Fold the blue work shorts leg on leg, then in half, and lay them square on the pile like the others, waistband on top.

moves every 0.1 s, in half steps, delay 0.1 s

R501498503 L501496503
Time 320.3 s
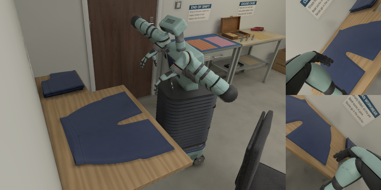C532 R519651583500600500405500469081t513490603i518589604m503590605e495594648 L536648502500600500595500531081t513510603i518411604m503410605e617639482

B501502504
B505507513
B509515526
B513522540
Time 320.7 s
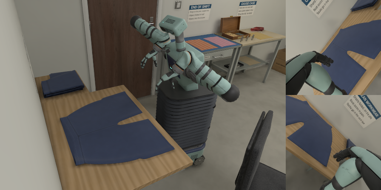C532 R519651580500600500406500466081t513490603i518589604m503590605e494594645 L538647499500600500594500534081t513510603i518411604m503410605e619639481

B516528551
B519533560
B521538567
B522540572
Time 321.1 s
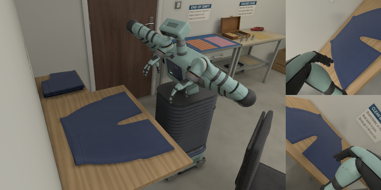C532 R523651552500600500413500451081t513490603i518589604m503590605e489594616 L556647476500600500587500549081t513510603i518411604m503410605e637639472

B522542575
B522542574
L504496505 B522540571
B521536566
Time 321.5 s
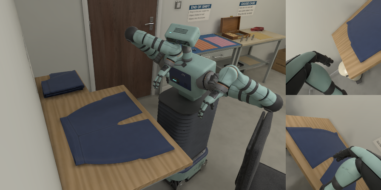C532 R538651516500600501426500433081t513490603i518589604m503590605e490594572 L586648449500600500574500567081t513510603i518411604m503410605e666639465

B518532559
B515527549
B512521537
R500496507 B508513524
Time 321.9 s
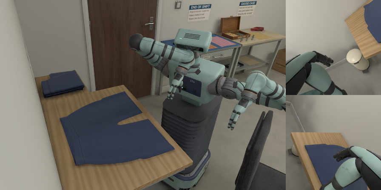C532 R553651493500600501438500422081t513490603i518589604m503590605e497593537 L612648435500600500562500578081t513510603i518411604m503410605e689639463

B504506511
hold
hold
hold
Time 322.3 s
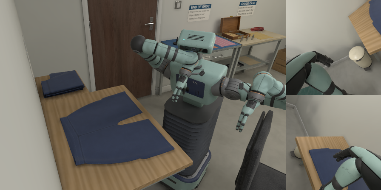C532 R556651489500600500440500420081t513490603i518589604m503590605e499593528 L617647433500600500560500580081t513510603i518411604m503410605e695639463

hold
hold
B507501500
B521503500
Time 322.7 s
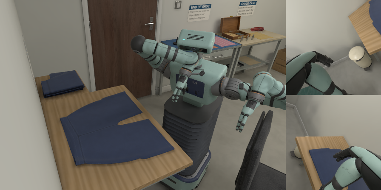C532 R556651489500600500440500420081t513490603i518589604m503590605e500594528 L617648433500600500560500580081t513510603i518411604m503410605e695639463

B535505500
B544507499
B546507499
B539506500
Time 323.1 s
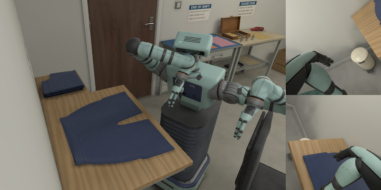C532 R548651474500600501440500420081t513490603i518589604m503590605e493594516 L609648418500600500560500580081t513510603i518411604m503410605e689639451

B526504500
hold
hold
hold
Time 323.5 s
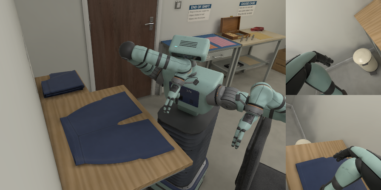C532 R543652465500600501440501420081t513490603i518589604m503590605e488593506 L604648409500600501560499580081t513510603i518411604m503410605e683639441

hold
hold
hold
hold
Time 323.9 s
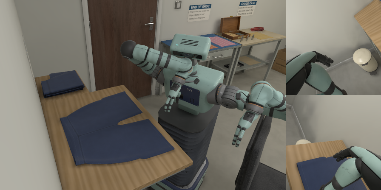C532 R544651466500600501440500420081t513490603i518589604m503590605e488594506 L605648410500600500560500580081t513510603i518411604m503410605e683639441

hold
hold
hold
hold
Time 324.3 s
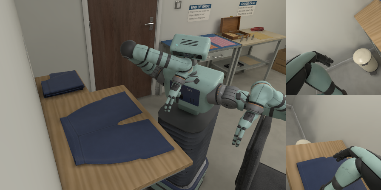C532 R544651467500600500440500420081t513490603i518589604m503590605e488593506 L605647411500600500560500580081t513510603i518411604m503410605e683639441

R499500502501500498500
R501504503506502494500
R502508504510504488500e491508499
R504514505514508481500e487510501
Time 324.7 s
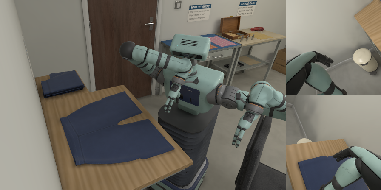C532 R544652467503600504440505420081t513490603i518589604m503590605e487594506 L605648411500600500560500580081t513510603i518411604m503410605e683639441

R507518507520510475500e481516500
R511522505525512468500e479524496
R517522503528516459500e475526498
R522518502531522451500e471530501
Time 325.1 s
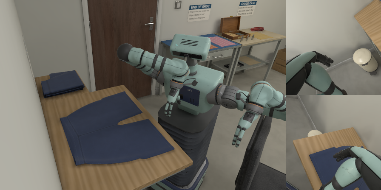C532 R547657468525595519437530429081t513490603i518589604m503590605e484597506 L605647411500600500560500580081t513510603i518411604m503410605e683639441

R527510498533528443500e468534501
R532500490534536434500e465538504
R533488474535544425500e463546503
R526476455536554421500e460548508
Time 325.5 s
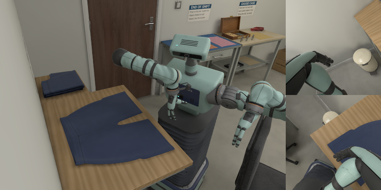C532 R555658466569567528447573456081t513490603i518589604m503590605e477604506 L605647411500600500560500580081t513510603i518411604m503410605e683639441

R512464432536564416500e459550512
R489456405538576413500e458554514
R455452380539586411500e463554514
R411464359538596413500e460556522
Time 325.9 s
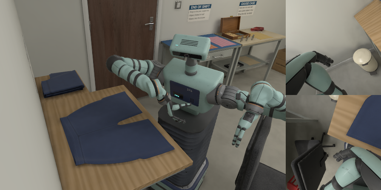C532 R557648447600506493494600499081t513490603i518589604m503590605e469614508 L605647411500600500560500580081t513510603i518411604m503410605e683639441

R361484349542608415500e462560523
R321506357544614419500e465558525
R308512384543608423500e473538528
R324504420541596427500e481518526
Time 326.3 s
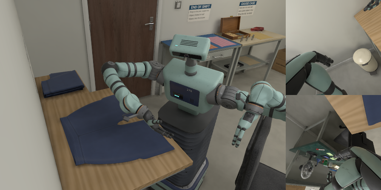C532 R524645413553469421558581507081t513490603i518589604m503590605e461626513 L605647410500600500560500580081t513510603i518411604m503410605e683639441

R339498448539586430500e487506520
R347506470541580431500e490500520
R353520490541576431500e491498518
R363534508540572433500e492498516
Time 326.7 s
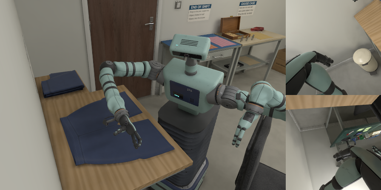C532 R486648401481489402588543478081t513490603i518589604m503590605e458627519 L605647411500600500560500580081t513510603i518411604m503410605e683639441

R376546524542566437500e493498515
R394552537542562437500
R415554548541556438500e495496516
R435552554538550443500e496494514
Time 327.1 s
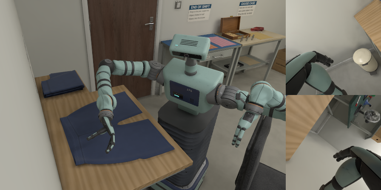C532 R459661408444537426582512444081t513490603i518589604m503590605e456627523 L605647411500600500560500580081t513510603i518411604m503410605e683639441

R456546555536544447500e496498514
R468540555534538450500e497496508
R481534552530532455500
R492526547526526459500
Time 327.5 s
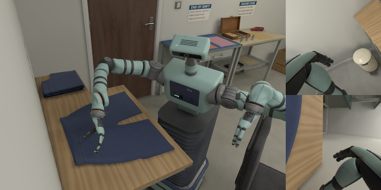C532 R449673420448574459563501422081t513490603i518589604m503590605e455626527 L605648411500600500560500580081t513510603i518411604m503410605e683639441

R497518543522522464500
R501514536519518470500
R504510531515512476500
R504504524511508483500
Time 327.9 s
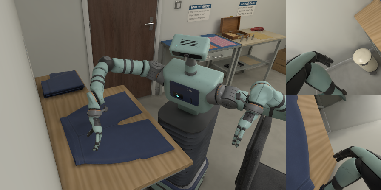C532 R449678429464591479550500413081t513490603i518589604m503590605e454625530 L605647411500600500560500580081t513510603i518411604m503410605e683639441

R502500515506506490500
R502498508503502495500
hold
hold
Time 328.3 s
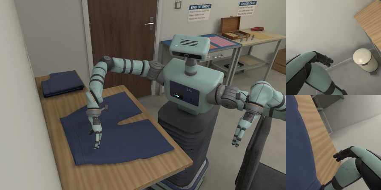C532 R450679432470594484547500412081t513490603i518589604m503590605e454625531 L605647411500600500560500580081t513510603i518411604m503410605e683639441

hold
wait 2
R500494504
hold
hold
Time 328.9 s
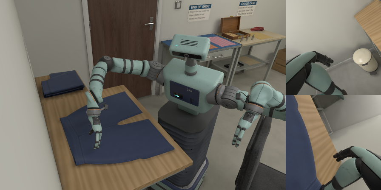C532 R450678432470594484547500412081t513490603i518589604m503590605e454625531 L605647411500600500560500580081t513510603i518411604m503410605e683639441

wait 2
L501498503500502500500
L496504502503506499500
L492510505504512500500e494508491
L488516504506516501500e491516487
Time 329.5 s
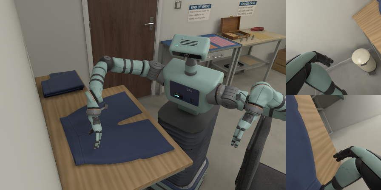C532 R450678432470594484548500412081t513490603i518589604m503590605e454625531 L604648411500600501561499579081t513510603i518411604m503410605e683639441

L483522504508522503500e489524484
L475528506508530503500e485528479
L469530509510536504500e481528474
Re499506497 L459532512511540505500e474532470
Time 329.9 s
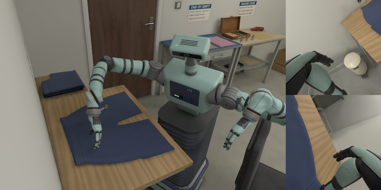C532 R450678432470594484548500412081t513490603i518589604m503590605e454625531 L600654411500600507574496567081t513510603i518411604m503410605e681645438

L450532516510546506500e468536464
L442532520506552509500e461534461
L435534528505556510500e451534457
L427530534505560510500e447528453
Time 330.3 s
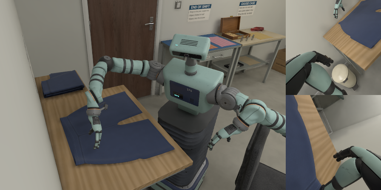C532 R450678432470594484548500412081t513490603i518589604m503590605e454625531 L588663415499599515594496532081t513510603i518411604m503410605e675652430

L421526540504564512500e435520450
R501498503 L419524546501564513500e429516451
L420520552499564513500e425506453
L424520556497564512500e423498454
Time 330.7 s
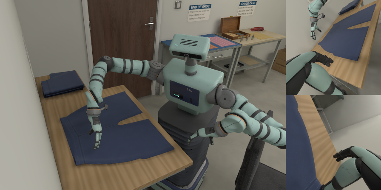C532 R450678432470594484548500412081t513490603i518589604m503590605e454625531 L572668422500598517600502491081t513510603i518411604m503410605e662656420

L429518557495562511500e422488458
L436518557494558510500e421480464
L446516556492552509500e428472471
L456518551491548506500e432468476
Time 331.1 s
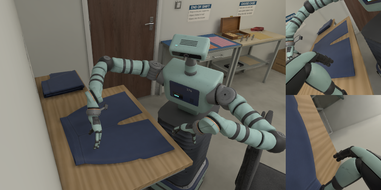C532 R450678432470594484547500412081t513490603i518589604m503590605e454625531 L555674436500599513581508443081t513510603i518411604m503410605e645653411

L463516543490542505500e438464482
L472516534490536505500e448462489
L480514528491532504500e455464493
L487512520492526502500e463466495
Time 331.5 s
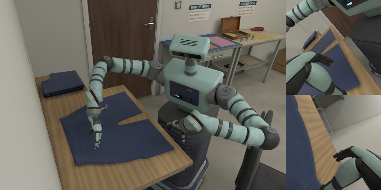C532 R450678432470594484548500412081t513490603i518589604m503590605e454625531 L548678444500600505560504420081t513510603i518411604m503410605e632644407

L490510515493520500500e469474497
L494508510494514501500e475482498
L497504505496508500500e484488499
L501500503
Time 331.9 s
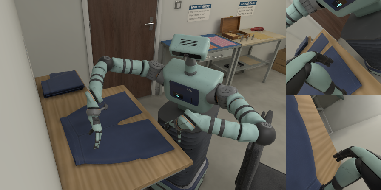C532 R450678432470594484548500412081t513490603i518589604m503590605e454625531 L546681446500600501548501412081t513510603i518411604m503410605e625638407

hold
hold
hold
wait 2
L501496503
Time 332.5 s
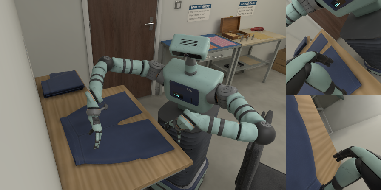C532 R450678432470594484548500412081t513490603i518589604m503590605e454625531 L545681446500600500548500412081t513510603i518411604m503410605e624637407

L502494504
hold
hold
hold
R500500500t500501500i500499500m500499500 L502500501m500501500
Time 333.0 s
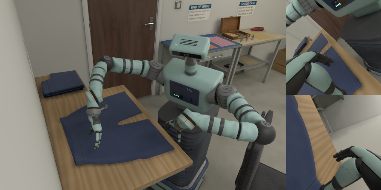C532 R450678432470594484548500412081t513490603i518589604m503590605e454625531 L546681447500600500548500412081t513510603i518411604m503410605e624637407

R497502498t500502501i500498501m500497500 L502502501t500498501i500502501m500503500
R492506495498502499500t500509502i500495501m500496500 L499506502t500492502i500505501
R488508493t500504501m500498500 L499508502t500498501i500502501
R485512490500500500500t500504501 L502512501t500497501i500502501
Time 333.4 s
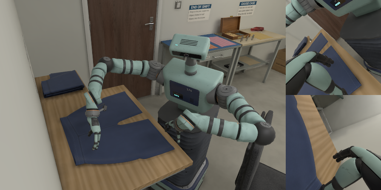C532 R448680431470594484547500412079t513494604i518585605m503587605e454626530 L545682447500600500548500412080t513507604i518415605m503413605e624637407

R482516487t500510501i500494501m500497500 L502514501t500487502i500509502m500506500
R481518486t500503500i500496500m500495500 L500516500t500499500i500502500m500502500
R479520484t500502499i500496500m500495500 L500518500499502502500t500498499i500504499m500505500
R479522484t500500499i500498499m500495500 L499520502t500502498i500502498m500505500
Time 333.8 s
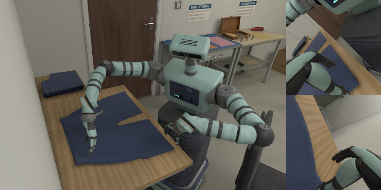C532 R444684428470594484547500412068t513501605i518579606m503583605e454630527 L545686446500600500548500412069t513500606i518421607m504417605e624640406

R479522484t500502499i500497499m500495500 L499522502t500496499i500504498m500508500
R480522487t500505500i500496500m500495500 L500522500i500502499m500505500
R481522488t500505500i500494500m500493500 L500520500t500495500i500504500m500507500
R484522488t500506500i500494500m500495500 L501520503t500494500i500505500
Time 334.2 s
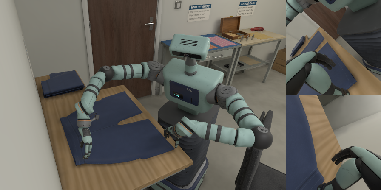C532 R439689424471594484547500412062t513502604i518576605m504578605e455636522 L545691446500600500547500412062t513499604i518424605m504423605e624643406

R486522491t500505500i500495500m500493500 L501520503t500492500i500505500m500507500
R492518495t500505500i500495500 L500518500t500495500i500505500
R495516497t500505500i500495500m500495500 L500516500t500495500i500505500m500505500
R500512500t500504500i500495500m500495500 L501512503t500495500i500505500m500505500
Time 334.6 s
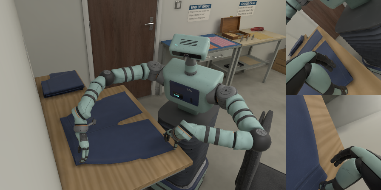C532 R436695422470594484547500412048t513509604i518569605m504570605e456641518 L544696446500600500547500412048t513491604i518430605m504431605e623646406

R502510501t500504500i500495500m500495500 L501508503i500505500m500505500
R502506504t500504500m500495500 L502506501t500496500i500504500m500504500
R502502504t500501500i500499500m500499500 L500504500t500496500m500502500
Rt500512498i500492499m500496499 Lt501485498i500510499m500505499
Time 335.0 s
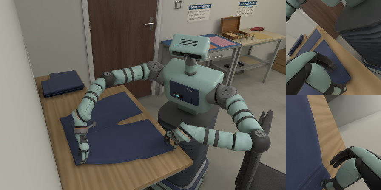C532 R436698422470594484547500412039t513513604i518564605m504565605e457643517 L544698446500600500547500412039t513487604i518436605m504436605e623648406

R502498501t500501500i500499500m500499500 Lt500499500i500501500m500501500
Rt500507499i500495499m500497499 Lt500501500
R503496502t500497501i500503501m500500501
R503496502
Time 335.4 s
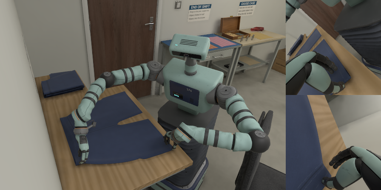C532 R436698422470594484547500412031t513518604i518560605m504562605e457643517 L544699446500600500547500412030t513481604i518439605m504438605e623648406

R503502502 L503502499
R504510500i500501500 L505508496
R504512498 L505512496
R503512499 L504512498
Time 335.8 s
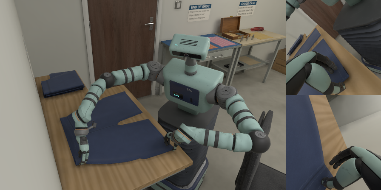C532 R436700421470594484547500412034t513516605i518562606m504563606e457644517 L545700445500600500547500412033t513483604i518438605m504437605e623648406

R503510502e504506490 L502508501
R502506504 L502504501e496500500
R501502503 L502502501
L501500503
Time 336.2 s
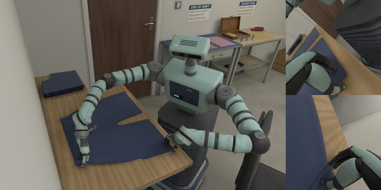C532 R436702421470594484547500412034t513516605i518562606m504563606e457645516 L545702445500600500547500412033t513483604i518437605m504437605e624649406

R502500504 L501500503
hold
Rt500499500
hold
Rt500501500i500499500m500499500 Lt500499500i500501500m500501500
Ri500498500m500498500 L501500503502500501500t500495500i500504500m500502500
R502498504t500503500i500496500m500497500 L501500503503500502500t500499500i500502500
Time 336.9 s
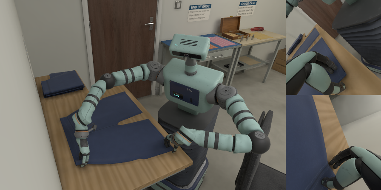C532 R436703421470594484547500412033t513517605i518562606m504562606e457645516 L545703445500600500547500412033t513483604i518438605m504438605e624649406

R501498506t500505499i500496499m500498499 L501500503503500502500t500494499i500504499m500502499
Rt501514497i500491498m500495498 L501500503503500502500t501483495i500512497m500506498
R500500504t503528490i500482494m500490496 L501500503503500502500t500498500i500503500m500503500
Rt504530488i499481493m500489496 L501500503503500502500t500493499i500506499m500503500
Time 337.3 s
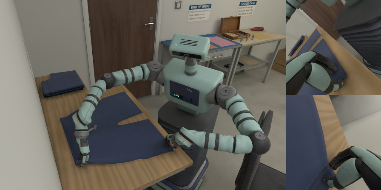C532 R436703422470594484547500412020t512524603i518555604m504558604e457645517 L545703445498600503547504412016t513472602i518445604m504442604e624651406

Rt503522491i499486495m500491498 Lt502482494i499513496m500507499
R501496506i499489496m500494499 L501498503t504467482i499523490m500513495
Rt503515493i500487495m500495499 L500498504t504469482i499522490m500513495
R500496504t503517492i500485495m500494499 L500500504i499520490m500511496
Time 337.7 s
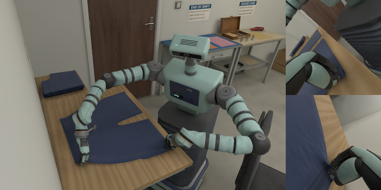C532 R435703422470594484547500412000t513538600i516550603m504549602e457645517 L544703446497600504547505412000t514462600i518452603m504449602e625651407

Rt503516493 L500500504t503477486
R500498504t503518491i500483493m500493498 Lt504476485i498521490m501510497
Ri500482493m501493498 L500500504t504475484m501510496
R501498506t504521489i500481492m501492497 Lm501510496
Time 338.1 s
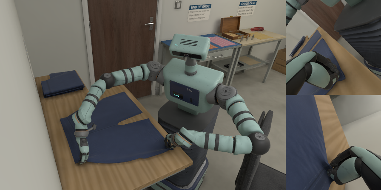C532 R435703422470594484547500412000t513538601i517549604m503548603e457645517 L544703446497600504547505412000t514461600i518455602m503452603e624651407

Rt504523486i499479490m501491496 Lt505479487i499518491m500509497
R500498504t504528483i497476488m500489495 L500498504t505478486i499519490
R500498504t505530480i499475486m500489494 Lt506477485i499520489m501510496
R500498504i499474486m500488494 Lt507475483i499520488
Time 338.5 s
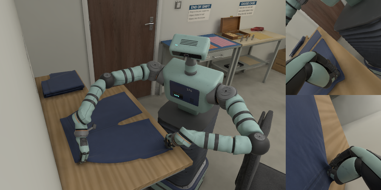C532 R435703423470594484547500412000t513537601i517548605m504546604e456645518 L544703447497600504547505412000t511457599i517457603m503455603e624651406

Rt505531479i498473485 L501500503i499520488m502510495
L501500503t507474482
Rm502489494 Lm499510495
hold
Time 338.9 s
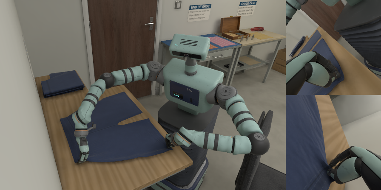C532 R435703423470594484547500412000t513538601i518548605m501544603e456645518 L544703447497600504547505412000t511457600i517461602m507456603e624651406

Rt506532479
Lm502510495
Ri498472485 Lt507479485i499515491m503509496
Rt506532478i498472484m503489494
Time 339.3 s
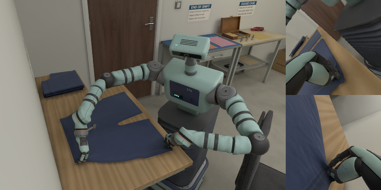C532 R435703423470594484547500412000t513538602i518548605m501544603e456645518 L544703447497600504547505412000t511451597i517464600m502459602e624652406

Ri498471484m503488494
R501498503 L499494502i499516490
R501496506 L500490504t507480485
R500490507m499487493 L499484506m502508496
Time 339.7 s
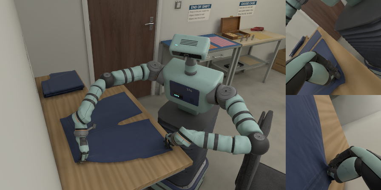C532 R435703423470594484547500412000t514538602i519548606m506545604e456645518 L544703447497600504547505412000t511451597i517463601m502460602e623651406

R500486507t505533477 L497480508498500499500
R500482507 L496476510497500498500
R499480509i497471483 L498474511497500498500m500508495
R497478508 L498472511
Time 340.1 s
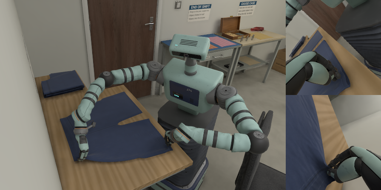C532 R434701424470594484547500412000t513538602i518548606m503544604e456644520 L543700448498600503547504412000t513451598i517464601m505460602e622649406

R497478508 L496472510498500499500
R500480507t506534477 L496476510497500498500
R500484507 L497478508t505484489i499512493m500505497
R500488504 L499484506t503491495i500507495m500503499
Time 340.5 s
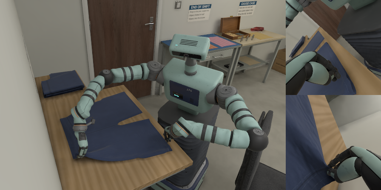C532 R434696426470594484547500412000t513538602i518548606m503544604e455642521 L542694450499600501547501412000t512451598i517464601m504460602e620645406

R501490503m502487493 L500488504t501498500i500502497m499500500
R502494504 L501492503498500499500t501505504i502498500m499498502
R502496504 Lt500512506i503493503m499496503
Rt506534476 Lt499513506i502494503
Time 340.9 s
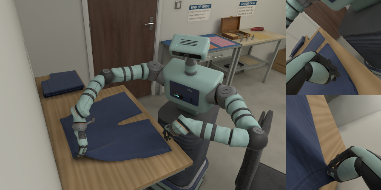C532 R433695426470594484547500412000t513538603i518548606m503544605e455641522 L542692451500600500547500412000t512451598i518462600m503459603e619644406

hold
Li501497502
Lt498511504m500498501
Li501498502
Li501498501
Lt497511503i502498501
L502498501t497513503i502496501m499497501
L500500500t497517504i502493502m499494502
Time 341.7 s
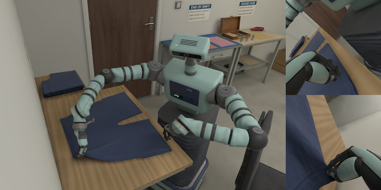C532 R433695426470594484547500412000t513538603i519548606m503544605e455641522 L542692451500600500547500412000t512453600i520459603m503459604e619644406

L499502497502500501500t496518504i502490502m500492502
L500502496t497516504
L499504494t499511502i500493501m501493500
L497504493502500501500t501505501i499497501
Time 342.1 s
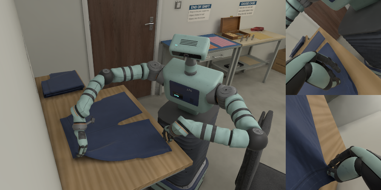C532 R433695426470594484547500412000t513538603i519548606m503544605e455641522 L541693450500600501547501412007t509471604i522450605m503452606e619645406

L497506493t502507500i499494500m500492500
L497506493502500501500t502502500i498498500m500497500
L497506493t501507500i498493500m500493500
L497506493503500502500t501502500i498498500m500498500
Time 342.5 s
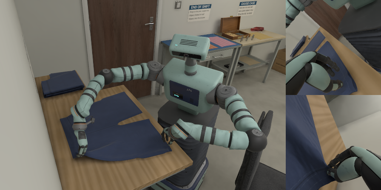C532 R433695426470594484547500412000t513538603i519548606m503544605e455641522 L540695448499600502547502412019t511477605i521445606m503445606e619646406

L497506493t501507500i498493500m500493500
L497506493502498501500t501502500i499498500m500498500
L499506494502498501500t501507500i499493500m500493500
L499504494t501502500i499499500m501499500
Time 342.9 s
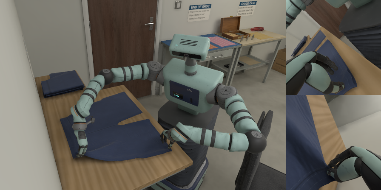C532 R433695426470594484547500412000t513538603i519548606m503544605e455641522 L539697446498600504547504412029t512481605i519439606m503440606e619648406

L499504494501500503500t501507500i499494500m501494500
L499502497t501502500i499499500m500498500
L501500498t500507500i500493500m500493500
L500502500t500507500i500493500m500493500
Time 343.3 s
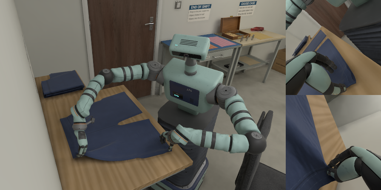C532 R433695426470594484547500412000t513538603i519548606m503544605e455641522 L539698445497600505547506412039t513487605i518435606m503435606e620650406

L500510500m500494499
L502516501
L501516503
L501512503
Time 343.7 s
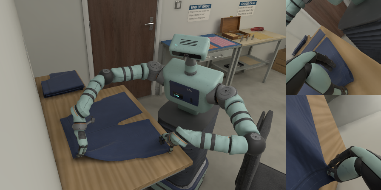C532 R433695426470594484547500412000t513538603i519548606m503544605e455641522 L539701445497600505547506412052t513493605i518428606m503428605e620651406

L502508501
L502506501
hold
L502504501
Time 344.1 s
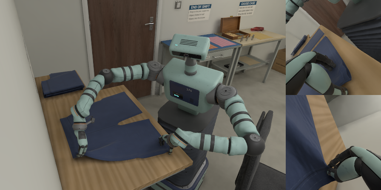C532 R433695426470594484547500412000t513538603i519548606m503544605e455641522 L539703445497600505547506412053t512494605i518428606m503428605e620653406

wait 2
Lt500498500i500502499m500501500
L501502503503500502500t501492500i500503500m500503500
Lt501478497i500512499m500508499
L500502504t502471495i500515498m500509498
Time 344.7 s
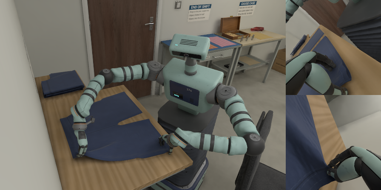C532 R433695426470594484547500412000t513538603i519548606m503544605e455641522 L539703445497600505547506412052t512494604i518430605m503429605e619653406

Lt503462488i499522495m500514497
L499500506503500502500t500508501i500496500m500500501
Lt499521504i500491502
L502498504t498528506i501488503m500496502
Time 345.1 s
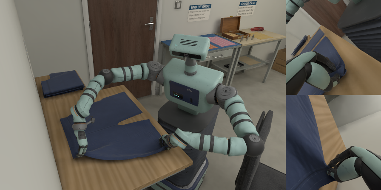C532 R433696426470594484547500412000t513538603i519548606m503544605e455641522 L538703446496600506547507412008t514464599i517446603m503441603e619654407

L502498504i501492501m500498501
L501502503503500499500t500507501i500501500m500502500
L499502502t500503501i500504500
Lt500498501i500503500m500503500
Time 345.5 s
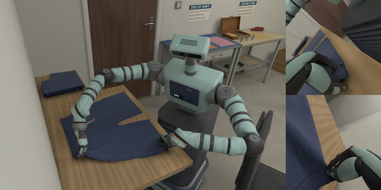C532 R433695426470594484547500412000t513538603i519548606m503544605e455641522 L538703447496600507547508412037t513485604i518433606m503436605e619654407

L501504503t500498500m500501500
L500504504502500501500t500489498i500506498m500503499
Lt501475493i499515496m500507498
L499504506503500502500t502470491i499518495m500509497
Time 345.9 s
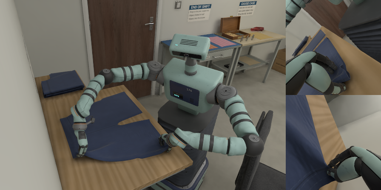C532 R433695426470594484547500412000t513538603i519548606m503544605e455641522 L538703447496600508547508412034t513485605i518438605m503439605e619654407

Lt504468485i499521493m500512496
L501496506t503476487i500518493m500512497
Lt502484493i500514495m500507499
Lt501490497i499511497m500504500
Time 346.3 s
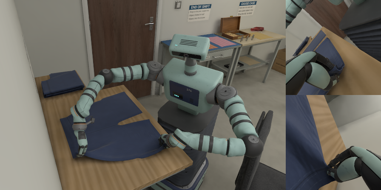C532 R433695426470594484547500412000t513538603i519548606m503544605e455641522 L537703447495599509547510412000t514462599i518450603m503450602e619655407

Lt500496499i497506498m501503500
Lt500500501i499505499
Lt500502502i499504500m500502501
Lt500503502i499503500m500501501
Lt500504502i500501500m500500501
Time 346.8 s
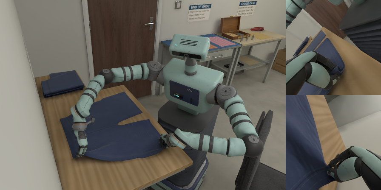C532 R433695426470594484547500412000t513538603i519548606m503544605e455641522 L537703448495599509547510413000t513464602i518451604m504451604e619655407

Lt500506503i500500501
Lt500499500i500502500m500501500
L502498501t501490497i500507498m500503499
Lt501486494i500509496m500505498
Lt501487495
Lt501485494i499510496m500505498
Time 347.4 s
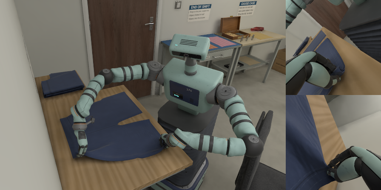C532 R433695426470594484547500412000t513538603i519548606m503544605e455641522 L537703448495599509547510413001t513465603i518453605m504452604e619655407

Lt501485493m500505498
L502496501
Li499511495m500505498
hold
Lt502485493
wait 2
L501494503
L500490504
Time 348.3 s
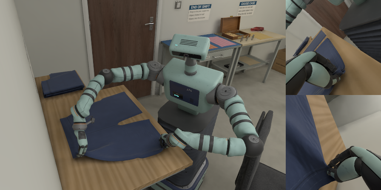C532 R433695426470594484547500412000t513538603i519548606m503544605e455641522 L537703447495599509547510413000t513465603i517453604m503453604e619655407

L499484506496500500500
L497478508494500499500
L498474511495500497500
L498472511495500497500
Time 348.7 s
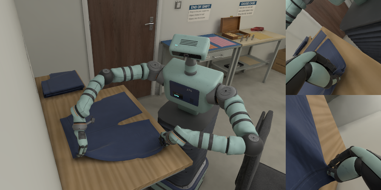C532 R433695426470594484547500412000t513538603i519548606m503544605e455641522 L537701448496600507547508412000t513465603i517453604m503454604e618652406

L496470510495500497500
L496470510495500497500
L498474511495502497500
L499476509497502498500
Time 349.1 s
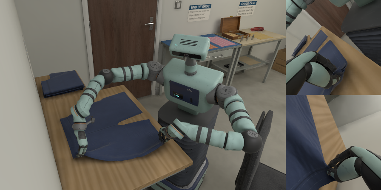C532 R433695426470594484547500412000t513538603i519548606m503544605e455641522 L536695450498600503548504412000t513465603i517453604m503454604e615647406

L499480506497500498500
L500488504
L501492503
L502496501
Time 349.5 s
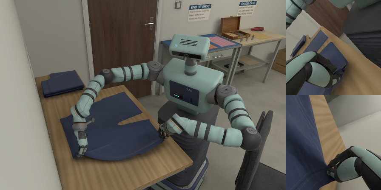C532 R433695426470594484547500412000t513538603i519548606m503544605e455641522 L535691451500600500547500412000t513465603i517453604m503454604e613644406

hold
hold
L502494501
R502494504 L501490503
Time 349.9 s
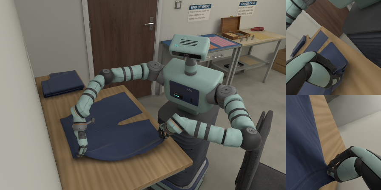C532 R433695426470594484547500412000t513538603i519548606m503544605e455641522 L535691451500600500547500412000t513465603i517453604m503454604e613644406

R502490504 L500484507
R502488504 L499478509
R501486506 L498470511
R501484506 L497466512
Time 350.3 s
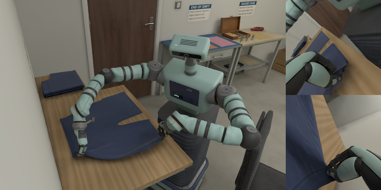C532 R433694426470594484547500412000t513538603i519548606m503544605e454640522 L535687452500600500547500412000t513465603i517453604m503454604e612643406

R501482506 L496462514e489474503
R500480507 L496458518
R499478509 L494456520
R499480509 L492454524
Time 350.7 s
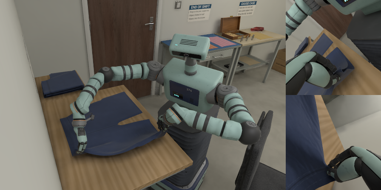C532 R433691428470594484547500412000t513538603i519548606m503544605e454639523 L534679455500600500547500412000t513465603i517453604m503454604e610637407

R499478509 L490452527
R501478510 L489452529
R500478512 L488452530
R498476511 L487452532
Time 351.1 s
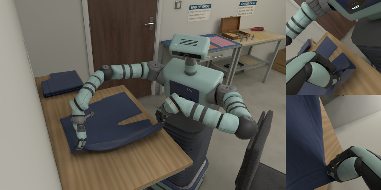C532 R432687429470594484547500412000t513538603i519548606m503544605e454637525 L531670460500600500547500412000t513465603i517453604m503454604e606631408

R498476511 L488454535
R499478513 L487458536
R499480513 L485460538
R497480512 L485462538
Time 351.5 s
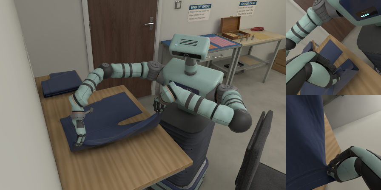C532 R431683431470594484547500412000t513538603i519548606m503544605e453635528 L528661468500600500547500412000t513465603i517453604m503454604e600625411

R497480512 L485466538
R500482512 L485470535
R500482512 L486472534
R498484511 L489474533
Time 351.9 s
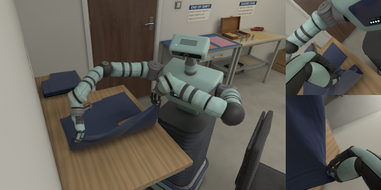C532 R430679434470594484547500412000t513538603i519548606m503544605e452633530 L524653477501600500547500412000t513465603i517453604m503454604e593620414

R498484511 L490478531
R499486509 L490482527
R500488507 L493486522
R501490506 L496488518e485488512
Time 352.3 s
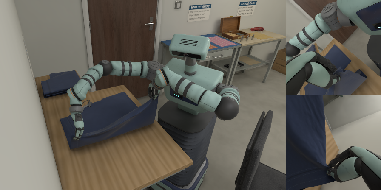C532 R429677436470594484547500412000t513538603i519548606m503544605e452632532 L521650482501600500547500412000t513465603i517453604m503454604e587616418

R502492504 L497490512
R502494504 L499494509
R503494502
hold
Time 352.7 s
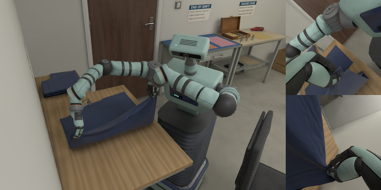C532 R429676437470594484547500412000t513538603i519548606m503544605e452632533 L520648485500600500547500412000t513465603i517453604m503454604e585614420

Ri497470483
hold
hold
Ri497470482
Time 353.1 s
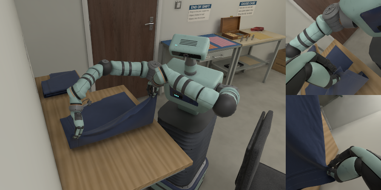C532 R429676437470594484547500412000t513538603i518548606m503543605e452632533 L520648485500600500547500412000t513465603i517453604m503454604e585614420

R506496501 L504496500
hold
L504496500
hold
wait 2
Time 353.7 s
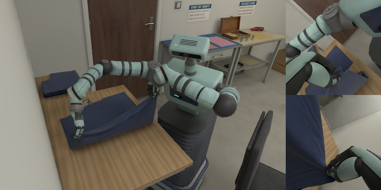C532 R429676437470594484547500412000t513538603i518548606m503543605e452632533 L520648485500600500547500412000t513465603i517453604m503454604e586614420

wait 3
B498496500
B494487500
B488475500
L497496512497500501500 B483464500
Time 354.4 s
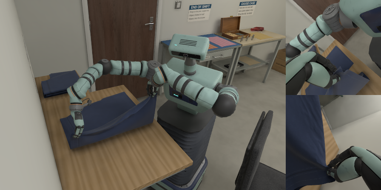C532 R428676439470594484547500412000t513538603i518548606m503543605e451632535 L519648487500600501547501412000t513465603i517453604m503454604e584614422

L496496514 B479455499
B475449499
B473445499
B473444500
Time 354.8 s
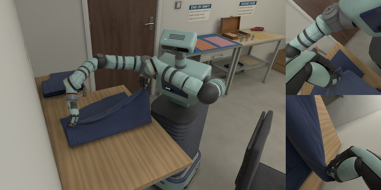C532 R417676461470594484547500412000t513538603i518548606m503543605e441632554 L507648509500600500547500412000t513465603i517453604m503454604e575613440

B474446500
B476450499
B479456499
B484465500
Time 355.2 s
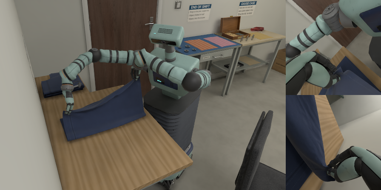C532 R404676484470594484547499412000t513538603i518548606m503543605e429632577 L495648532500600500547500412000t513465603i517453604m503454604e563614463

B489476500
B494488499
hold
hold
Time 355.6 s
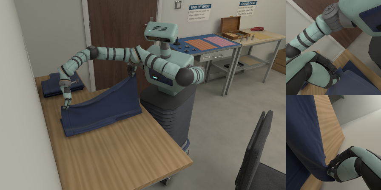C532 R400676493470594484547499412000t513538603i518548606m503543605e423632588 L491648541500600500547500412000t513465603i517453604m503454604e557614474

hold
hold
hold
hold
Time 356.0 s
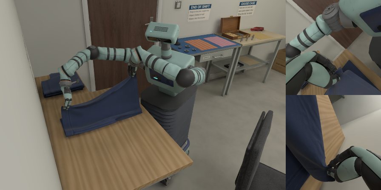C532 R400676492470594484547500412000t513538603i518548606m503543605e423632588 L491648540500600500547500412000t513465603i517453604m503454604e557614474

hold
hold
hold
hold
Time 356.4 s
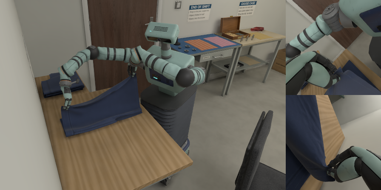C532 R400676492470594484547500412000t513538603i518548606m503543605e423632588 L491648540500600500547500412000t513465603i517453604m503454604e557614474

hold
hold
hold
Le490528494
Le479556489
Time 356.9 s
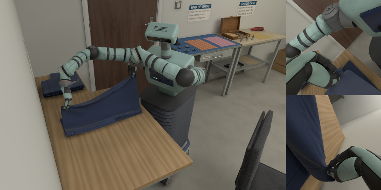C532 R400676492470594484547500412000t513538603i518548606m503543605e423632588 L491648540500600500547500412000t513465603i517453604m503454604e557614474

Le471576489
Le464584497
Le462584504
L502500504e472560506
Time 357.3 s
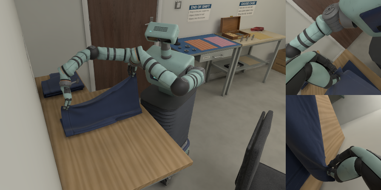C532 R400676492470594484547500412000t513538603i518548606m503543605e423632588 L491648540500600500547500412000t513465603i517453604m503454604e551628473

R503496502498500499500 L501500506e488524504
R502498504497500498500 L499502509497500498500e492504505
R501500506497500498500 L499504513e487500509
R499502506495500497500 L494508517494500499500e484500511
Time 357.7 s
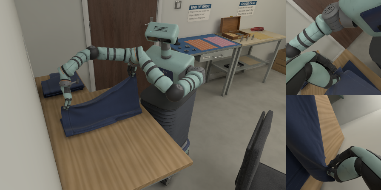C532 R400677492471594483547498412000t513538603i518548606m503543605e423632589 L491649541501600499547499412000t513465603i517453604m503454604e546635474

R497504508494500494500 L492510521494500499500
R496504510493498493500 L491514525493500496500
R497506508493498493500 L490516527493500496500
R497508508493498493500 L489518529492500497500
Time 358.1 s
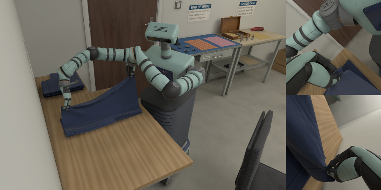C532 R399678494475594479547492412000t513538603i518548606m503543605e422634591 L488652545503600495547494412000t513465603i517453604m503454604e542633478

R496508510491500492500 L488522530490500496500
R495508511489500491500 L485526531490500496500
R495510511489498491500 L487528532490500496500
R496510510489498491500 L487532532489500495500
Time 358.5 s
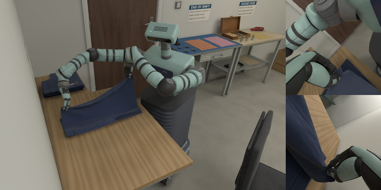C532 R398681495481594472547484413000t513538603i518548606m503543605e421638594 L485657552506599488546486412000t513465603i517453604m503454604e536632483

R496512510489498491500 L488532530489500495500
R496512510488500490500 L489534529489500495500
R496512510488500490500 L489536529490500494500
R496512510489498491500e500540500 L488536526490500496500
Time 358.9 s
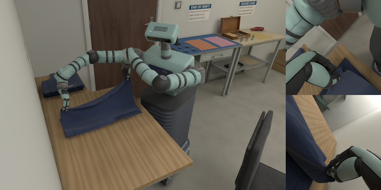C532 R396684497489593464546473415000t513538603i518548606m503543605e421644597 L482665558511597480545477414000t513465603i517453604m503454604e530632490

R496512510489498491500e501544498 L490536524490498496500
R496512507489500491500e502540497 L492536521490498496500
R497512508491500492500e503536495 L493536519490500496500
R497512508491498492500e503534495 L494534517492500495500
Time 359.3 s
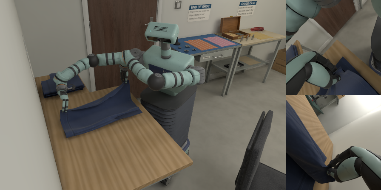C532 R395687498495590457545464418000t513538603i518548606m503543605e421652599 L479673562515595473545469416000t513465603i517453604m503454604e525633497

R497510508491498492500e504532493 L497532517493500496500
R499510506493500493500e504530493 L496530514492500497500
R500506504493500493500e505526492 L495526511492500497500
R502506504493500496500 L499522509494500499500
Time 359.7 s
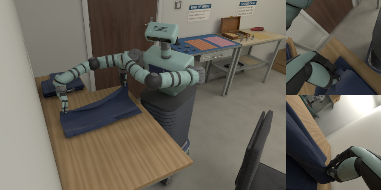C532 R394690500501587451542455421000t513538603i518548606m503543605e421658599 L477682566518592466544462419000t513464603i517453604m503454604e521636503

R501504503495500497500 L500516507496500500500
R502500501e506520487 L501512506
R503500502498500499500e505522489 L501506503498500499500
R503498502498500499500 L502502501
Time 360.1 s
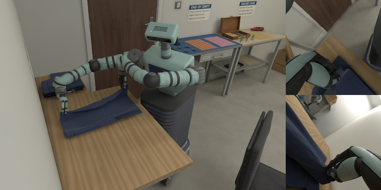C532 R394692500504585448541451423000t513538603i518548606m503543605e422662599 L476686568520591463543458420000t513464603i517453604m503454604e520637506

hold
hold
hold
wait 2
R503494499 L504492500
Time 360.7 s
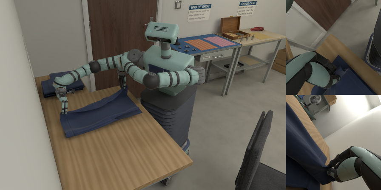C532 R394692500505585447541450424000t513538603i518548606m503543605e422663599 L476687568520591463543458420000t513464603i517453604m503454604e519637506

L506488499
R506490499e503508488 L506480494502500501500
R507488497502500501500e503508488 L508472491503500502500
R507486497e503504488 L511466486503500502500
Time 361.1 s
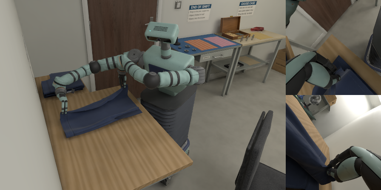C532 R394691500505585447541450424000t513538603i518548606m503543605e423663599 L477684567520591464543459420000t513464603i517453604m503454604e520636506

R508482495e502502489 L512460484503500502500
R509480494502500501500e501500487 L514454481505500503500
R509482494e501500487 L515454476505500503500
R510478492502500501500 L517452473506500501500
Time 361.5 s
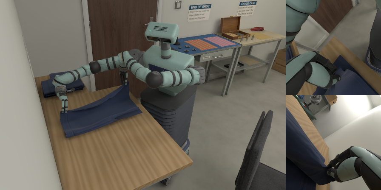C532 R394689499504586448541451423000t513538603i518548606m503543605e423664598 L479677564518592466544462419000t513464603i517453604m503454604e523632501

R510478492502500501500 L521450471506500501500
R510478492502500501500 L523450467505500503500
R511478490503500502500 L525450464505500503500
R511478490 L524452461505500503500
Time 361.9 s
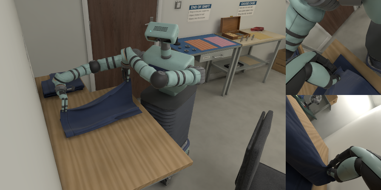C532 R396685496504586450542453422000t513538603i518548606m503543605e422662597 L483666556515595471545467417000t513464603i517453604m503454604e528628493

R511478490502500501500 L526456459505500503500
R511480490502500501500 L526460459506500501500
R511482490502500501500 L526462459506500501500
R511482490502500501500 L524468461506500501500e532508468
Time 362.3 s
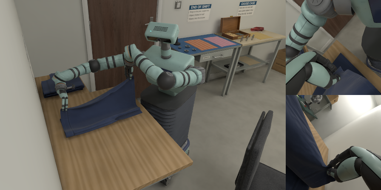C532 R398681494503587452542455421000t513538603i518548606m503543605e422659595 L488657547513596476545472415000t513464603i517453604m503454604e536625485

R511482490503500502500 L523472463505500503500
R510484492 L522476464505500503500
R510486492 L522480469
R509488494 L519484474502500501500
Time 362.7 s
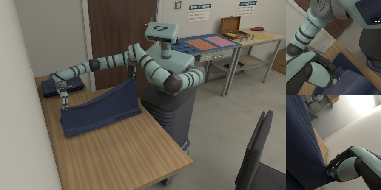C532 R399679492502588453543457421000t513538603i518548606m503543605e422657593 L492652540511597479546477414000t513464603i517453604m503454604e544626478

R506490494502500501500 L516486479503500502500
R505492496 L512490484
R506492499 L508492491
L505494496
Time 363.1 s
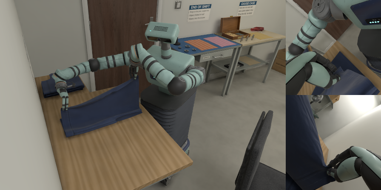C532 R400677491502589454543458420000t513538603i518548606m503543605e422656592 L495650535510598481546479414000t513464603i517453604m503454604e548626475

hold
hold
hold
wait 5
R503500502 L501506506
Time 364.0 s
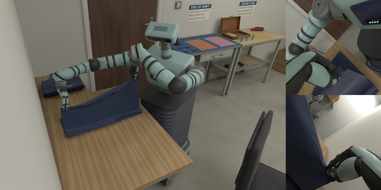C532 R400677491502589454543458420000t513538603i518548606m503543605e422656592 L495649534510598481546479414000t513464603i517453604m503454604e549625475

R502504504 L498516511498500499500
R500506504497500501500 L496520514497500498500
R499508506 L495522516497500498500
R500510507498500499500 L496526518495500497500
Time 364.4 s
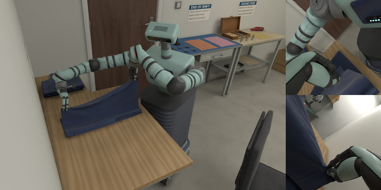C532 R399678491502588453543457420000t513538603i518548606m503543605e422657592 L494653536511597480546477414000t513464603i517453604m503454604e547627475

R500510507498500499500 L494528517494500499500
R499510506 L493530519494500499500
R497510508498500499500 L492532521494500499500
R497512508 L491534522494500499500
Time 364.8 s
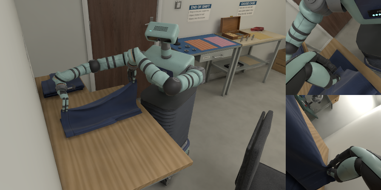C532 R399681492502588452543456421000t513538603i518548606m503543605e423659593 L492660540513596476545473415000t513464603i517453604m503454604e543629478

R497514508498500499500 L491536525495500497500
R499512509 L490538527495500497500
R499512509498500499500 L488540526492500497500
R496514510497500501500 L487540528492500497500
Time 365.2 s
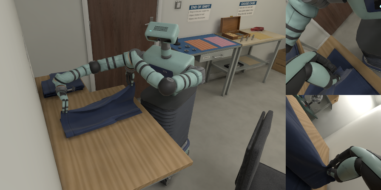C532 R397685494503587451542455421000t513538603i518548606m503543605e423661594 L489668545516595472545468416000t513464603i517453604m503454604e537631482

R496514510497500501500 L489538529494500499500
R499514509498500499500 L489538529495500497500e472528525
R499512509498500499500 L489538529495500497500
R497512508498500499500 L487538528494500499500
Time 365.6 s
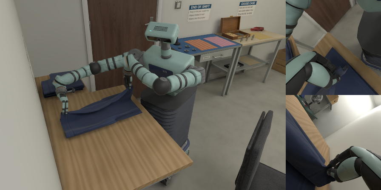C532 R396689496503586450542453422000t513538603i518548606m503543605e423664595 L486676550518593467544463418000t513464603i517453604m503454604e531635488

R496512510498500499500 L488536526496500500500
R498512511498500499500 L491534525496500500500
R499510509 L492532524
R499510509 L491528522
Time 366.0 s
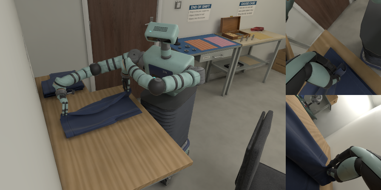C532 R395693498504586449541452423000t513538603i518548606m503543605e424667596 L483686556520591463543458420000t513464603i517453604m503454604e526639495

R499510509498500499500 L492526521500500500500
R499508509 L493522519
R497508508 L495520516
R499508506 L496518514
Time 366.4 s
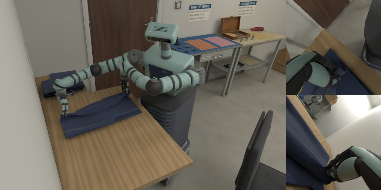C532 R394696499505585448541451423000t513538603i518548606m503543605e424668597 L480693561520590463543457420000t513464603i517453604m503454604e523643499

R501506506 L496516514
R501504506498500499500 L497512512
R501502506 L498510511
R502500504
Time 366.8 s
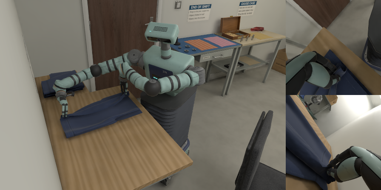C532 R393698500505585447541450424000t513538603i518548606m503543605e424670597 L479697564520590463543457420000t513464603i517453604m503454604e521646502

hold
hold
L503496499503500502500
L503496499505500503500i500511496
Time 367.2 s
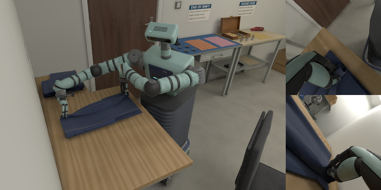C532 R393698501505585447541450424000t513538603i518548606m503543605e424670597 L479698564520591463543458420000t513464603i517453604m503454604e521646503

L504496498507500504500t501490496i500508497m501503499
L504496498510500506500t500499500i500501500m500498501
L504496498512500507500t499507502i500497501m500496501
L505496496513500506500t499508502i500496501m500495501
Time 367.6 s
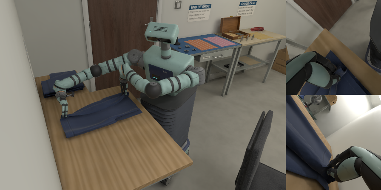C532 R393698501505585447541450424000t513538603i518548606m503543605e424670597 L479698564517593468544464418000t513465603i518453605m504453604e523649500

L505496496513500506500t499511501i500494500m500494500
L505496496514500509500t500504500i500498500m500498500
L504496498515500510500t500505500i500495500m500496500
L505498496516500508500t500502500i500498500m500498500
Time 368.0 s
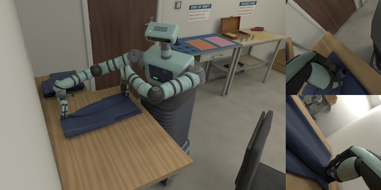C532 R393698501505585447541450424000t513538603i518548606m503543605e424670597 L479697564512597477546474415014t512474605i518448605m503448605e526654495

L507498497518500509500t500505500i500494500m500494500
L505496496517500511500t500502500i500498500m500498500e528546482
L506496494518500509500t500506500i500494500m500494500
L506498494518500509500t501502500i500498500m500498500
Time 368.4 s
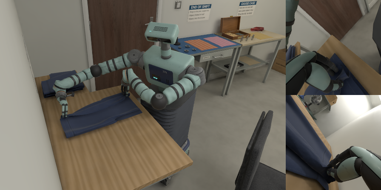C532 R393698501505585447541450424000t513538603i518548606m503543605e424670597 L479697563505599490547489412022t512478604i518443605m503443605e531662490

L505500496517500511500t501506500i500494500m500494500
L505498496517500511500t500502500i500498500m500498500
L505498496518500509500t500506500i500495500m500495500
L505498496516500508500t500502500i500498500m500498500
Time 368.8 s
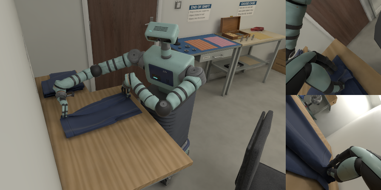C532 R393698501505585447541450424000t513538603i518548606m503543605e425670597 L480698562498600504547504412031t513482604i518439605m503439605e538670487

L505498496512500507500t500505500i500495500m500495500
L504498498510500506500i500497500m500497500
L504498500507500504500
L504498500
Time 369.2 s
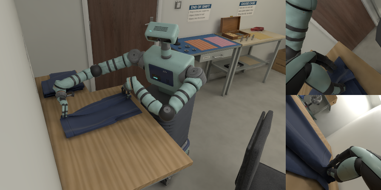C532 R393698501505585447541450424000t513538603i518548606m503543605e425670597 L480698562492599514547516413039t513486605i518434605m503434605e543677486

hold
hold
L503500499
L501502498
L501504498
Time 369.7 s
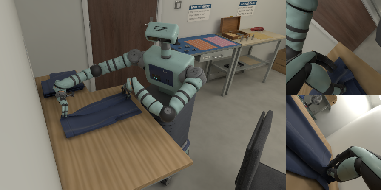C532 R393698501505585447541450424000t513538603i518548606m503543605e425670597 L480698562491599515547517413041t513487605i518434605m503434605e543677486

L501504498
L501502498
L501500498
L498500499
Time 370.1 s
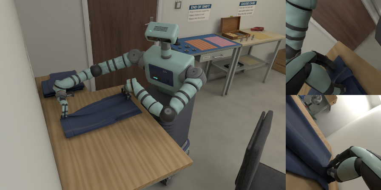C532 R393698501505585447541450424000t513538603i518548606m503543605e425670597 L480699561492599515547517413041t513487605i518434605m503434605e544678486

L496498502
L494496510
L490496515
L487496518
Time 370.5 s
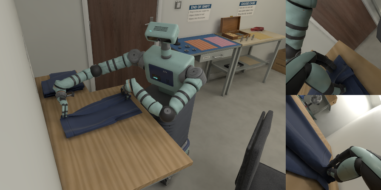C532 R393698501505585447541450424000t513538603i518548606m503543605e425670597 L478700562492599515547517413041t513487605i518434605m503434605e543678487

L486496519
L486496522
L484496521
L484496521
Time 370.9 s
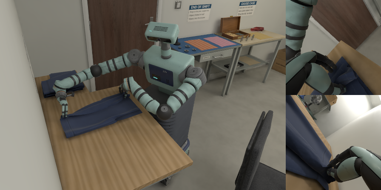C532 R393698501505585447541450424000t513538603i518548606m503543605e425670597 L475700565492599515547517413041t513488605i518434605m503434605e539677490

L484496521
L482494522
L482494522
L482494522
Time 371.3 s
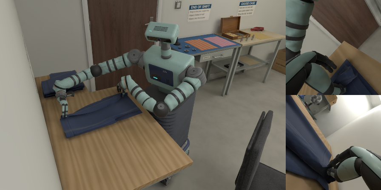C532 R393698501505585447541450424000t513538603i518548606m503543605e425670597 L471699570492599515547517413041t513488605i518434605m503434605e534676495

L483494520
L483494520
L484496518
L485496517
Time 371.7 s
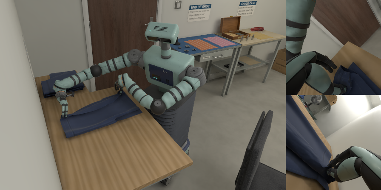C532 R393698501505585447541450424000t513538603i518548606m503543605e425670597 L466699575492599515547517413041t513488605i518434605m503434605e530675499

L487494518e486490515
L488494516e486482510
L490494512e489482507
L491490511e490482505
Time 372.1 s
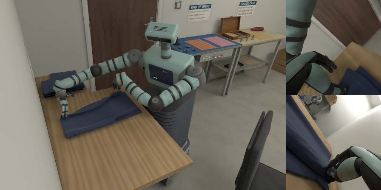C532 R393698501505585447541450424000t513538603i518548606m503543605e425670597 L462698579492599515547517413041t513488605i518434605m503434605e527672503

L495488508e490480505
L496488507e491480504
L496488507e492480502
L496488507e492480502
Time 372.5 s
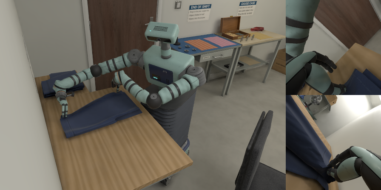C532 R393698501505585447541450424000t513538603i518548606m503543605e425670597 L460697581492599515547517413041t513488605i518434605m503434605e525667503

L498490503e494482501
L501492503e497492501
Le499500502
hold
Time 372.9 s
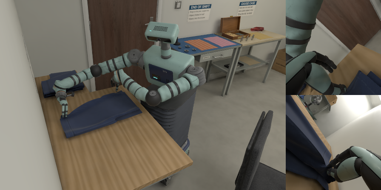C532 R393698501505585447541450424000t513538603i518548606m503543605e425670597 L459695582492599515547517413041t513488605i518434605m503434605e524664504

hold
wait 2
Rt505533477i497471483 L502492501m500499500e498490499
Rt503523487i498479489m501492495 L502488504t500501500i500499500e494480499
Rt501505498i499492496m501500499 L502486504498500499500e494478499
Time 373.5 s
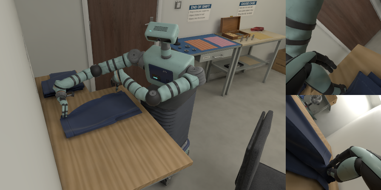C532 R393698501505585447541450424000t513538603i518548606m503543605e425670597 L459695582492599515547517413041t513488605i518434605m503434605e523663504

R503494502t500494502i499499499m501504501 L502484504m500499500e494478501
Rt500490502i500502499m501506501 L502482504t500501500i500499500e496482502
R503494502i499501499 L502482504498498499500t500501500i500499500m500499500
R503496502t499491501i500504500m500505500 L503482502i500499500
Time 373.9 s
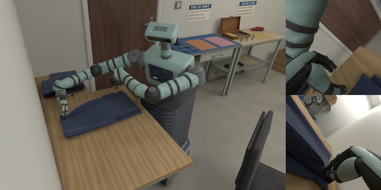C532 R393698501505585447541450424002t513533604i518548605m503547605e424670597 L459692582492599514547516413043t513489605i518433605m503432605e522657503

R501494503t500496500i500502500m500502499 L503482502t500502500i500498500m500499500
Ri500503501m500503500 L503482502501498498500m500499500
R503492502t500499500i500503500 L503482502499496497500t500502500i500498500m500498500
R504492505t500498500i500504500m500503500 L503482502
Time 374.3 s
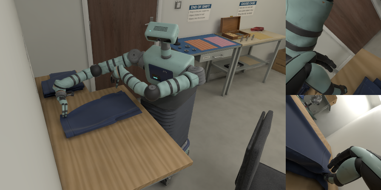C532 R392698501505585447541450424013t513526605i518551605m503551605e424670597 L459689583493599513548515414046t513490605i518431605m503432605e522655504

R502492504 L504480500498498499500t500502500i500498500m500498500
R502492504t500496500i500504500m500504500e503510492 L505480496498496499500i500499500
R501492506t500498500i500502500m500502500e504512493 L505480492498494499500t500502500i500498500m500498500
R500494507t500496500i500504500m500504500 L507480488500492500500
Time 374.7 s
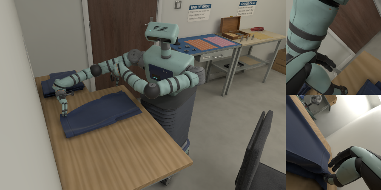C532 R392697502505585447541450424018t513524605i518555605m503555605e424670598 L459685583494599512551513415050t513492605i518429605m503430605e521651503

R500490507t500498500i500502500m500502500 L512478484500492500500t500502500i500498500m500498500
R500488507t500495500i500504500m500505500 L517480477498490499500
R499488509t500498500i500502500m500502500 L519480470499488497500t500503500i500498500m500498500
R498488511t500495500i500504500m500504500 L521478463499486497500t500502500
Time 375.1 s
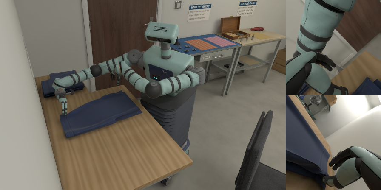C532 R392696503505585447541450424025t512521605i518559605m503558605e424670599 L461681579494599511556513418053t513493605i518428605m503428605e523647499

R499484513502502501500t500498500i500502500m500502500 L523478460499484497500t500503500i500498500m500497500
R498480515502504501500t500496500i500504500m500504500 L525480457499484497500i500498500
R498478518503504499500t500498500i500502500m500502500 L526480455499482497500t500503500i500497500m500497500
R497476519504504500500t500496500i500504500m500504500 L525482452499482497500t500502500
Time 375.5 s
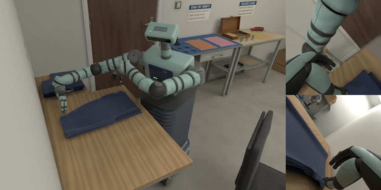C532 R390694505505585448540451423032t512517605i518562605m503562605e424669601 L465678571494599510564511424057t513496605i518426605m503426605e528643491

R497474519504506500500t500498500i500502500m500502500 L526484450499482497500t500502500i500497500m500498500
R499474521506506499500t501496500i500504500m500504500 L526486450499480497500
R499474521506508499500t501498500i500502500m500502500 L526488450499480497500t500502500i500498500m500498500
R501476522507510497500t500496500i500504500m500504500 L525492452501480498500t500502500
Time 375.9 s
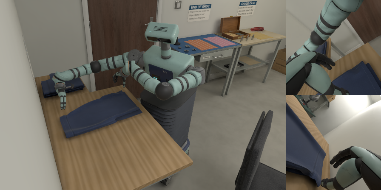C532 R389689510503587451537453419039t512514605i518566605m503566605e422666606 L470674559495599509576510436063t513498605i518422605m503423605e536638482

R503476521507510497500i500502500m500502500 L522494454502480497500t500503500i500498500m500498500
R508476521508514495500t500495500i500504500m500504500 L520496453500480496500t500502500
R512474526509518494500t500498500i500502500m500502500 L520498453499480497500t500502500i500498500m500498500
R515474528509520494500t500496500i500504500m500504500 L519498451501478498500
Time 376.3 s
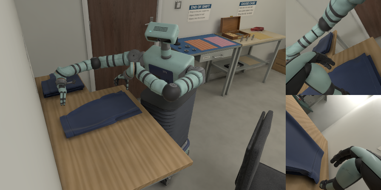C532 R389685514501589455530456415046t513510605i518569605m503569605e422661613 L474673550495599510584509447067t512501605i518421605m503421605e544636476

R520474529509522494500t500498500i500502500m500502500 L517496447501478498500t500502500i500498500m500497500
R522474528510524492500t500495500i500504500m500504500 L516496444501476498500
R522478528511524490500t500497500i500502500m500502500 L515496443501476498500t500502500i500498500
R524480529511526490500t500496500i500504500m500504500 L512498444501476498500
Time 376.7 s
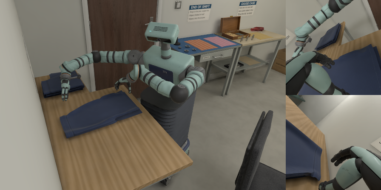C532 R392680520499592461513461409053t512507605i518572605m503572605e422652624 L478673538495599510592509462072t512503605i518419605m503419605e553634470

R527482529508526491500 L509498444501476498500t500502500i500498500m500498500
R527484524508526491500t500496500i500504500m500504500 L508496446502476497500
R528488520509526489500 L505496447502476497500
R529490518508526491500t500497500i500503500m500503500 L502498452501476498500
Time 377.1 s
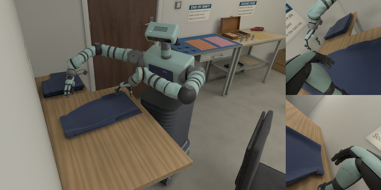C532 R397677527498595468492468406061t512503605i518576605m503576605e424640632 L480673526494599510598508480076t512505605i518416605m503417605e561633467

R530494516507524493500t500497500i500503500m500503500 L502498456501478498500t500501500i500499500m501499500
R528494515505524492500 L498498461501478498500
R529494514506524490500t500497500i500502500m500503500 L495498466501480498500m500498500
R529496514506524490500 L492496471501480498500
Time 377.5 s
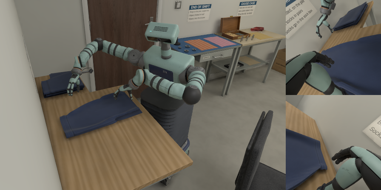C532 R403676531499597474469475408069t512499605i518580605m503580605e426633636 L479673514494599511600506499079t512507604i518415605m504416605e565632465

R529496514507524493500t500498500i500502500m500502500 L490496475501482498500t501501500i500499500
R531496515506522494500 L489498476501482498500
R531496515504522493500t500498500i500502500m500502500 L489498476500482500500t500501500m500499500
R531496515504524493500 L488498478500484500500
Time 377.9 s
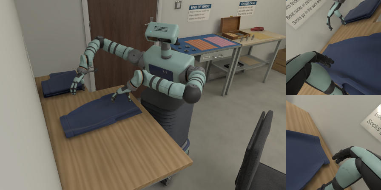C532 R409676534500598479454481413073t512496605i518582605m503582605e428630637 L477673509495599511599504512081t513507604i518414605m503414605e565631466

R529496514505524492500t500498500i500502500m500502500 L486500477501484498500
R528496515504522493500 L486500477501484498500
R528498515506522494500m500502500 L487500480500486500500
R529496514506520494500 L486500482500486500500
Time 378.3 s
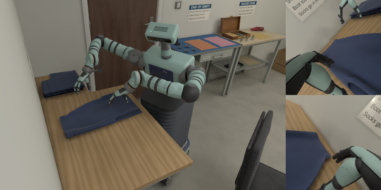C532 R415676537502598482437487423078t512494605i518585605m503584605e429628638 L473674503494599512597502526081t513508604i518414605m503414605e563630466

R529496514504520493500t501499500i500501500 L483500482501486498500
R526496514504520493500 L483500482501488498500
R525496513503520495500t500499500m500501500 L483500485500488500500t500501500i500499500m500499500
R526496512503518495500t500499500 L485500486500490500500
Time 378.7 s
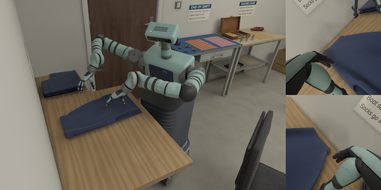C532 R421676540504599485425493434080t513493604i518586605m503585605e428628637 L469675499494599512594501535081t513508604i518414605m503414605e560630467

R526498512505518496500i500501500m500501500 L487500487500490500500
R524498510505516496500t500499500 L487500487500490500500
R521496511502516497500m500501500 L486500489502490501500
R521496511502514497500 L486500491502492501500
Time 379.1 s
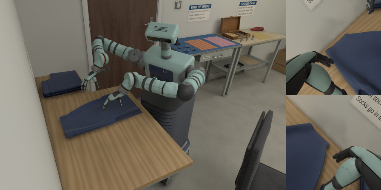C532 R426676543505599487417497445081t513492604i518586605m503586605e427629635 L465675496494599512590500543081t513509604i518414605m503413605e557630469

R518496509502512497500 L488498493500494500500
R513496506501508498500 L493498496500496500500
hold
hold
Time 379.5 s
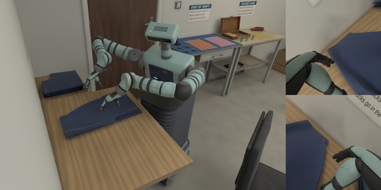C532 R429676544506599487412500452081t513492604i518586605m503587605e427629634 L462676494494599512588500547081t513509604i518414605m503413605e555630470

hold
R503498499 L504496500
R504498498 L506496499500498500500 B500500498
R505496496500498500500 L508496498 B501501496
R505496492 L510496495500498500500 B501501494
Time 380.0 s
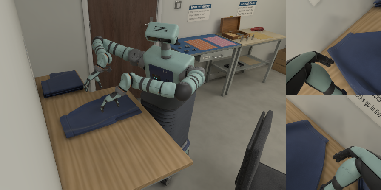C532 R429676544506599487412500453081t513492604i518586605m503587605e426630634 L462676494493599512588500547081t513509604i518414605m503413605e555630470

R507496488500496500500 L514498492500498500500 B501501492
R509498486500496500500e493504481 L515498491500496500500 B501501490
R510496485500496500500e491508478 L518496490500494500500 B501502489
R511496483500494500500 L521496489500494500500 B502502487
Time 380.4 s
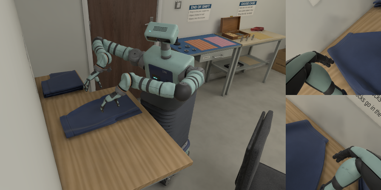C532 R429676544507599487412500453081t513492604i518586605m503587605e426631634 L462676494493599512588500547081t513509604i518414605m503413605e554630468

R514496481500494500500 L523498486500494500500 B502502485
R512498477500494500500 L524498484500494500500 B502503483
R513498475500492500500 L527498484500494500500 B502503482
R516496475500492500500 L530496483500492500500 B503503481
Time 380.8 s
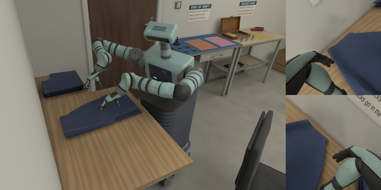C532 R429676545507599488412500453081t513492604i518586605m503587605e426634634 L462676494493599512588500547081t513509604i518414605m503413605e553629466

R515496472500492500500 L531496481500492500500 B503503480
R516496470500492500500 L531496481500492500500 B503503479
R516496470499492502500 L532498480500492500500 B503503478
R516496470499490502500 L532496480500490500500 B503504477
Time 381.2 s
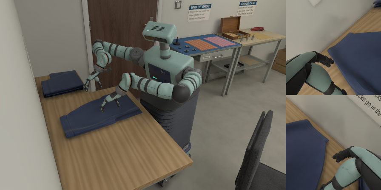C532 R429676545507599488412501453081t513492604i518586605m503587605e426637633 L462676494493599513588500547081t513509604i518414605m503413605e551628462

R517498468500490500500 L533496481498490499500 B503504477
R519496467500490500500 L534496479500490500500 B503503477
R519496467500490500500 L533496478500490500500 B503503476
R517498468500490500500 L532498480500492500500 B503504476
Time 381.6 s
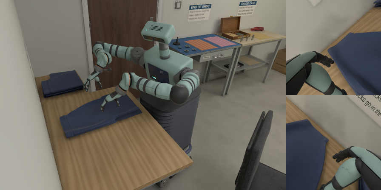C532 R429676545507599488412500452081t513492604i518586605m503587605e427640633 L462676494493599512588500548081t513509604i518414605m503413605e548627458

R516496467499492502500 L533498481500492500500 B503504476
R517496468499492502500 L534496479501490498500 B504504477
R516496470500490500500 L534496479499490497500 B504504477
R515496469500490500500 L532498480498492499500 B503503478
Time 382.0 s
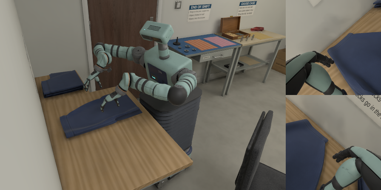C532 R429676545506599488412500453081t513492604i518586605m503587605e428642633 L462676494493599513588500547081t513509604i518414605m503413605e546626454

R516498470498492499500 L531498481500492500500 B502503478
R516498475498492499500 L530496483500492500500 B503503479
R515496476500492500500 L527496484500492500500 B503503481
R513496475500494500500 L524498484500492500500 B502503482
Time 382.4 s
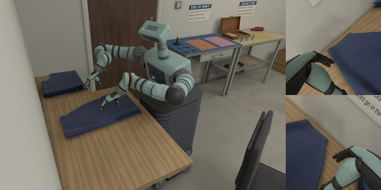C532 R429676545507599488412500453081t513492604i518586605m503587605e430644634 L462676494493599512588500547081t513509604i518414605m503413605e543625451

R512496477500494500500 L523498486500494500500 B502503483
R512496481499494502500 L523496486500494500500 B502502485
R509498482499494502500 L519496488500494500500 B502502487
R508498484500496500500 L517498492 B502502488
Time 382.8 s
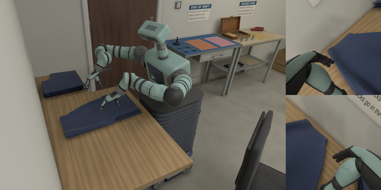C532 R429676545507599488412500453081t513492604i518586605m503587605e431644634 L462676494493599512588500547081t513509604i518414605m503413605e541624449

R509496486500496500500 L514498492500496500500 B501501489
R506496490 L511496493 B501501492
R506496494500498500500 L511496497498498499500 B501501494
R505496496500498500500 L508496498 B501501496
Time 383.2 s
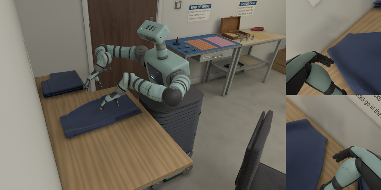C532 R429676545506599488412500453081t513492604i518586605m503587605e432645634 L462676494493599513588500547081t513509604i518414605m503413605e539624448

R504498498 L504498498 B500501497
hold
hold
hold
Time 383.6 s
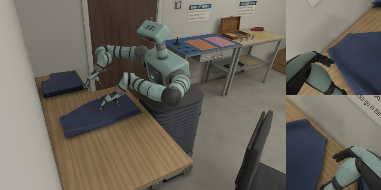C532 R429676545506599488412500453081t513492604i518586605m503587605e433645634 L462676494494599512589500546081t513509604i518414605m503413605e539624447

hold
R506506499 L498506503t500499500i499500500m500501500
R509514496502500501500t500501500i500499500m500499500 L495514508t500498501
R510518495 L494518510498500499500i500501500
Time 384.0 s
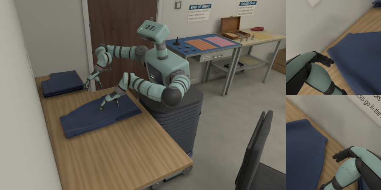C532 R429676545506599488412500453081t513492604i518586605m503587605e433646634 L462676494494599512589500546081t513509604i518414605m503413605e538624448

R511520493t500502501m500498500 L493522512m500502500
R511524493502500501500t500506502i500501500 L493524512498500499500t500494501i500501500
R511524493t500502500i500503499m500498500 L493524512498498499500t500498500i500501500m500502500
R511524493502498501500t500504501m500499500 L491524511t500496501i500503501
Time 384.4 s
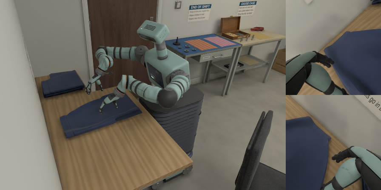C532 R431681544506599489412500453078t513493604i518582606m503586605e432648632 L460681496494599511589500546079t513507604i518415605m503414605e534627449

R513526494t500510501i499497500m500497500 L491526511t500492501i500507501m500503500
R510526495502500501500t500499500i500500499m500499500 L494526510498500499500t500499500i500501500m500501500
R508526495t500507501i500499500m500497500 L496526510t500495500i500503500m500502500
R507524497t500494499i500507498m501500500 L497524508t500505499i500497499m501500500
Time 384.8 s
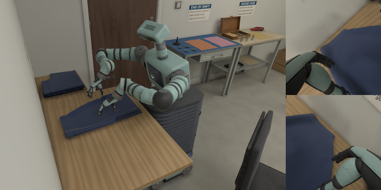C532 R433687542505599490412500453068t513501606i517580607m503583605e432652630 L457687499495599510588500547069t513500606i518420606m503417605e529630450

R506522499t500500499i500506499m500499500 L499522506499500502500t500505499m501500500
R506522499t500509500i500499500m500496500 L500522504m500499500
R504522498t501520501i500491502m500492500 L500520504
R503520499t500494499i500502499m500502500 L501520503i500499500
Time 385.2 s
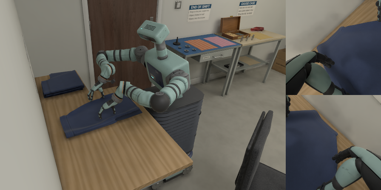C532 R434694541505599491412500453068t513501605i517582607m503582605e433656629 L456694500495599509588500547074t513504605i518418605m504417605e527634451

R502518501i500505498 L501518503
R502514501 L502514504
R502510501 L503512502
R502508501 L502510501
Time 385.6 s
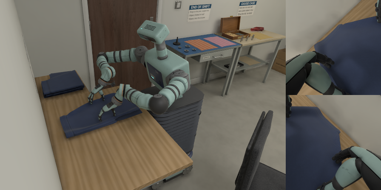C532 R434698541505599491412500453070t513499605i517581606m503582605e433659629 L456698500495599509588500547075t513504604i518417605m503417605e525637451

R503508499 L500506500
R502506501 L502504501
R502504501 L502504501
R502502501 L502504501
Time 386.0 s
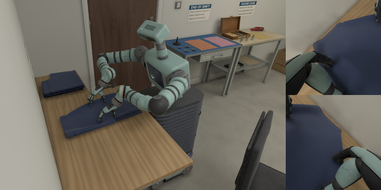C532 R434701541505599491412500453075t513495604i517583605m503583605e433661629 L456701500495599509588500547075t513505604i518417605m503416605e525639451

R502502501 L502502501
L502500501
R502500501
hold
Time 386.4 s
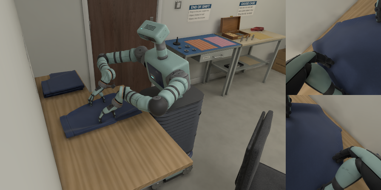C532 R434702541505599491412500453075t513495604i517583605m503583605e434661629 L456702500495599509588500547075t513505604i518417605m503417605e525640451

hold
L502498501m500501500
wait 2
Rm500499500
L501498503
R499498502
L501498503
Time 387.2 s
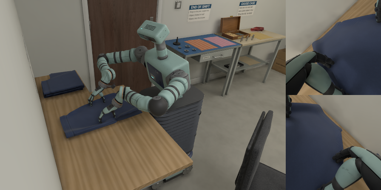C532 R434702541505599491412500453075t513495604i517583605m503583605e434661629 L456702500495599509588500547075t513505604i518417605m503417605e525640451

R502498501
hold
hold
L502498501498500499500
R502500501501500503500m500501500 L502500501497500501500
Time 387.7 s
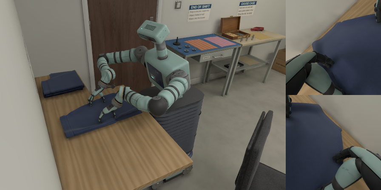C532 R434702541505599491412500453075t513495604i517583605m504583605e434662629 L456702501495599509588500547075t513505604i518417605m503417605e525640451

R502502501502500504500 L503502502497500501500
R502502501502500504500 L503502502496500500500
R502502501502500504500 L501502503496500500500
R502502501502500504500t499501500 L501504503497500501500
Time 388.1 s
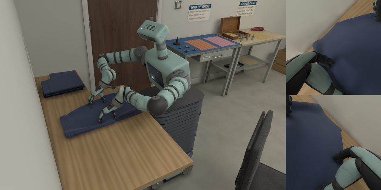C532 R434702541502600492412498453076t513495604i517583605m504583605e434662628 L456702501495600506588502547075t513505604i518417605m503417605e524640451

hold
Rm499501500 L502502501t500499500
Lm501501501
hold
Rt499502500m499500500 Lt500498501i500502500m500502501
Rt500509501i500495501m500497500 Lt500491501i500505501m500503500
Rt500517502i500490502m500494501 Lt501483502i500509502m500506500
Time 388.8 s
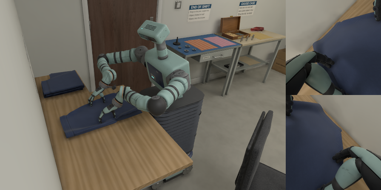C532 R434703541501600493412498453076t513495604i517583605m503583605e434662628 L456702501494600505588503547075t512505604i518417605m503417605e523640452

Rt500524501i500485501m500491500 Lt501476501i500513502m500508500
Rt500522500i500487500
Rt501518499m500494500 Lt501483499i500508500m500506500
Rt501515498i500492499m500493500 Lt501487498i500506499m500505500
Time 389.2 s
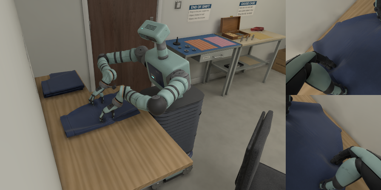C532 R435702541501600493412498453048t513512606i517568606m503576605e434662628 L456702501495600506588502547050t513489606i518429607m503423605e523640452

Rt501513497i500490498m500488499 L499504497498500499500t501488497i500506498m500506499
R500504500500500500500t500509497i500492498 Lt500488497i500508498m500508499
Rt499501499i500499499m500495499 Lt500497499i500503499m500505500
R502500501t499494501i500504501m500498501 L502502501t499506500i500500499m500504500
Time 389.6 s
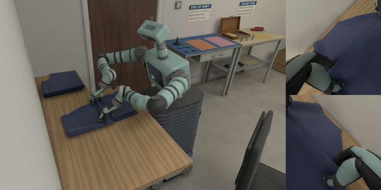C532 R434703541501600493412498453027t514523603i517559604m503566604e434662628 L456702501495600505588502547032t514477603i518436606m503430604e523640452

Rt499484502i500512501m500506501 Lt499516501i500492500m500498501
Rt499489502i500505501m500500501 Lt499511501i500497500m500503501
R502502501501500498500t499486501i500509500m500505501 L503502502501500498500t499514501i500494500m500499501
R502502501t499492500i501503500m500501501 Lt499509500i500498500m500502500
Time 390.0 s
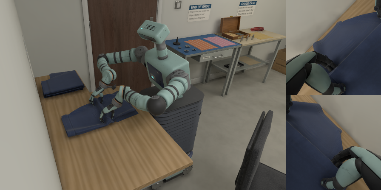C532 R434702541501600493412498453041t513514605i517567606m503568605e433662628 L456702501495600505588502547043t513486604i518431605m503430605e523640452

Rt499491499i501504499m500502500 L502502501t500508500i500499500
Rt500495499i500499499m500500501 Lt500501500i500503500m500503500
Rt500505500i500498500m500499500 Lt500494500m500502500
Rt501516499i499493500m500496500 Lt501485499i500508500m500504500
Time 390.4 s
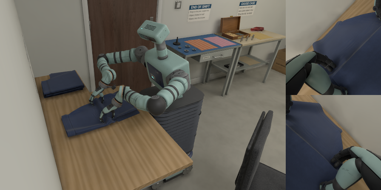C532 R434702541502600493412499453049t512508604i518570605m503568605e433661628 L456702501495600505588502547049t513493604i518431605m503430605e523640452

Rt501523497i499488500m500494499 Lt501477497i500512499m500506499
Rt502522496i500488499m500493499 L502502501501500498500t501478496i499512498m500508499
Rt501515497i500491499m500492499 Lt501484497i499510498m500509499
Rt500505499 Lt500495499i500505499m500507500
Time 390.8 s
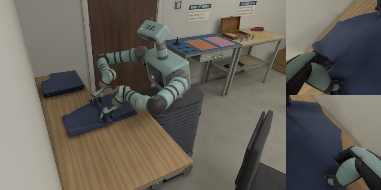C532 R434703541502600493412498452020t514529602i517559605m503562604e433662628 L456702501496600505588501547021t513472602i517442604m503436604e523640452

Rt499499501i500498500m500496500 Lt500501501i500502500
Rt499497501 Lt500503501
Rt499496502i500501501m500498501 Lt500504501i500500501
Rt499496502 Lt500504501i500499500
Li500499500
R502500501m500498500 Lt499503501i500498500
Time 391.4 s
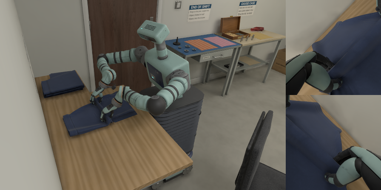C532 R434702541502600493412498452018t513527604i517557605m503558605e433661628 L456702501496600505588501547020t513474603i517444604m503440604e523640452

Rm500497500 Lt499503501i500498501m500502501
hold
Lt500503501
Rt500498500 Lm500501500
Rt500496501i500502500m500500501 Lt500504501i500498500
Rt500492501i500504500m500503500 Lt500506501i500496500m500498500
Rt500490501i500505500m500505500 Lt500508500i500495500m500497500
Rt500490500i500504500m500506500
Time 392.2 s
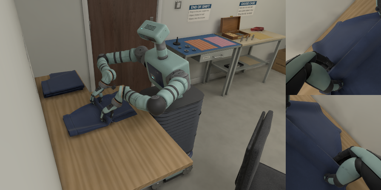C532 R434702541502600493412498452021t513525604i517559605m503558605e433661628 L456702501496600505588501547025t513477604i517441605m503439605e523640452

Rt499491500i500504500m500505500 Lt500507500i500497500
Rt499492500m500504500 Lt499506500
Rm500504500 Lt499505501m500498501
Rt500499500i500498500m500499500 Lt500500501i500501501m500501501
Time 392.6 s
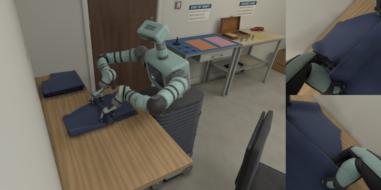C532 R434702541502600493412499452034t513516604i517563605m503562605e433661628 L456702501496600506588501547033t513484604i517437605m503438605e523640452

Rt501509499i500495499 Lt500492499i500504499m500502500
Rt501519496i500489498m500495499 Lt501482496i500511498m500505499
Rt502526493i500485496m500493498 Lt502475493i500515496m500508498
Rm500493499 Lm500508498
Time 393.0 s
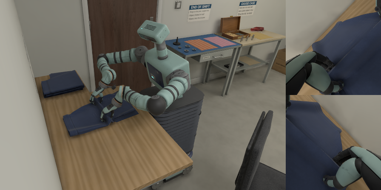C532 R434703541502600493412499452026t513522603i517559604m503561604e433661628 L456702501496600506588501547026t513479604i517441604m503439605e523640452

Rt501514495i500490497m500493499 Lt501486495i500510497m500508498
Rt501510497 Lm500506499
Rt501511496i499491498m500495500 Lt501488496i499510497m500505499
R502500501t501512495i499490497m500495499 Lt501487495i499510497m500505499
Rt501513495i499489497m500494499 Li499511497m500506499
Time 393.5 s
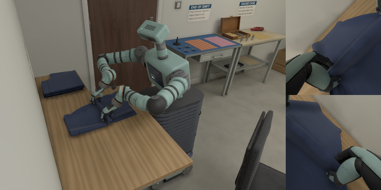C532 R434703541502600493412499452006t514534601i517552603m503554603e433662628 L456702501496600506588501547008t514467601i517448603m503446603e523640452

Ri500489497 Lt501486495i500512497
Rt502514494i500488496m500494499 Lm500506498
Rt502515494i500487496 Lt502485494i500513496m501507498
Rm501494499 Lt502484493m501508498
Rm501494498 Li499514495
Rt501517493i499487495m500493498 Lt501483493
Rm500493498
Ri499486495 Lm500508497
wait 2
Rt501518492m500492497
Lt501482493
hold
Ri499485494 Li500514495
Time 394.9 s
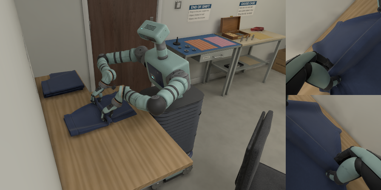C532 R434703541502600493412498453005t514534603i518551605m503551604e434662628 L456702501496600505588501547006t514467602i517449605m504448605e523640452

Lt501482492
Lm500509497
R502498501 L502500501i499515494
R502494501 L502496501
R502486501 L502488501
R502478501 L503480499t501481491
R504472500 L504474500
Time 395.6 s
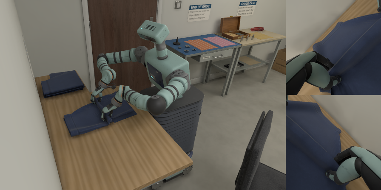C532 R434702541502600494412499452005t514534603i519550605m503551604e433661628 L456701501496600506588501547005t514467603i517450605m504449605e523639452

R504470500 L503470502
R502468501 L502468501
R502466501 L502466501
R502466501 L502468501
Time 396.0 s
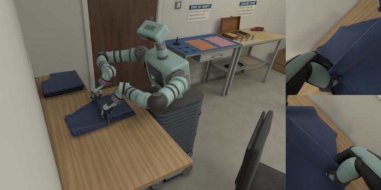C532 R434696541502600493412499453005t514534603i519550605m503551604e433657627 L456696501496600506588501547004t514466602i517450605m504450605e524635452

R502468501 L502468501
R502472501 L502472501
R503476499 L502476501m500508497
R503482499 L502482501
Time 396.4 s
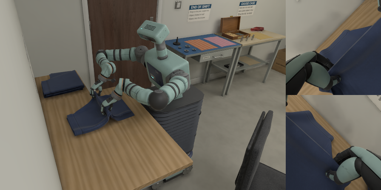C532 R434690541502600493412499453005t514534603i519550605m503551604e432653627 L456690501496600506588501547004t514466602i517450605m504450605e525631452

R502488501 L502488501e498492503
L502492501e499494502
Li500515494e500498500
hold
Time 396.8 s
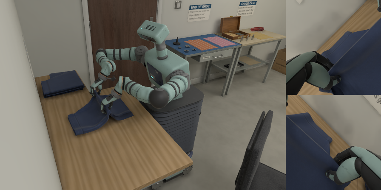C532 R434687541502600494412499453005t514534603i519550605m503551604e432651627 L456687501496600506588501547004t514466603i517450605m503450605e525629452

hold
Lm501508496
hold
R502494501 L502494501
R502486501 L502488501
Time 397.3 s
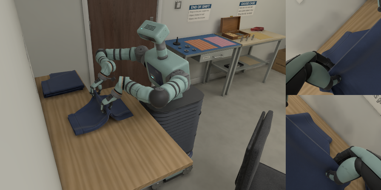C532 R434687541502600494412499453005t514534603i519550605m503551604e432651627 L456687501496600506588501547004t515466603i519450605m504450605e525629452

R502478501 L502480501
R503474502 L503474502
R503472502 L503470502
R502470501 L502468501
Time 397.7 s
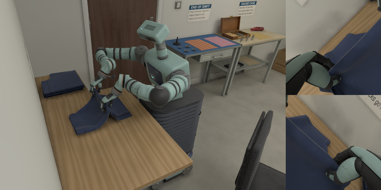C532 R434684541502600494412499452005t514534603i519550605m503551604e432649627 L456684501496600506588501547004t515466603i519450605m504450605e526627452

R501468498 L502468501
R503466499 L502466501
R503464502 L502466501
R502462501 L502464501
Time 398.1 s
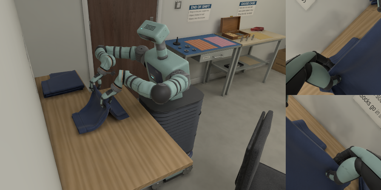C532 R434677541502600493412499453005t514534603i519550605m503551604e431644626 L456677501496600506588501547004t515466603i519450605m504450605e527623453

R502462501 L502462501
R502462501 L502460501
R502460501 L502460501
R502460501 L502460501
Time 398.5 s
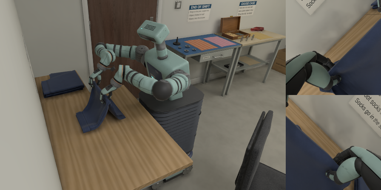C532 R434670541502600494412499453005t514533603i519550605m503551604e432639626 L456670501496600506588501547004t515466603i519450605m504450605e528619453

R503460502 L503460502
R503460502 L503460502
R502458501e501486494 L502460501
R500458500 L500458500
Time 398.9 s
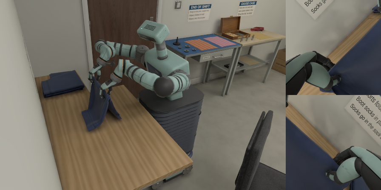C532 R434661541502600493412499453005t514533603i519550605m503551604e432633626 L456661501496600506588501547004t515466603i519450605m504450605e530615454

R501460498500500500500 L500460500
R498460499 L498460499t501481492
R497458498 L497458498
R495460497 L495458497
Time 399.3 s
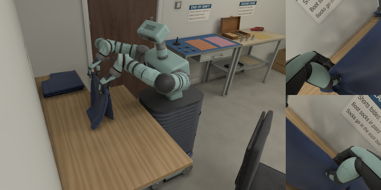C532 R433653541502600494412499453005t514533603i519550605m503551604e433629625 L455653500496600506588501547004t515467603i519450605m504450605e531612455

R495462497 L493462496
R493464496 L492466497
R492468495 L492468497m500509496
R493470496 L493470496
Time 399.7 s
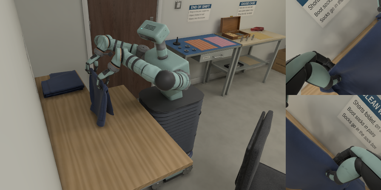C532 R431645540502600494412499453005t514533603i519550605m503551604e434625623 L453645499496600506588500547004t515466603i519450605m504450605e531609457

R492472497 L492470495t501481491
R490472496 L490472496i498515494
R489474495 L489474495
R489478495 L490478494
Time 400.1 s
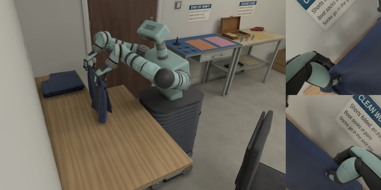C532 R429640538502600494412499453005t514533603i519550605m503551604e434622622 L451640498496600506588500547004t515466603i519450605m504450605e530607458

R490478494 L490480494
R490480494e498506480 L490480494
R490482494 L490480494
R489484495 L489484495
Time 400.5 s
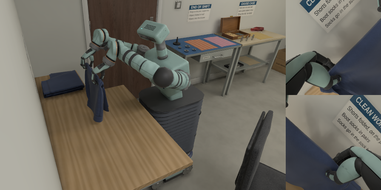C532 R426636537503600494412499453005t514533603i519550605m503551604e434621619 L448636496497600506588500547004t515466603i519450605m503450605e529606459

R492484495 L489486495
R492486495 L492486495
R493490496 L495488497
L498492499
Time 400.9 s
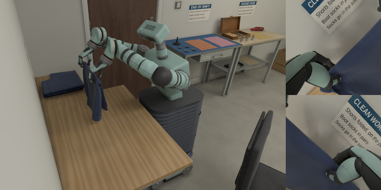C532 R423634535502600494412499453005t514533603i519550605m503551604e435621617 L445634495496600506588500547004t515466603i519450605m503450605e527606460

hold
hold
hold
hold
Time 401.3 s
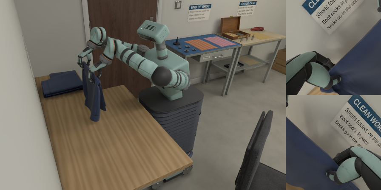C532 R423634535502600494412499453005t514533603i519550605m503551604e435621617 L445633495496600506588501547004t515466603i519450605m503450605e527606460

R503494502
hold
hold
hold
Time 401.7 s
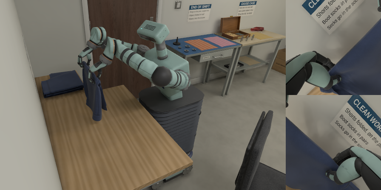C532 R423633535502600494412499453005t514533603i519550605m503551604e435621617 L445633495496600506588501547004t515466603i519450605m503450605e527606460

hold
hold
hold
hold
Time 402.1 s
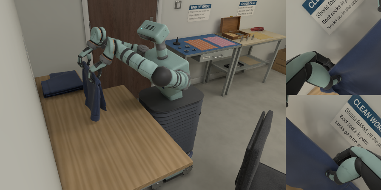C532 R423633535502600494412499453005t514533603i519550605m503551604e435621617 L445633495496600506588501547004t515466603i519450605m503450605e527606460

hold
hold
hold
hold
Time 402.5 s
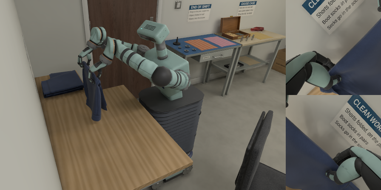C532 R423633535502600494412499453005t514533603i519550605m503551604e435621617 L445633495496600506588501547004t515466603i519450605m503450605e527606460

hold
hold
hold
hold
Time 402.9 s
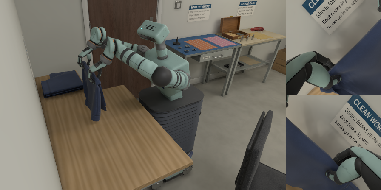C532 R423633535502600494412499453005t514533603i519550605m503551604e435621617 L445633495496600506588501547004t515466603i519450605m503450605e527606460

hold
hold
hold
hold
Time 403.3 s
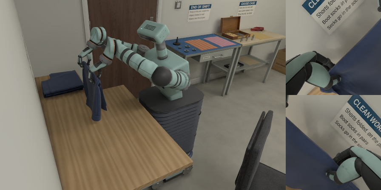C532 R423633535502600494412499453005t514533603i519550605m503551604e435621617 L445633495496600506588501547004t515466603i519450605m503450605e527606460

hold
hold
hold
B500496500
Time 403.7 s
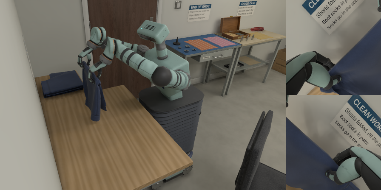C532 R423633535502600494412499453005t514533603i519550605m503551604e435621617 L445633495496600506588501547004t515466603i519450605m503450605e527606460

B500488500
B500479500
B500471500
B500462500
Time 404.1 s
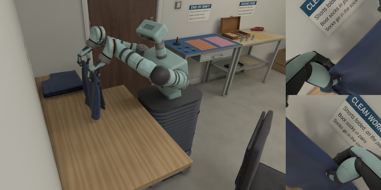C532 R421633540502600494412499453005t514533603i519550605m503551604e432621621 L442633500496600506588501547004t515466603i519450605m503450605e525606465

B500454500
B500448500
B500443500
B500438500
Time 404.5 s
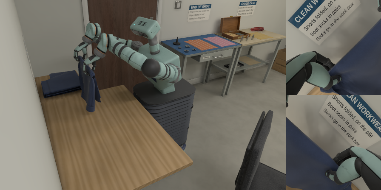C532 R412633556502600494412499453005t514533603i519550605m503551604e423621639 L434633516496600506588501547004t515466603i519450605m503450605e516606482

B500435499
B500432499
B501431500
B501431500
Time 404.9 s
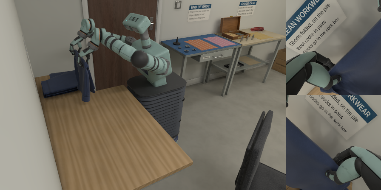C532 R397633585502600494412499453005t514533603i519550605m503551604e410621664 L418633544496600506588501547004t515466603i519450605m503450605e502606507

B500433500
B500435500
B500439500
B500444500
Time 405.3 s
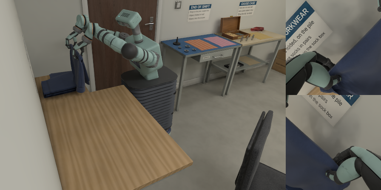C532 R384634608502600493412499453005t514533603i519550605m503551604e396621689 L406633567496600506588501547004t515466603i519450605m503450605e488606533

B500450500
B500456500
B500464500
B500472500
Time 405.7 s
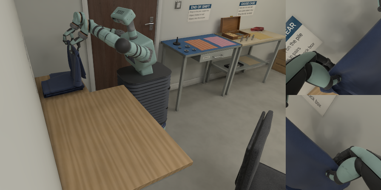C532 R373634630502600493412499453005t514533603i519550605m503551604e385621709 L394633589496600505588501547004t515466603i519450605m503450605e478606553

B500481499
B500490500
hold
hold
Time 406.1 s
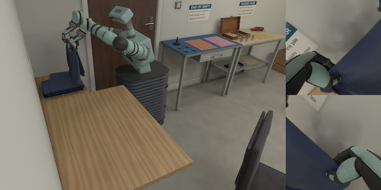C532 R369633636502600493412499453005t514533603i519550605m503551604e381621717 L391633596496600505588501547004t515466603i519450605m503450605e474606561

hold
hold
hold
hold
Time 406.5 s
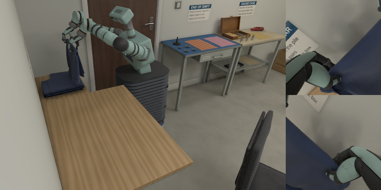C532 R370633635502600494412499453005t514533603i519550605m503551604e381621717 L391633595496600506588501547004t515466603i519450605m503450605e473606561

hold
hold
hold
hold
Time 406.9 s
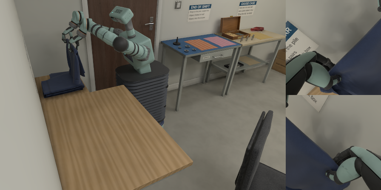C532 R370633636502600494412499453005t514533603i519550605m503551604e381621717 L391633595496600506588501547004t515466603i519450605m503450605e473606561

hold
hold
hold
hold
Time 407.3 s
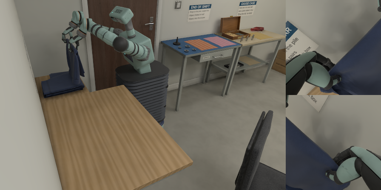C532 R370633636502600494412499453005t514533603i519550605m503551604e381621717 L391633595496600506588501547004t515466603i519450605m503450605e474606561

hold
R502496501 L502496501
R497496498498500503500 L497496498498500503500
R492498495497500505500 L492496495497500505500
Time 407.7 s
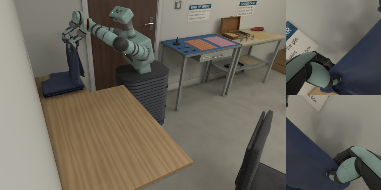C532 R369633635502600493412499453005t514533603i519550605m503551604e381621717 L391633595496600505588501547004t515466603i519450605m503450605e473606561

R488498493496500507500 L488498493496500507500
R486496491495500508500 L486498491496500510500
R485496490496500510500 L485498490496500510500
R485498490496500510500 L485496490495500508500
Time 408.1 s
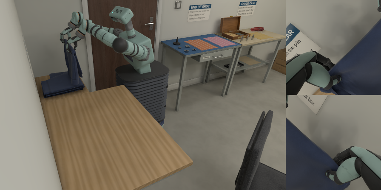C532 R366634633497599490412492453005t514533603i519550605m503551604e381623716 L388634593490599503588507547004t515466603i519450605m503450605e473607560

R483498489494500510500 L483496489494500510500
R480498490493500512500 L481498488494500513500
R480498490494500513500 L480500487494500513500
R480498487493500512500 L480498487494500513500
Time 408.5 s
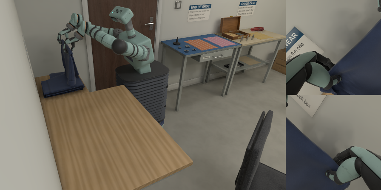C532 R361634631489598486413484453004t514534603i519550605m503551604e380626715 L383634590483598499587516546004t515466603i519450605m503450605e472609560

R480498487493500512500 L480498487493500512500
R480500487493500515500 L480500487491500514500
R479500489493500515500 L479500489493500515500
R477498488491500514500 L477500488493500515500
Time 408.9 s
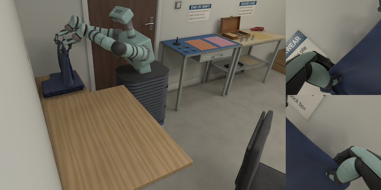C532 R355635627480596482415473454004t514534603i519550605m503551604e379629714 L377634587473596494585527545004t515466603i519450605m503450605e471612559

R477498488491500514500 L477500488493500515500
R479500489493500515500 L479498489493500515500
R479500489492500516500 L479500489490500515500
R480500487490500515500 L479500489490500515500
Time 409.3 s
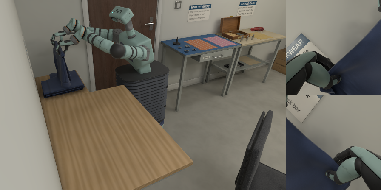C532 R349635624470592477418462456004t514534603i519550605m503551604e379633713 L371635583464592489582538544004t515466603i519450605m503450605e469615558

R479500489491500514500 L479500489493500515500
R479502489493500515500 L480500487493500515500
R480500490493500515500 L480500487493500515500
R480500490491500514500 L480502490493500515500
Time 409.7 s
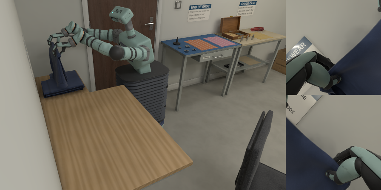C532 R344636621460587471423451459004t514534603i519550605m503551604e378637713 L366636580454587484577548541004t515466603i519450605m503450605e468619558

R480502490491500514500 L482502491491500514500
R482502491491500514500 L482502491491500514500
R485502490493500515500 L484500492493500515500
R486502491493500515500 L485500490494500513500
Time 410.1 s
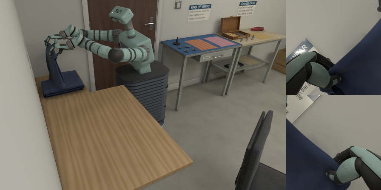C532 R339637619453582467428443461004t514534603i519550605m503551604e378641713 L361637578447582479573557539004t515466603i519450605m503450605e466623558

R488500493493500512500 L486500491494500513500
R487500494494500510500 L487502494493500512500
R487500494494500510500 L489502495494500510500
R489500495494500510500 L489500495496500510500
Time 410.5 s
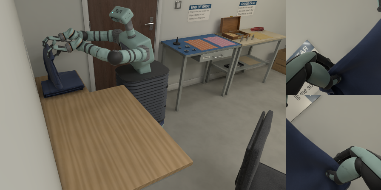C532 R335638616445575463434434464004t514534603i519550605m503551604e378644712 L357638576439575475567566535003t515466603i519450605m503450605e465626557

R492500495496500510500 L492500495496500510500e493508503
R493500496497500508500 L493500496495500508500
R498498499497500505500
hold
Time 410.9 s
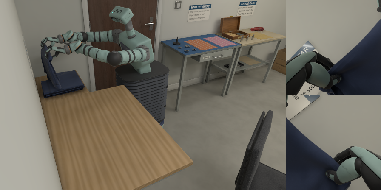C532 R332638615441571461438429466004t514534603i519550605m503551604e378646712 L354639574435571473562571533003t515466603i519450605m503450605e464628558

hold
hold
L502496501
R502496501
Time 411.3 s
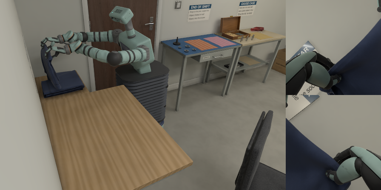C532 R332638615441570460438429467004t514534603i519550605m503551604e378646712 L354639574434570473562571533003t515466603i519450605m503450605e464628558

hold
hold
hold
R503490502 L503488502
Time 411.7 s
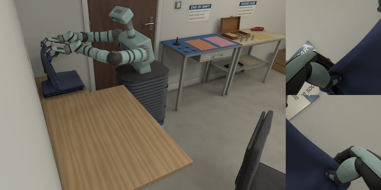C532 R332638615441570460438429467004t514534603i519550605m503551604e378646712 L354639574434570473562571533003t515466603i519450605m503450605e464628558

R502484504 L502482501
R501480503 L502480501
R500478500499500502500 L502480501499500502500
R500478500 L500478500
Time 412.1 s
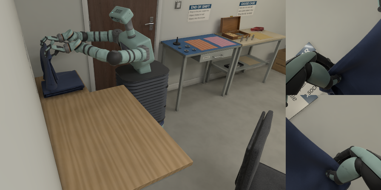C532 R332636615441570460438429467004t514534603i519550605m503551604e378645711 L354636574434570473562571533003t515466603i519450605m503450605e464627558

R500478500499500502500 L500478500499500502500
R500478500498500503500 L498478499498500503500
R498478499 L498478499
R497480498499500502500 L497480498
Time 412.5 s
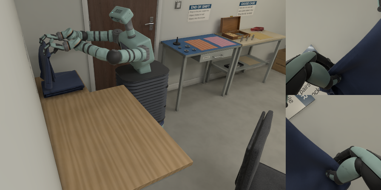C532 R331632614440569460439428467004t514534603i519550605m503551604e378643710 L353632574433569472561572532003t515466603i519450605m503450605e463626559

R497482498498500503500 L497482498500500504500
R495486497 L495486497
R493488496498500503500 L493488496498500503500
R493488496 L493488496
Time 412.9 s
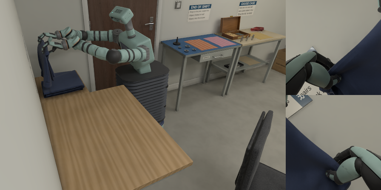C532 R329629613439568459440427468004t514534603i519550605m503551604e379642709 L351629573432568472560573532003t515466603i519450605m503450605e462625559

R490488496498500503500 L492488495498500503500
R490490496498500503500 L492490495498500503500
R489492495498500503500 L490492494498500503500
R489492495500500504500 L489492495498500503500
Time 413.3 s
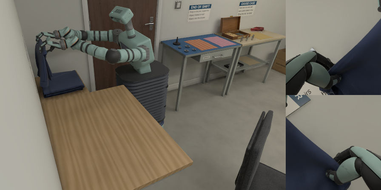C532 R327628612438566458441425469004t514534603i519550605m503551604e379641708 L349628571431566471559575531003t515466603i519450605m503450605e461626560

R492494495500500504500 L490494496498500503500
R493494496 L493494496
R495494497 L493494496501500503500
R498494499499500502500
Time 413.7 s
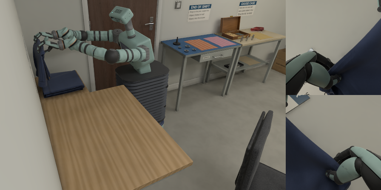C532 R324627610436565458443424469004t514534603i519550605m503551604e379641706 L346627570430565471557576530003t515466603i519450605m503450605e460626562

R502496501 L502496501499500502500
Le498496503
hold
hold
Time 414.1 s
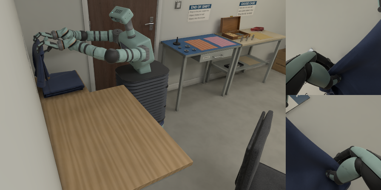C532 R324627610436564458444423469004t514534603i519550605m503551604e379641705 L345627569429564470557577530003t515466603i519450605m503450605e459626562

hold
hold
hold
L505494503
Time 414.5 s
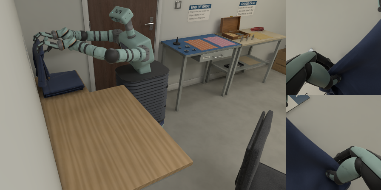C532 R324627610436564458444423469004t514534603i519550605m503551604e379641705 L345627569429564470557577530003t515466603i519450605m503450605e459626562

hold
hold
hold
hold
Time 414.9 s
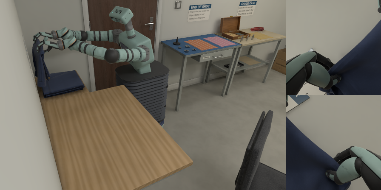C532 R324627610436564458444423469004t514534603i519550605m503551604e379641705 L345627570429564470557577530003t515466603i519450605m503450605e459625562

hold
hold
hold
hold
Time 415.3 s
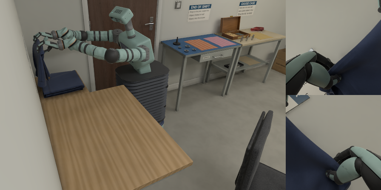C532 R324627610436564458444423469004t514534603i519550605m503551604e379641705 L345627570429564470557577530003t515466603i519450605m503450605e459625562

hold
hold
R500502500 L500502500
R497508498501500498500 L497508498501500498500
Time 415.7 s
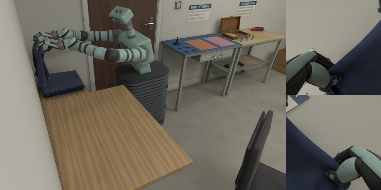C532 R324627610436564458444423469004t514534603i519550605m503551604e379641705 L345627570429564470557577530003t515466603i519450605m503450605e459625562

R494512499 L497510498
R496512500 L497512498
R497512498499500497500e501500494 L495514497501500498500
R497514498 L495514497
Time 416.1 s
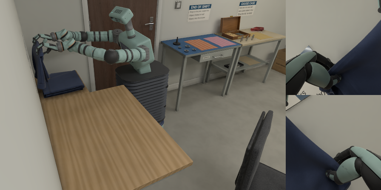C532 R322631609437565458443424469004t514534603i519550605m503551604e379642705 L344631569430565471558576531003t515466603i519450605m503450605e458627562

R496516500501500498500 L498516499501500498500
R498520499 L498518499
R498520499 L498518499
R500520500 L500520500
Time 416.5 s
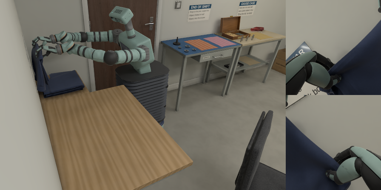C532 R320636608438566459441425469004t514534603i519550605m503551604e379643704 L342635568431566471559575531003t515466603i519450605m503450605e457629563

R503520502500500500500 L502522501
R505522503 L503522502
R505524503 L505522503
R506522501 L507524504
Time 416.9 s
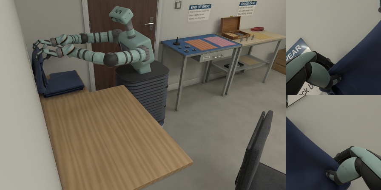C532 R320641608438567459441425468004t514534603i519550605m503551604e379647705 L342641568431566471559575531003t515466603i519450605m503450605e457633562

R505520503 L507520504e496506502
R507518504 L508518503e497506501
R512514507 L513514506
R517514511499500502500 L518514509499500502500
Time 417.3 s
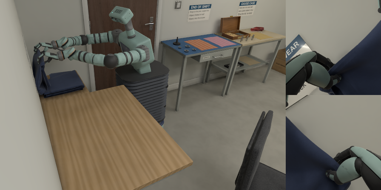C532 R321647609438566459441425469004t514534603i519550605m503551604e379650706 L343646568431566471559575531003t515466603i519450605m503450605e458634562

R521510511498500503500 L523510512
R525510513498500503500e500512514 L525510513498500503500
R526508514498500503500 L525510513
R525508513498500503500 L525508513498500503500
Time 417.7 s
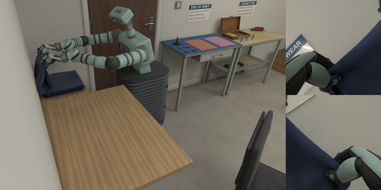C532 R326650611436565458443424470004t514534603i519550605m503551604e379654709 L347649571430565471557576531003t515466603i519450605m503450605e460637559

R523510512498500503500 L522510514498500503500
R521508511 L520506513
R520506513498500503500 L521508511499500502500
R520506513 L521506511498500503500
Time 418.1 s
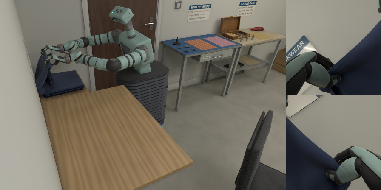C532 R330652613435563457444422470004t514534603i519550605m503551604e379657712 L352652573429563470556577530003t515466603i519450605m503450605e462640557

R521506511501500503500 L521504511
R520504510501500503500 L521504511499500502500
R518504509498500503500 L520504510498500503500
R518502509 L518504509e501504498
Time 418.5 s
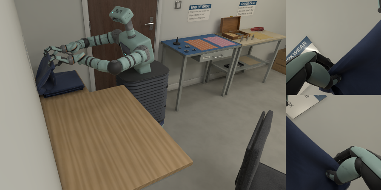C532 R334654616434561457446421471004t514534603i519550605m503551604e380660715 L356654575427561469554579529003t515466603i519450605m503450605e464642556

R515502510499500502500e500504507 L515502510
R514502509e501500506 L514500509499500502500
hold
R506496501 L506498501
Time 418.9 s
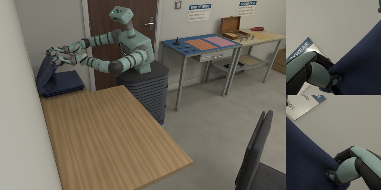C532 R337655617433560456447420471004t514534603i519550605m503551604e380662717 L359655577426560469553580528003t515466603i519450605m503450605e465643555

hold
hold
hold
R503496502
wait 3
R507496504 L507496504
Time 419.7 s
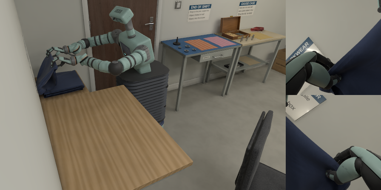C532 R337655617433560456447420471004t514534603i519550605m503551604e380662717 L359655577427560469553580528003t515466603i519450605m503450605e466643555

R512496507499500502500 L512496507
R517496511 L518496509
R520498510 L520496510
R520498510 L520498510499500502500
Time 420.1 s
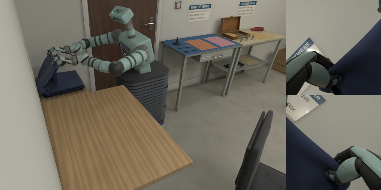C532 R338655618433560456447420472004t514534603i519550605m503551604e380663718 L360655578427560469553580528003t515466603i519450605m503450605e466643554

R521498511 L521500511
R522500514499500502500 L523500512
R522500514 L523500512499500502500
R523500512e500504507 L523500512
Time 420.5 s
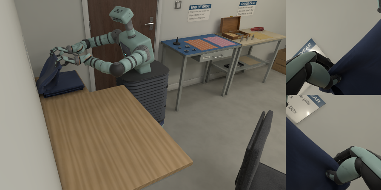C532 R343656620433559456448420472004t514534603i519550605m503551604e381665720 L365656580426560469553580528003t515466603i519450605m503450605e468645553

R523502512499500502500 L523502512
R523504512 L522504514499500502500
R523504512499500502500 L522504514e503506499
R523506512 L523506512499500502500e504506498
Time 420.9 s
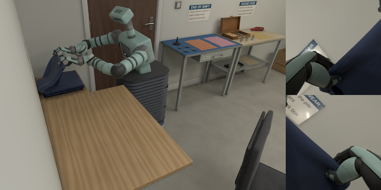C532 R347657623432559455448419472004t514534603i519550605m503551604e381667722 L369657582426559468552581528003t515466603i519450605m503450605e470647552

R523510512499502502500 L523510512501500503500e504510498
R521512511500502504500 L521512511
R518512509 L518510509498498503500
R518512509499500502500 L518512509
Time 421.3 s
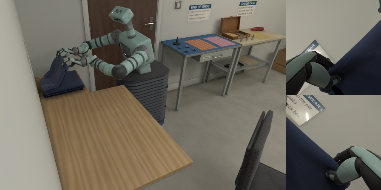C532 R352660625431557455450418473004t514534603i519550605m503551604e382670724 L374660585425558468551582528003t515466603i519450605m503450605e471648551

R515510510 L515512510
R514510509499500502500 L514510509499500502500
R512508507 L512508507
L508502505
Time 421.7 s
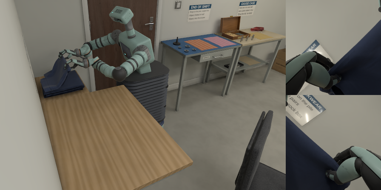C532 R355663627430556455450417474004t514534603i519550605m503551604e384674725 L377663586424556467549583527003t515466603i519450605m503450605e472652551

hold
hold
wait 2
R506502501 L506502501
R510508504e500500504 L508508503
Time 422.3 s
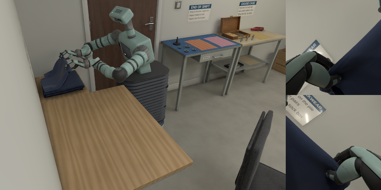C532 R355664627430556455451417474004t514534603i519550605m503551604e384674725 L378664587424556467549583527003t515466603i519450605m503450605e472653551

R510512506 L510512506
R510514506 L512514507
R512516507 L512516507
R513518506 L513518506e502508501
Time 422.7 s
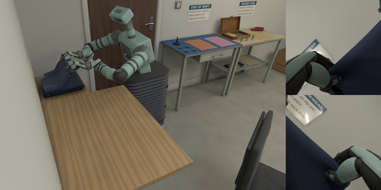C532 R357668628430556455451417474004t514534603i519550605m503551604e384675726 L379667588424556467549583527003t515466603i519450605m503450605e472655551

R515520507 L513520506
R515520507 L515520507
R514522509 L514520509
R514522509 L514522509
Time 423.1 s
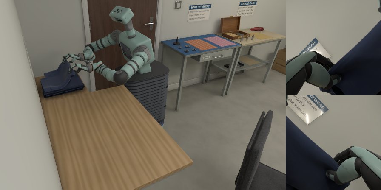C532 R360673629430556455451417474004t514534603i519550605m503551604e386679728 L382673589424556467549583527003t515466603i519450605m503450605e473658551

R514522509 L516522508
R515520507 L516522508
R516522508e505508508 L515520507
R516522508 L515522507
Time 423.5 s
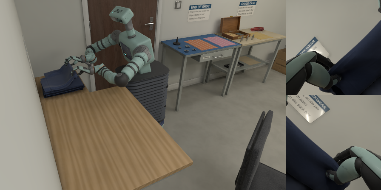C532 R362678631430556455451417474004t514534603i519550605m503551604e388683729 L384677591424556467549583527003t515466603i519450605m503450605e474662552

R514520509 L514520509e501510503
R513520506 L514520509e499508502
R511518505 L513518506
R510516506 L511516505
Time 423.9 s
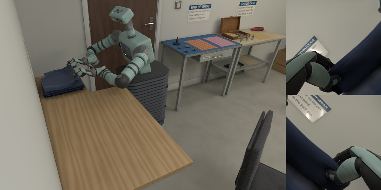C532 R365684632430556455451417474004t514534603i519550605m503551604e390685731 L387683592424556467549583527003t515466603i519450605m503450605e475665552

R508514505 L508514505
R508514503 L507516504
R506512501 L505512503
R505512503 L505510503
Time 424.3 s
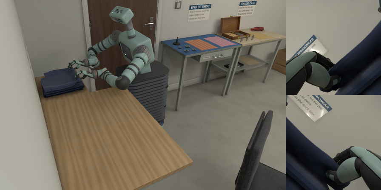C532 R367687633430556455451417474004t514534603i519550605m503551604e391687732 L389687593424556467549583527003t515466603i519450605m503450605e476669553

R505510503 L505508503
R503506502 L504506500
hold
R502498501 L502500501
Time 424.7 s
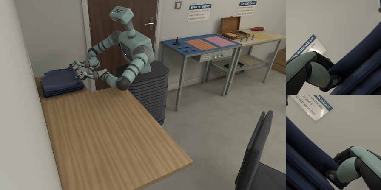C532 R367690634430556455451417474004t514534603i519550605m503551604e392689733 L389689593424556467549583527003t515466603i519450605m503450605e476670553

hold
hold
hold
hold
hold
R500498500
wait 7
R501496498 Lt501482492m500509496
R501494498t501510496i498491497m500496499 L501496498t500489496i498510496m500505498
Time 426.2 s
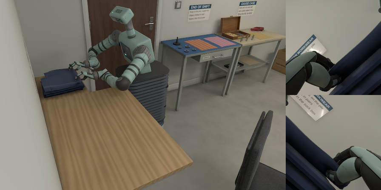C532 R367690634430556455451417474004t514534603i519550605m503551604e392689733 L389690593424556467549583527003t515466603i519450605m503450605e476670553

R498494499t499499500i499498499m501500500 L499494497t499501500i499502499m500500499
R498494499t499492502i499503501m500503501 L498494499t498507502i499498500m500498500
R498492499t499490501i500505500m500504500 L498494499t498511501i500495500m500496500
Rt499492501m500503500 L498492499t499508501i500497500m500498500
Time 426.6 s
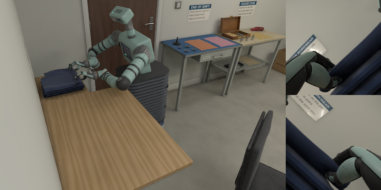C532 R367689633430556455451417474011t513529604i518552605m504552605e392688732 L389689593424556467549583527010t513471604i518448605m503448605e476670553

R500492500t500491500i500505500m500504500 Lt499510500i500494500m501495500
R500492500t500495500i500502500m500502500 L500492500t500503500i500498500m500498500
R500492500t500493500i500504500m500504500 L500492500t500505500i500495500m500495500
R500492500i500502500e493490500 L502492501i500498500m500497500
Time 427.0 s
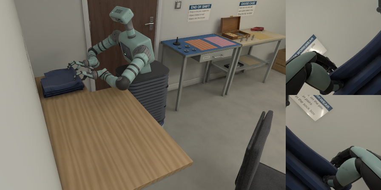C532 R366688633430556455451417474023t513521604i518557605m503556605e392688732 L388688593424556467549583527023t512479604i518444605m503444605e476669553

R502492501t500493500i500505500m500505500 L502492501t500505500i500495500m500495500
R502492501i500503500 L502492501t500501500i500498500m500498500
R502492501t500491500i500506500m500506500 L502490501t500505500i500494500m500494500
R502490501t500493500i500503500m500503500 L502490501t500501500i500498500m500498500
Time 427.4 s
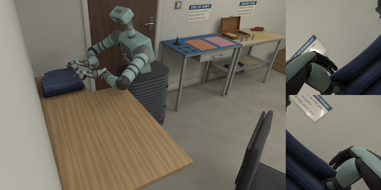C532 R366687633430556455451417474033t513515604i518561605m503561605e391687732 L388687593424556467549583527031t512483604i518439605m503439605e476669553

R502490501t500489500i500507500m500507500 L502490501t500507500i500493500m500493500
R502490501t500493500i500503500m500503500 L502490501t500502500i500498500m500498500
Rt500491500i500506500m500506500 L502492501t500506500i500494500m500494500e496490500
R503494502i500503500m500503500 L503492502t500501500i500499500m500499500
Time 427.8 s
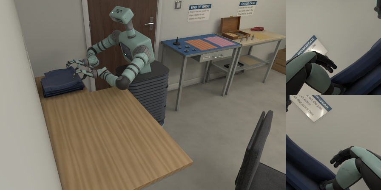C532 R366686633430556455451417474046t513508604i518567605m503567605e391686732 L388686592424556467549583527041t512487605i518434605m503434606e476668553

R506496501t500493499i500504500m500503500 L505494503t500505500i500495500m500495500
R510498504t500494499m500502500 L508498505t500502500i500498500m500498500
R515498507 L514498509t500503500i500497500m500497500
R517498511i500501500m500502500 L518496509i500498500
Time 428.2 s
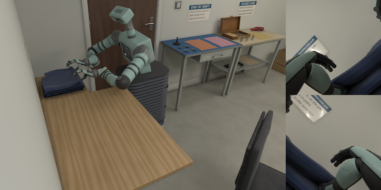C532 R367685633430556455451417474054t513504604i518571605m503571605e391687732 L389685593424556467549583527048t512491605i518430605m503430606e476668553

R520498513t500497500m500501500 L521496511t500502500m500498500
R523496512t500498501i500501500m500501500 L523496512
R523496512t500499501 L522498514i500499500
R521496511t500502501m500501500e501502506 L520496513m500499500
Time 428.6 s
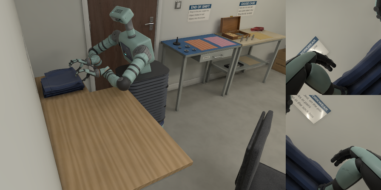C532 R371685636430556455451417474057t513502604i518572605m503572605e393689733 L393685595424556467549583527052t512493605i518429605m503428605e477670553

R521496511501500498500t500504500 L521496511501500498500e501502498
R523494512t500502500 L523494512t501501500i500499500
R523492512502500497500t500507500i500495500m500498500 L523492512500500496500
R523490512503500495500t500501500i500501500m500501500 L523490512501500494500t500501500m500499500
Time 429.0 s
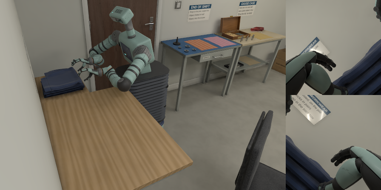C532 R376685638431557455450418473055t513505605i518572605m503572605e394690734 L398685598425557467550582527053t513493605i518428605m503428605e478672553

R519490512503500495500 L520490510503500495500t500501500
R514488509503500495500t500497500i500504500m500503500 L514488509503500495500t500502500i500498500m500498500
R510484506504500493500i500503500 L510484506503500492500
R508478505506500490500t500497500i500503500m500502500e496496488 L508478505504500490500t500503500i500497500m500497500
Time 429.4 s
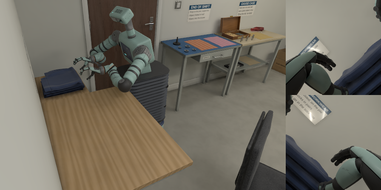C532 R380683640434561457446421471055t513506605i518573605m503574605e395692734 L402683600427561469554579529056t513495605i518426605m503426605e479673553

R507472504507500488500m500502500e495496482 L510472504505500489500
R507466504507502488500t500497500i500503500m500503500e497500479 L508466503507500485500t500503500i500497500m500497500e491484499
R506462506509502486500t500497500 L506462501507498485500e487482499
R504460505509500486500t500497500i500503500m500503500 L505460503507498485500t500503500i500497500m500497500
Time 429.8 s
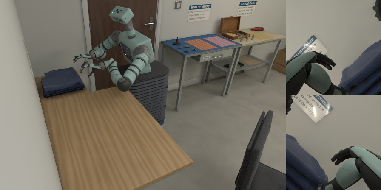C532 R381678641439568460440427467060t513503605i518576605m503576605e394692731 L403678600433568471561573532061t513497605i518424605m503424605e478671553

R501460506509500486500t500497500i500503500m500503500 L503460502508500484500t500503500
R501460506510502485500t500497500i500503500m500503500 L504460500508500484500t500504500i500497500m500497500
R502460504509502486500t500497500i500503500m500503500e502502452 L504460500507500485500m500497500
R501462503507500488500t500497500i500503500m500503500 L504462500506500487500t500503500i500497500m500497500
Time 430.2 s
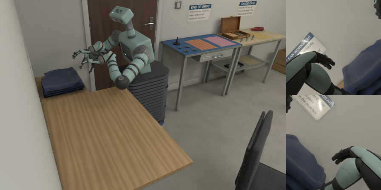C532 R381670642448578466431438462068t513499605i518580605m503580605e395694722 L404669601443579476570562536068t513501605i518420606m503420605e475668553

R500464504507500488500 L502464501505498489500
R500464504507502488500t500497500i500502500m500503500 L500464500505498489500t500503500i500497500m500497500e482474503
R498464503506502490500i500502500 L501464498506500487500
R498466503508500491500t500497500i500503500m500503500 L503464499505500489500t500503500i500497500m500497500
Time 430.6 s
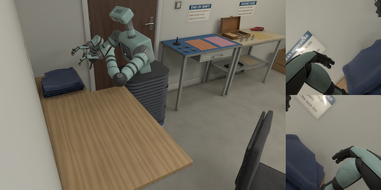C532 R381663643455585471426447459075t513496605i518583605m503583605e397694710 L405662600451584479575553539075t512505605i518417605m503417606e471664554

R500466504507500493500e518496438 L503466499504500490500
R501468506505502492500e513492445 L503468499504500490500
R502478504e488478485 L502478501
Re451458540 L502490501501498498500
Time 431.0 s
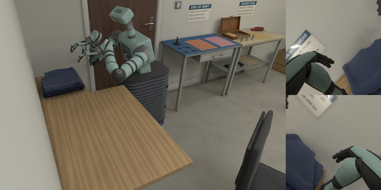C532 R381656644461589475422454457080t512493604i518586605m503585605e401694696 L405656600457589481579546541079t512507604i518414605m503415606e469656553

Re429438571
Re429422578 L501498506500500500500
Re438412577
Re448404571 L503496502
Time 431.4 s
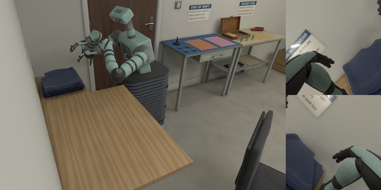C532 R380656644461589475422454458080t513493604i518586605m503585605e389682707 L405656600458589482579546541079t512507604i518414605m503415606e468655554

Re460402564
Re470402555
Re479402548
R502494501t500499500i500501500m500501500e489406540 Lt500501500i500499500m501498500
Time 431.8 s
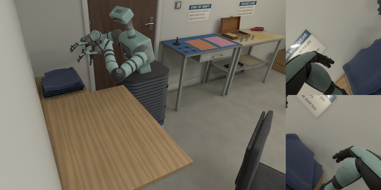C532 R381656644460588475422453458080t513493604i518586605m503585605e379660721 L405656600458589482579546541079t512507604i518414605m503415606e469655553

R501484503503500495500e497430524 L502486501502500497500
R500472504505500492500t500498499i500502499m500502500e500458507 L503474499503500492500t500502500i500498500m500498500
R500470504505500492500 L503470499504500490500
R500472504505500492500t500498499m500503500 L503470499504500490500t500502499i500498499m500498499
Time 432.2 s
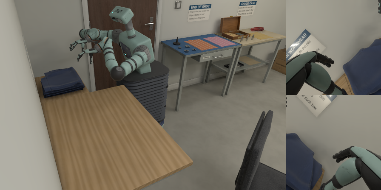C532 R380653645464591478420458457081t512491604i518586605m503587605e378644726 L405653599461591483580542542081t512508604i518414605m504413606e468652553

R500470504503500492500t500499500 L503470499504500493500m500498500
R500472504503500492500t500499500i500504499 L503472499504500493500t500501500i499500500m500499500
R502474504504500493500 L503474499503500492500t500501500i499499500m500498500
R502476504503500495500 L503476499501500494500i500499500m500499500
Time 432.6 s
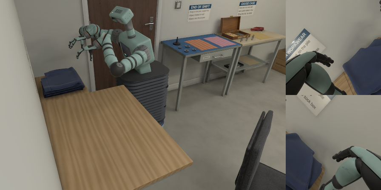C532 R380648645470593481418464456081t512490604i518586605m503589605e378638727 L405647599467593486583536543081t512510603i518412604m503411605e468645553

R501484503502500497500 L503484502502500497500
R502492501 L503492502
hold
hold
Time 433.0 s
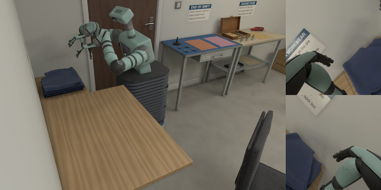C532 R380645646472594482417467455081t512490603i518588605m503589605e379635727 L405645599470594487584533544081t512510603i518411604m503410605e468641553

hold
hold
L500498500e495514504
Le495514504
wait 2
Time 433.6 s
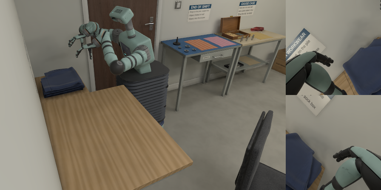C532 R380645646472594482417466455081t512490603i518588605m503589605e379635727 L405645599469594487584533544081t512510603i518411604m503410605e468642553

L503498502
hold
hold
hold
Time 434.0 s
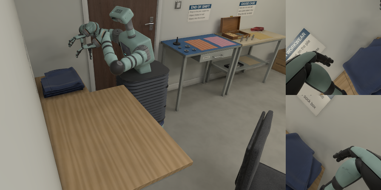C532 R380645646472594482417466455081t512490603i518588605m503589605e379635727 L405645599469594487584533544081t512510603i518411604m503410605e468642553

hold
hold
hold
hold
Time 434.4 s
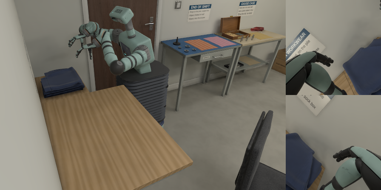C532 R380645646472594482417466455081t512490603i518588605m503589605e379635727 L405645599469594487584533544081t512510603i518411604m503410605e468642553

done
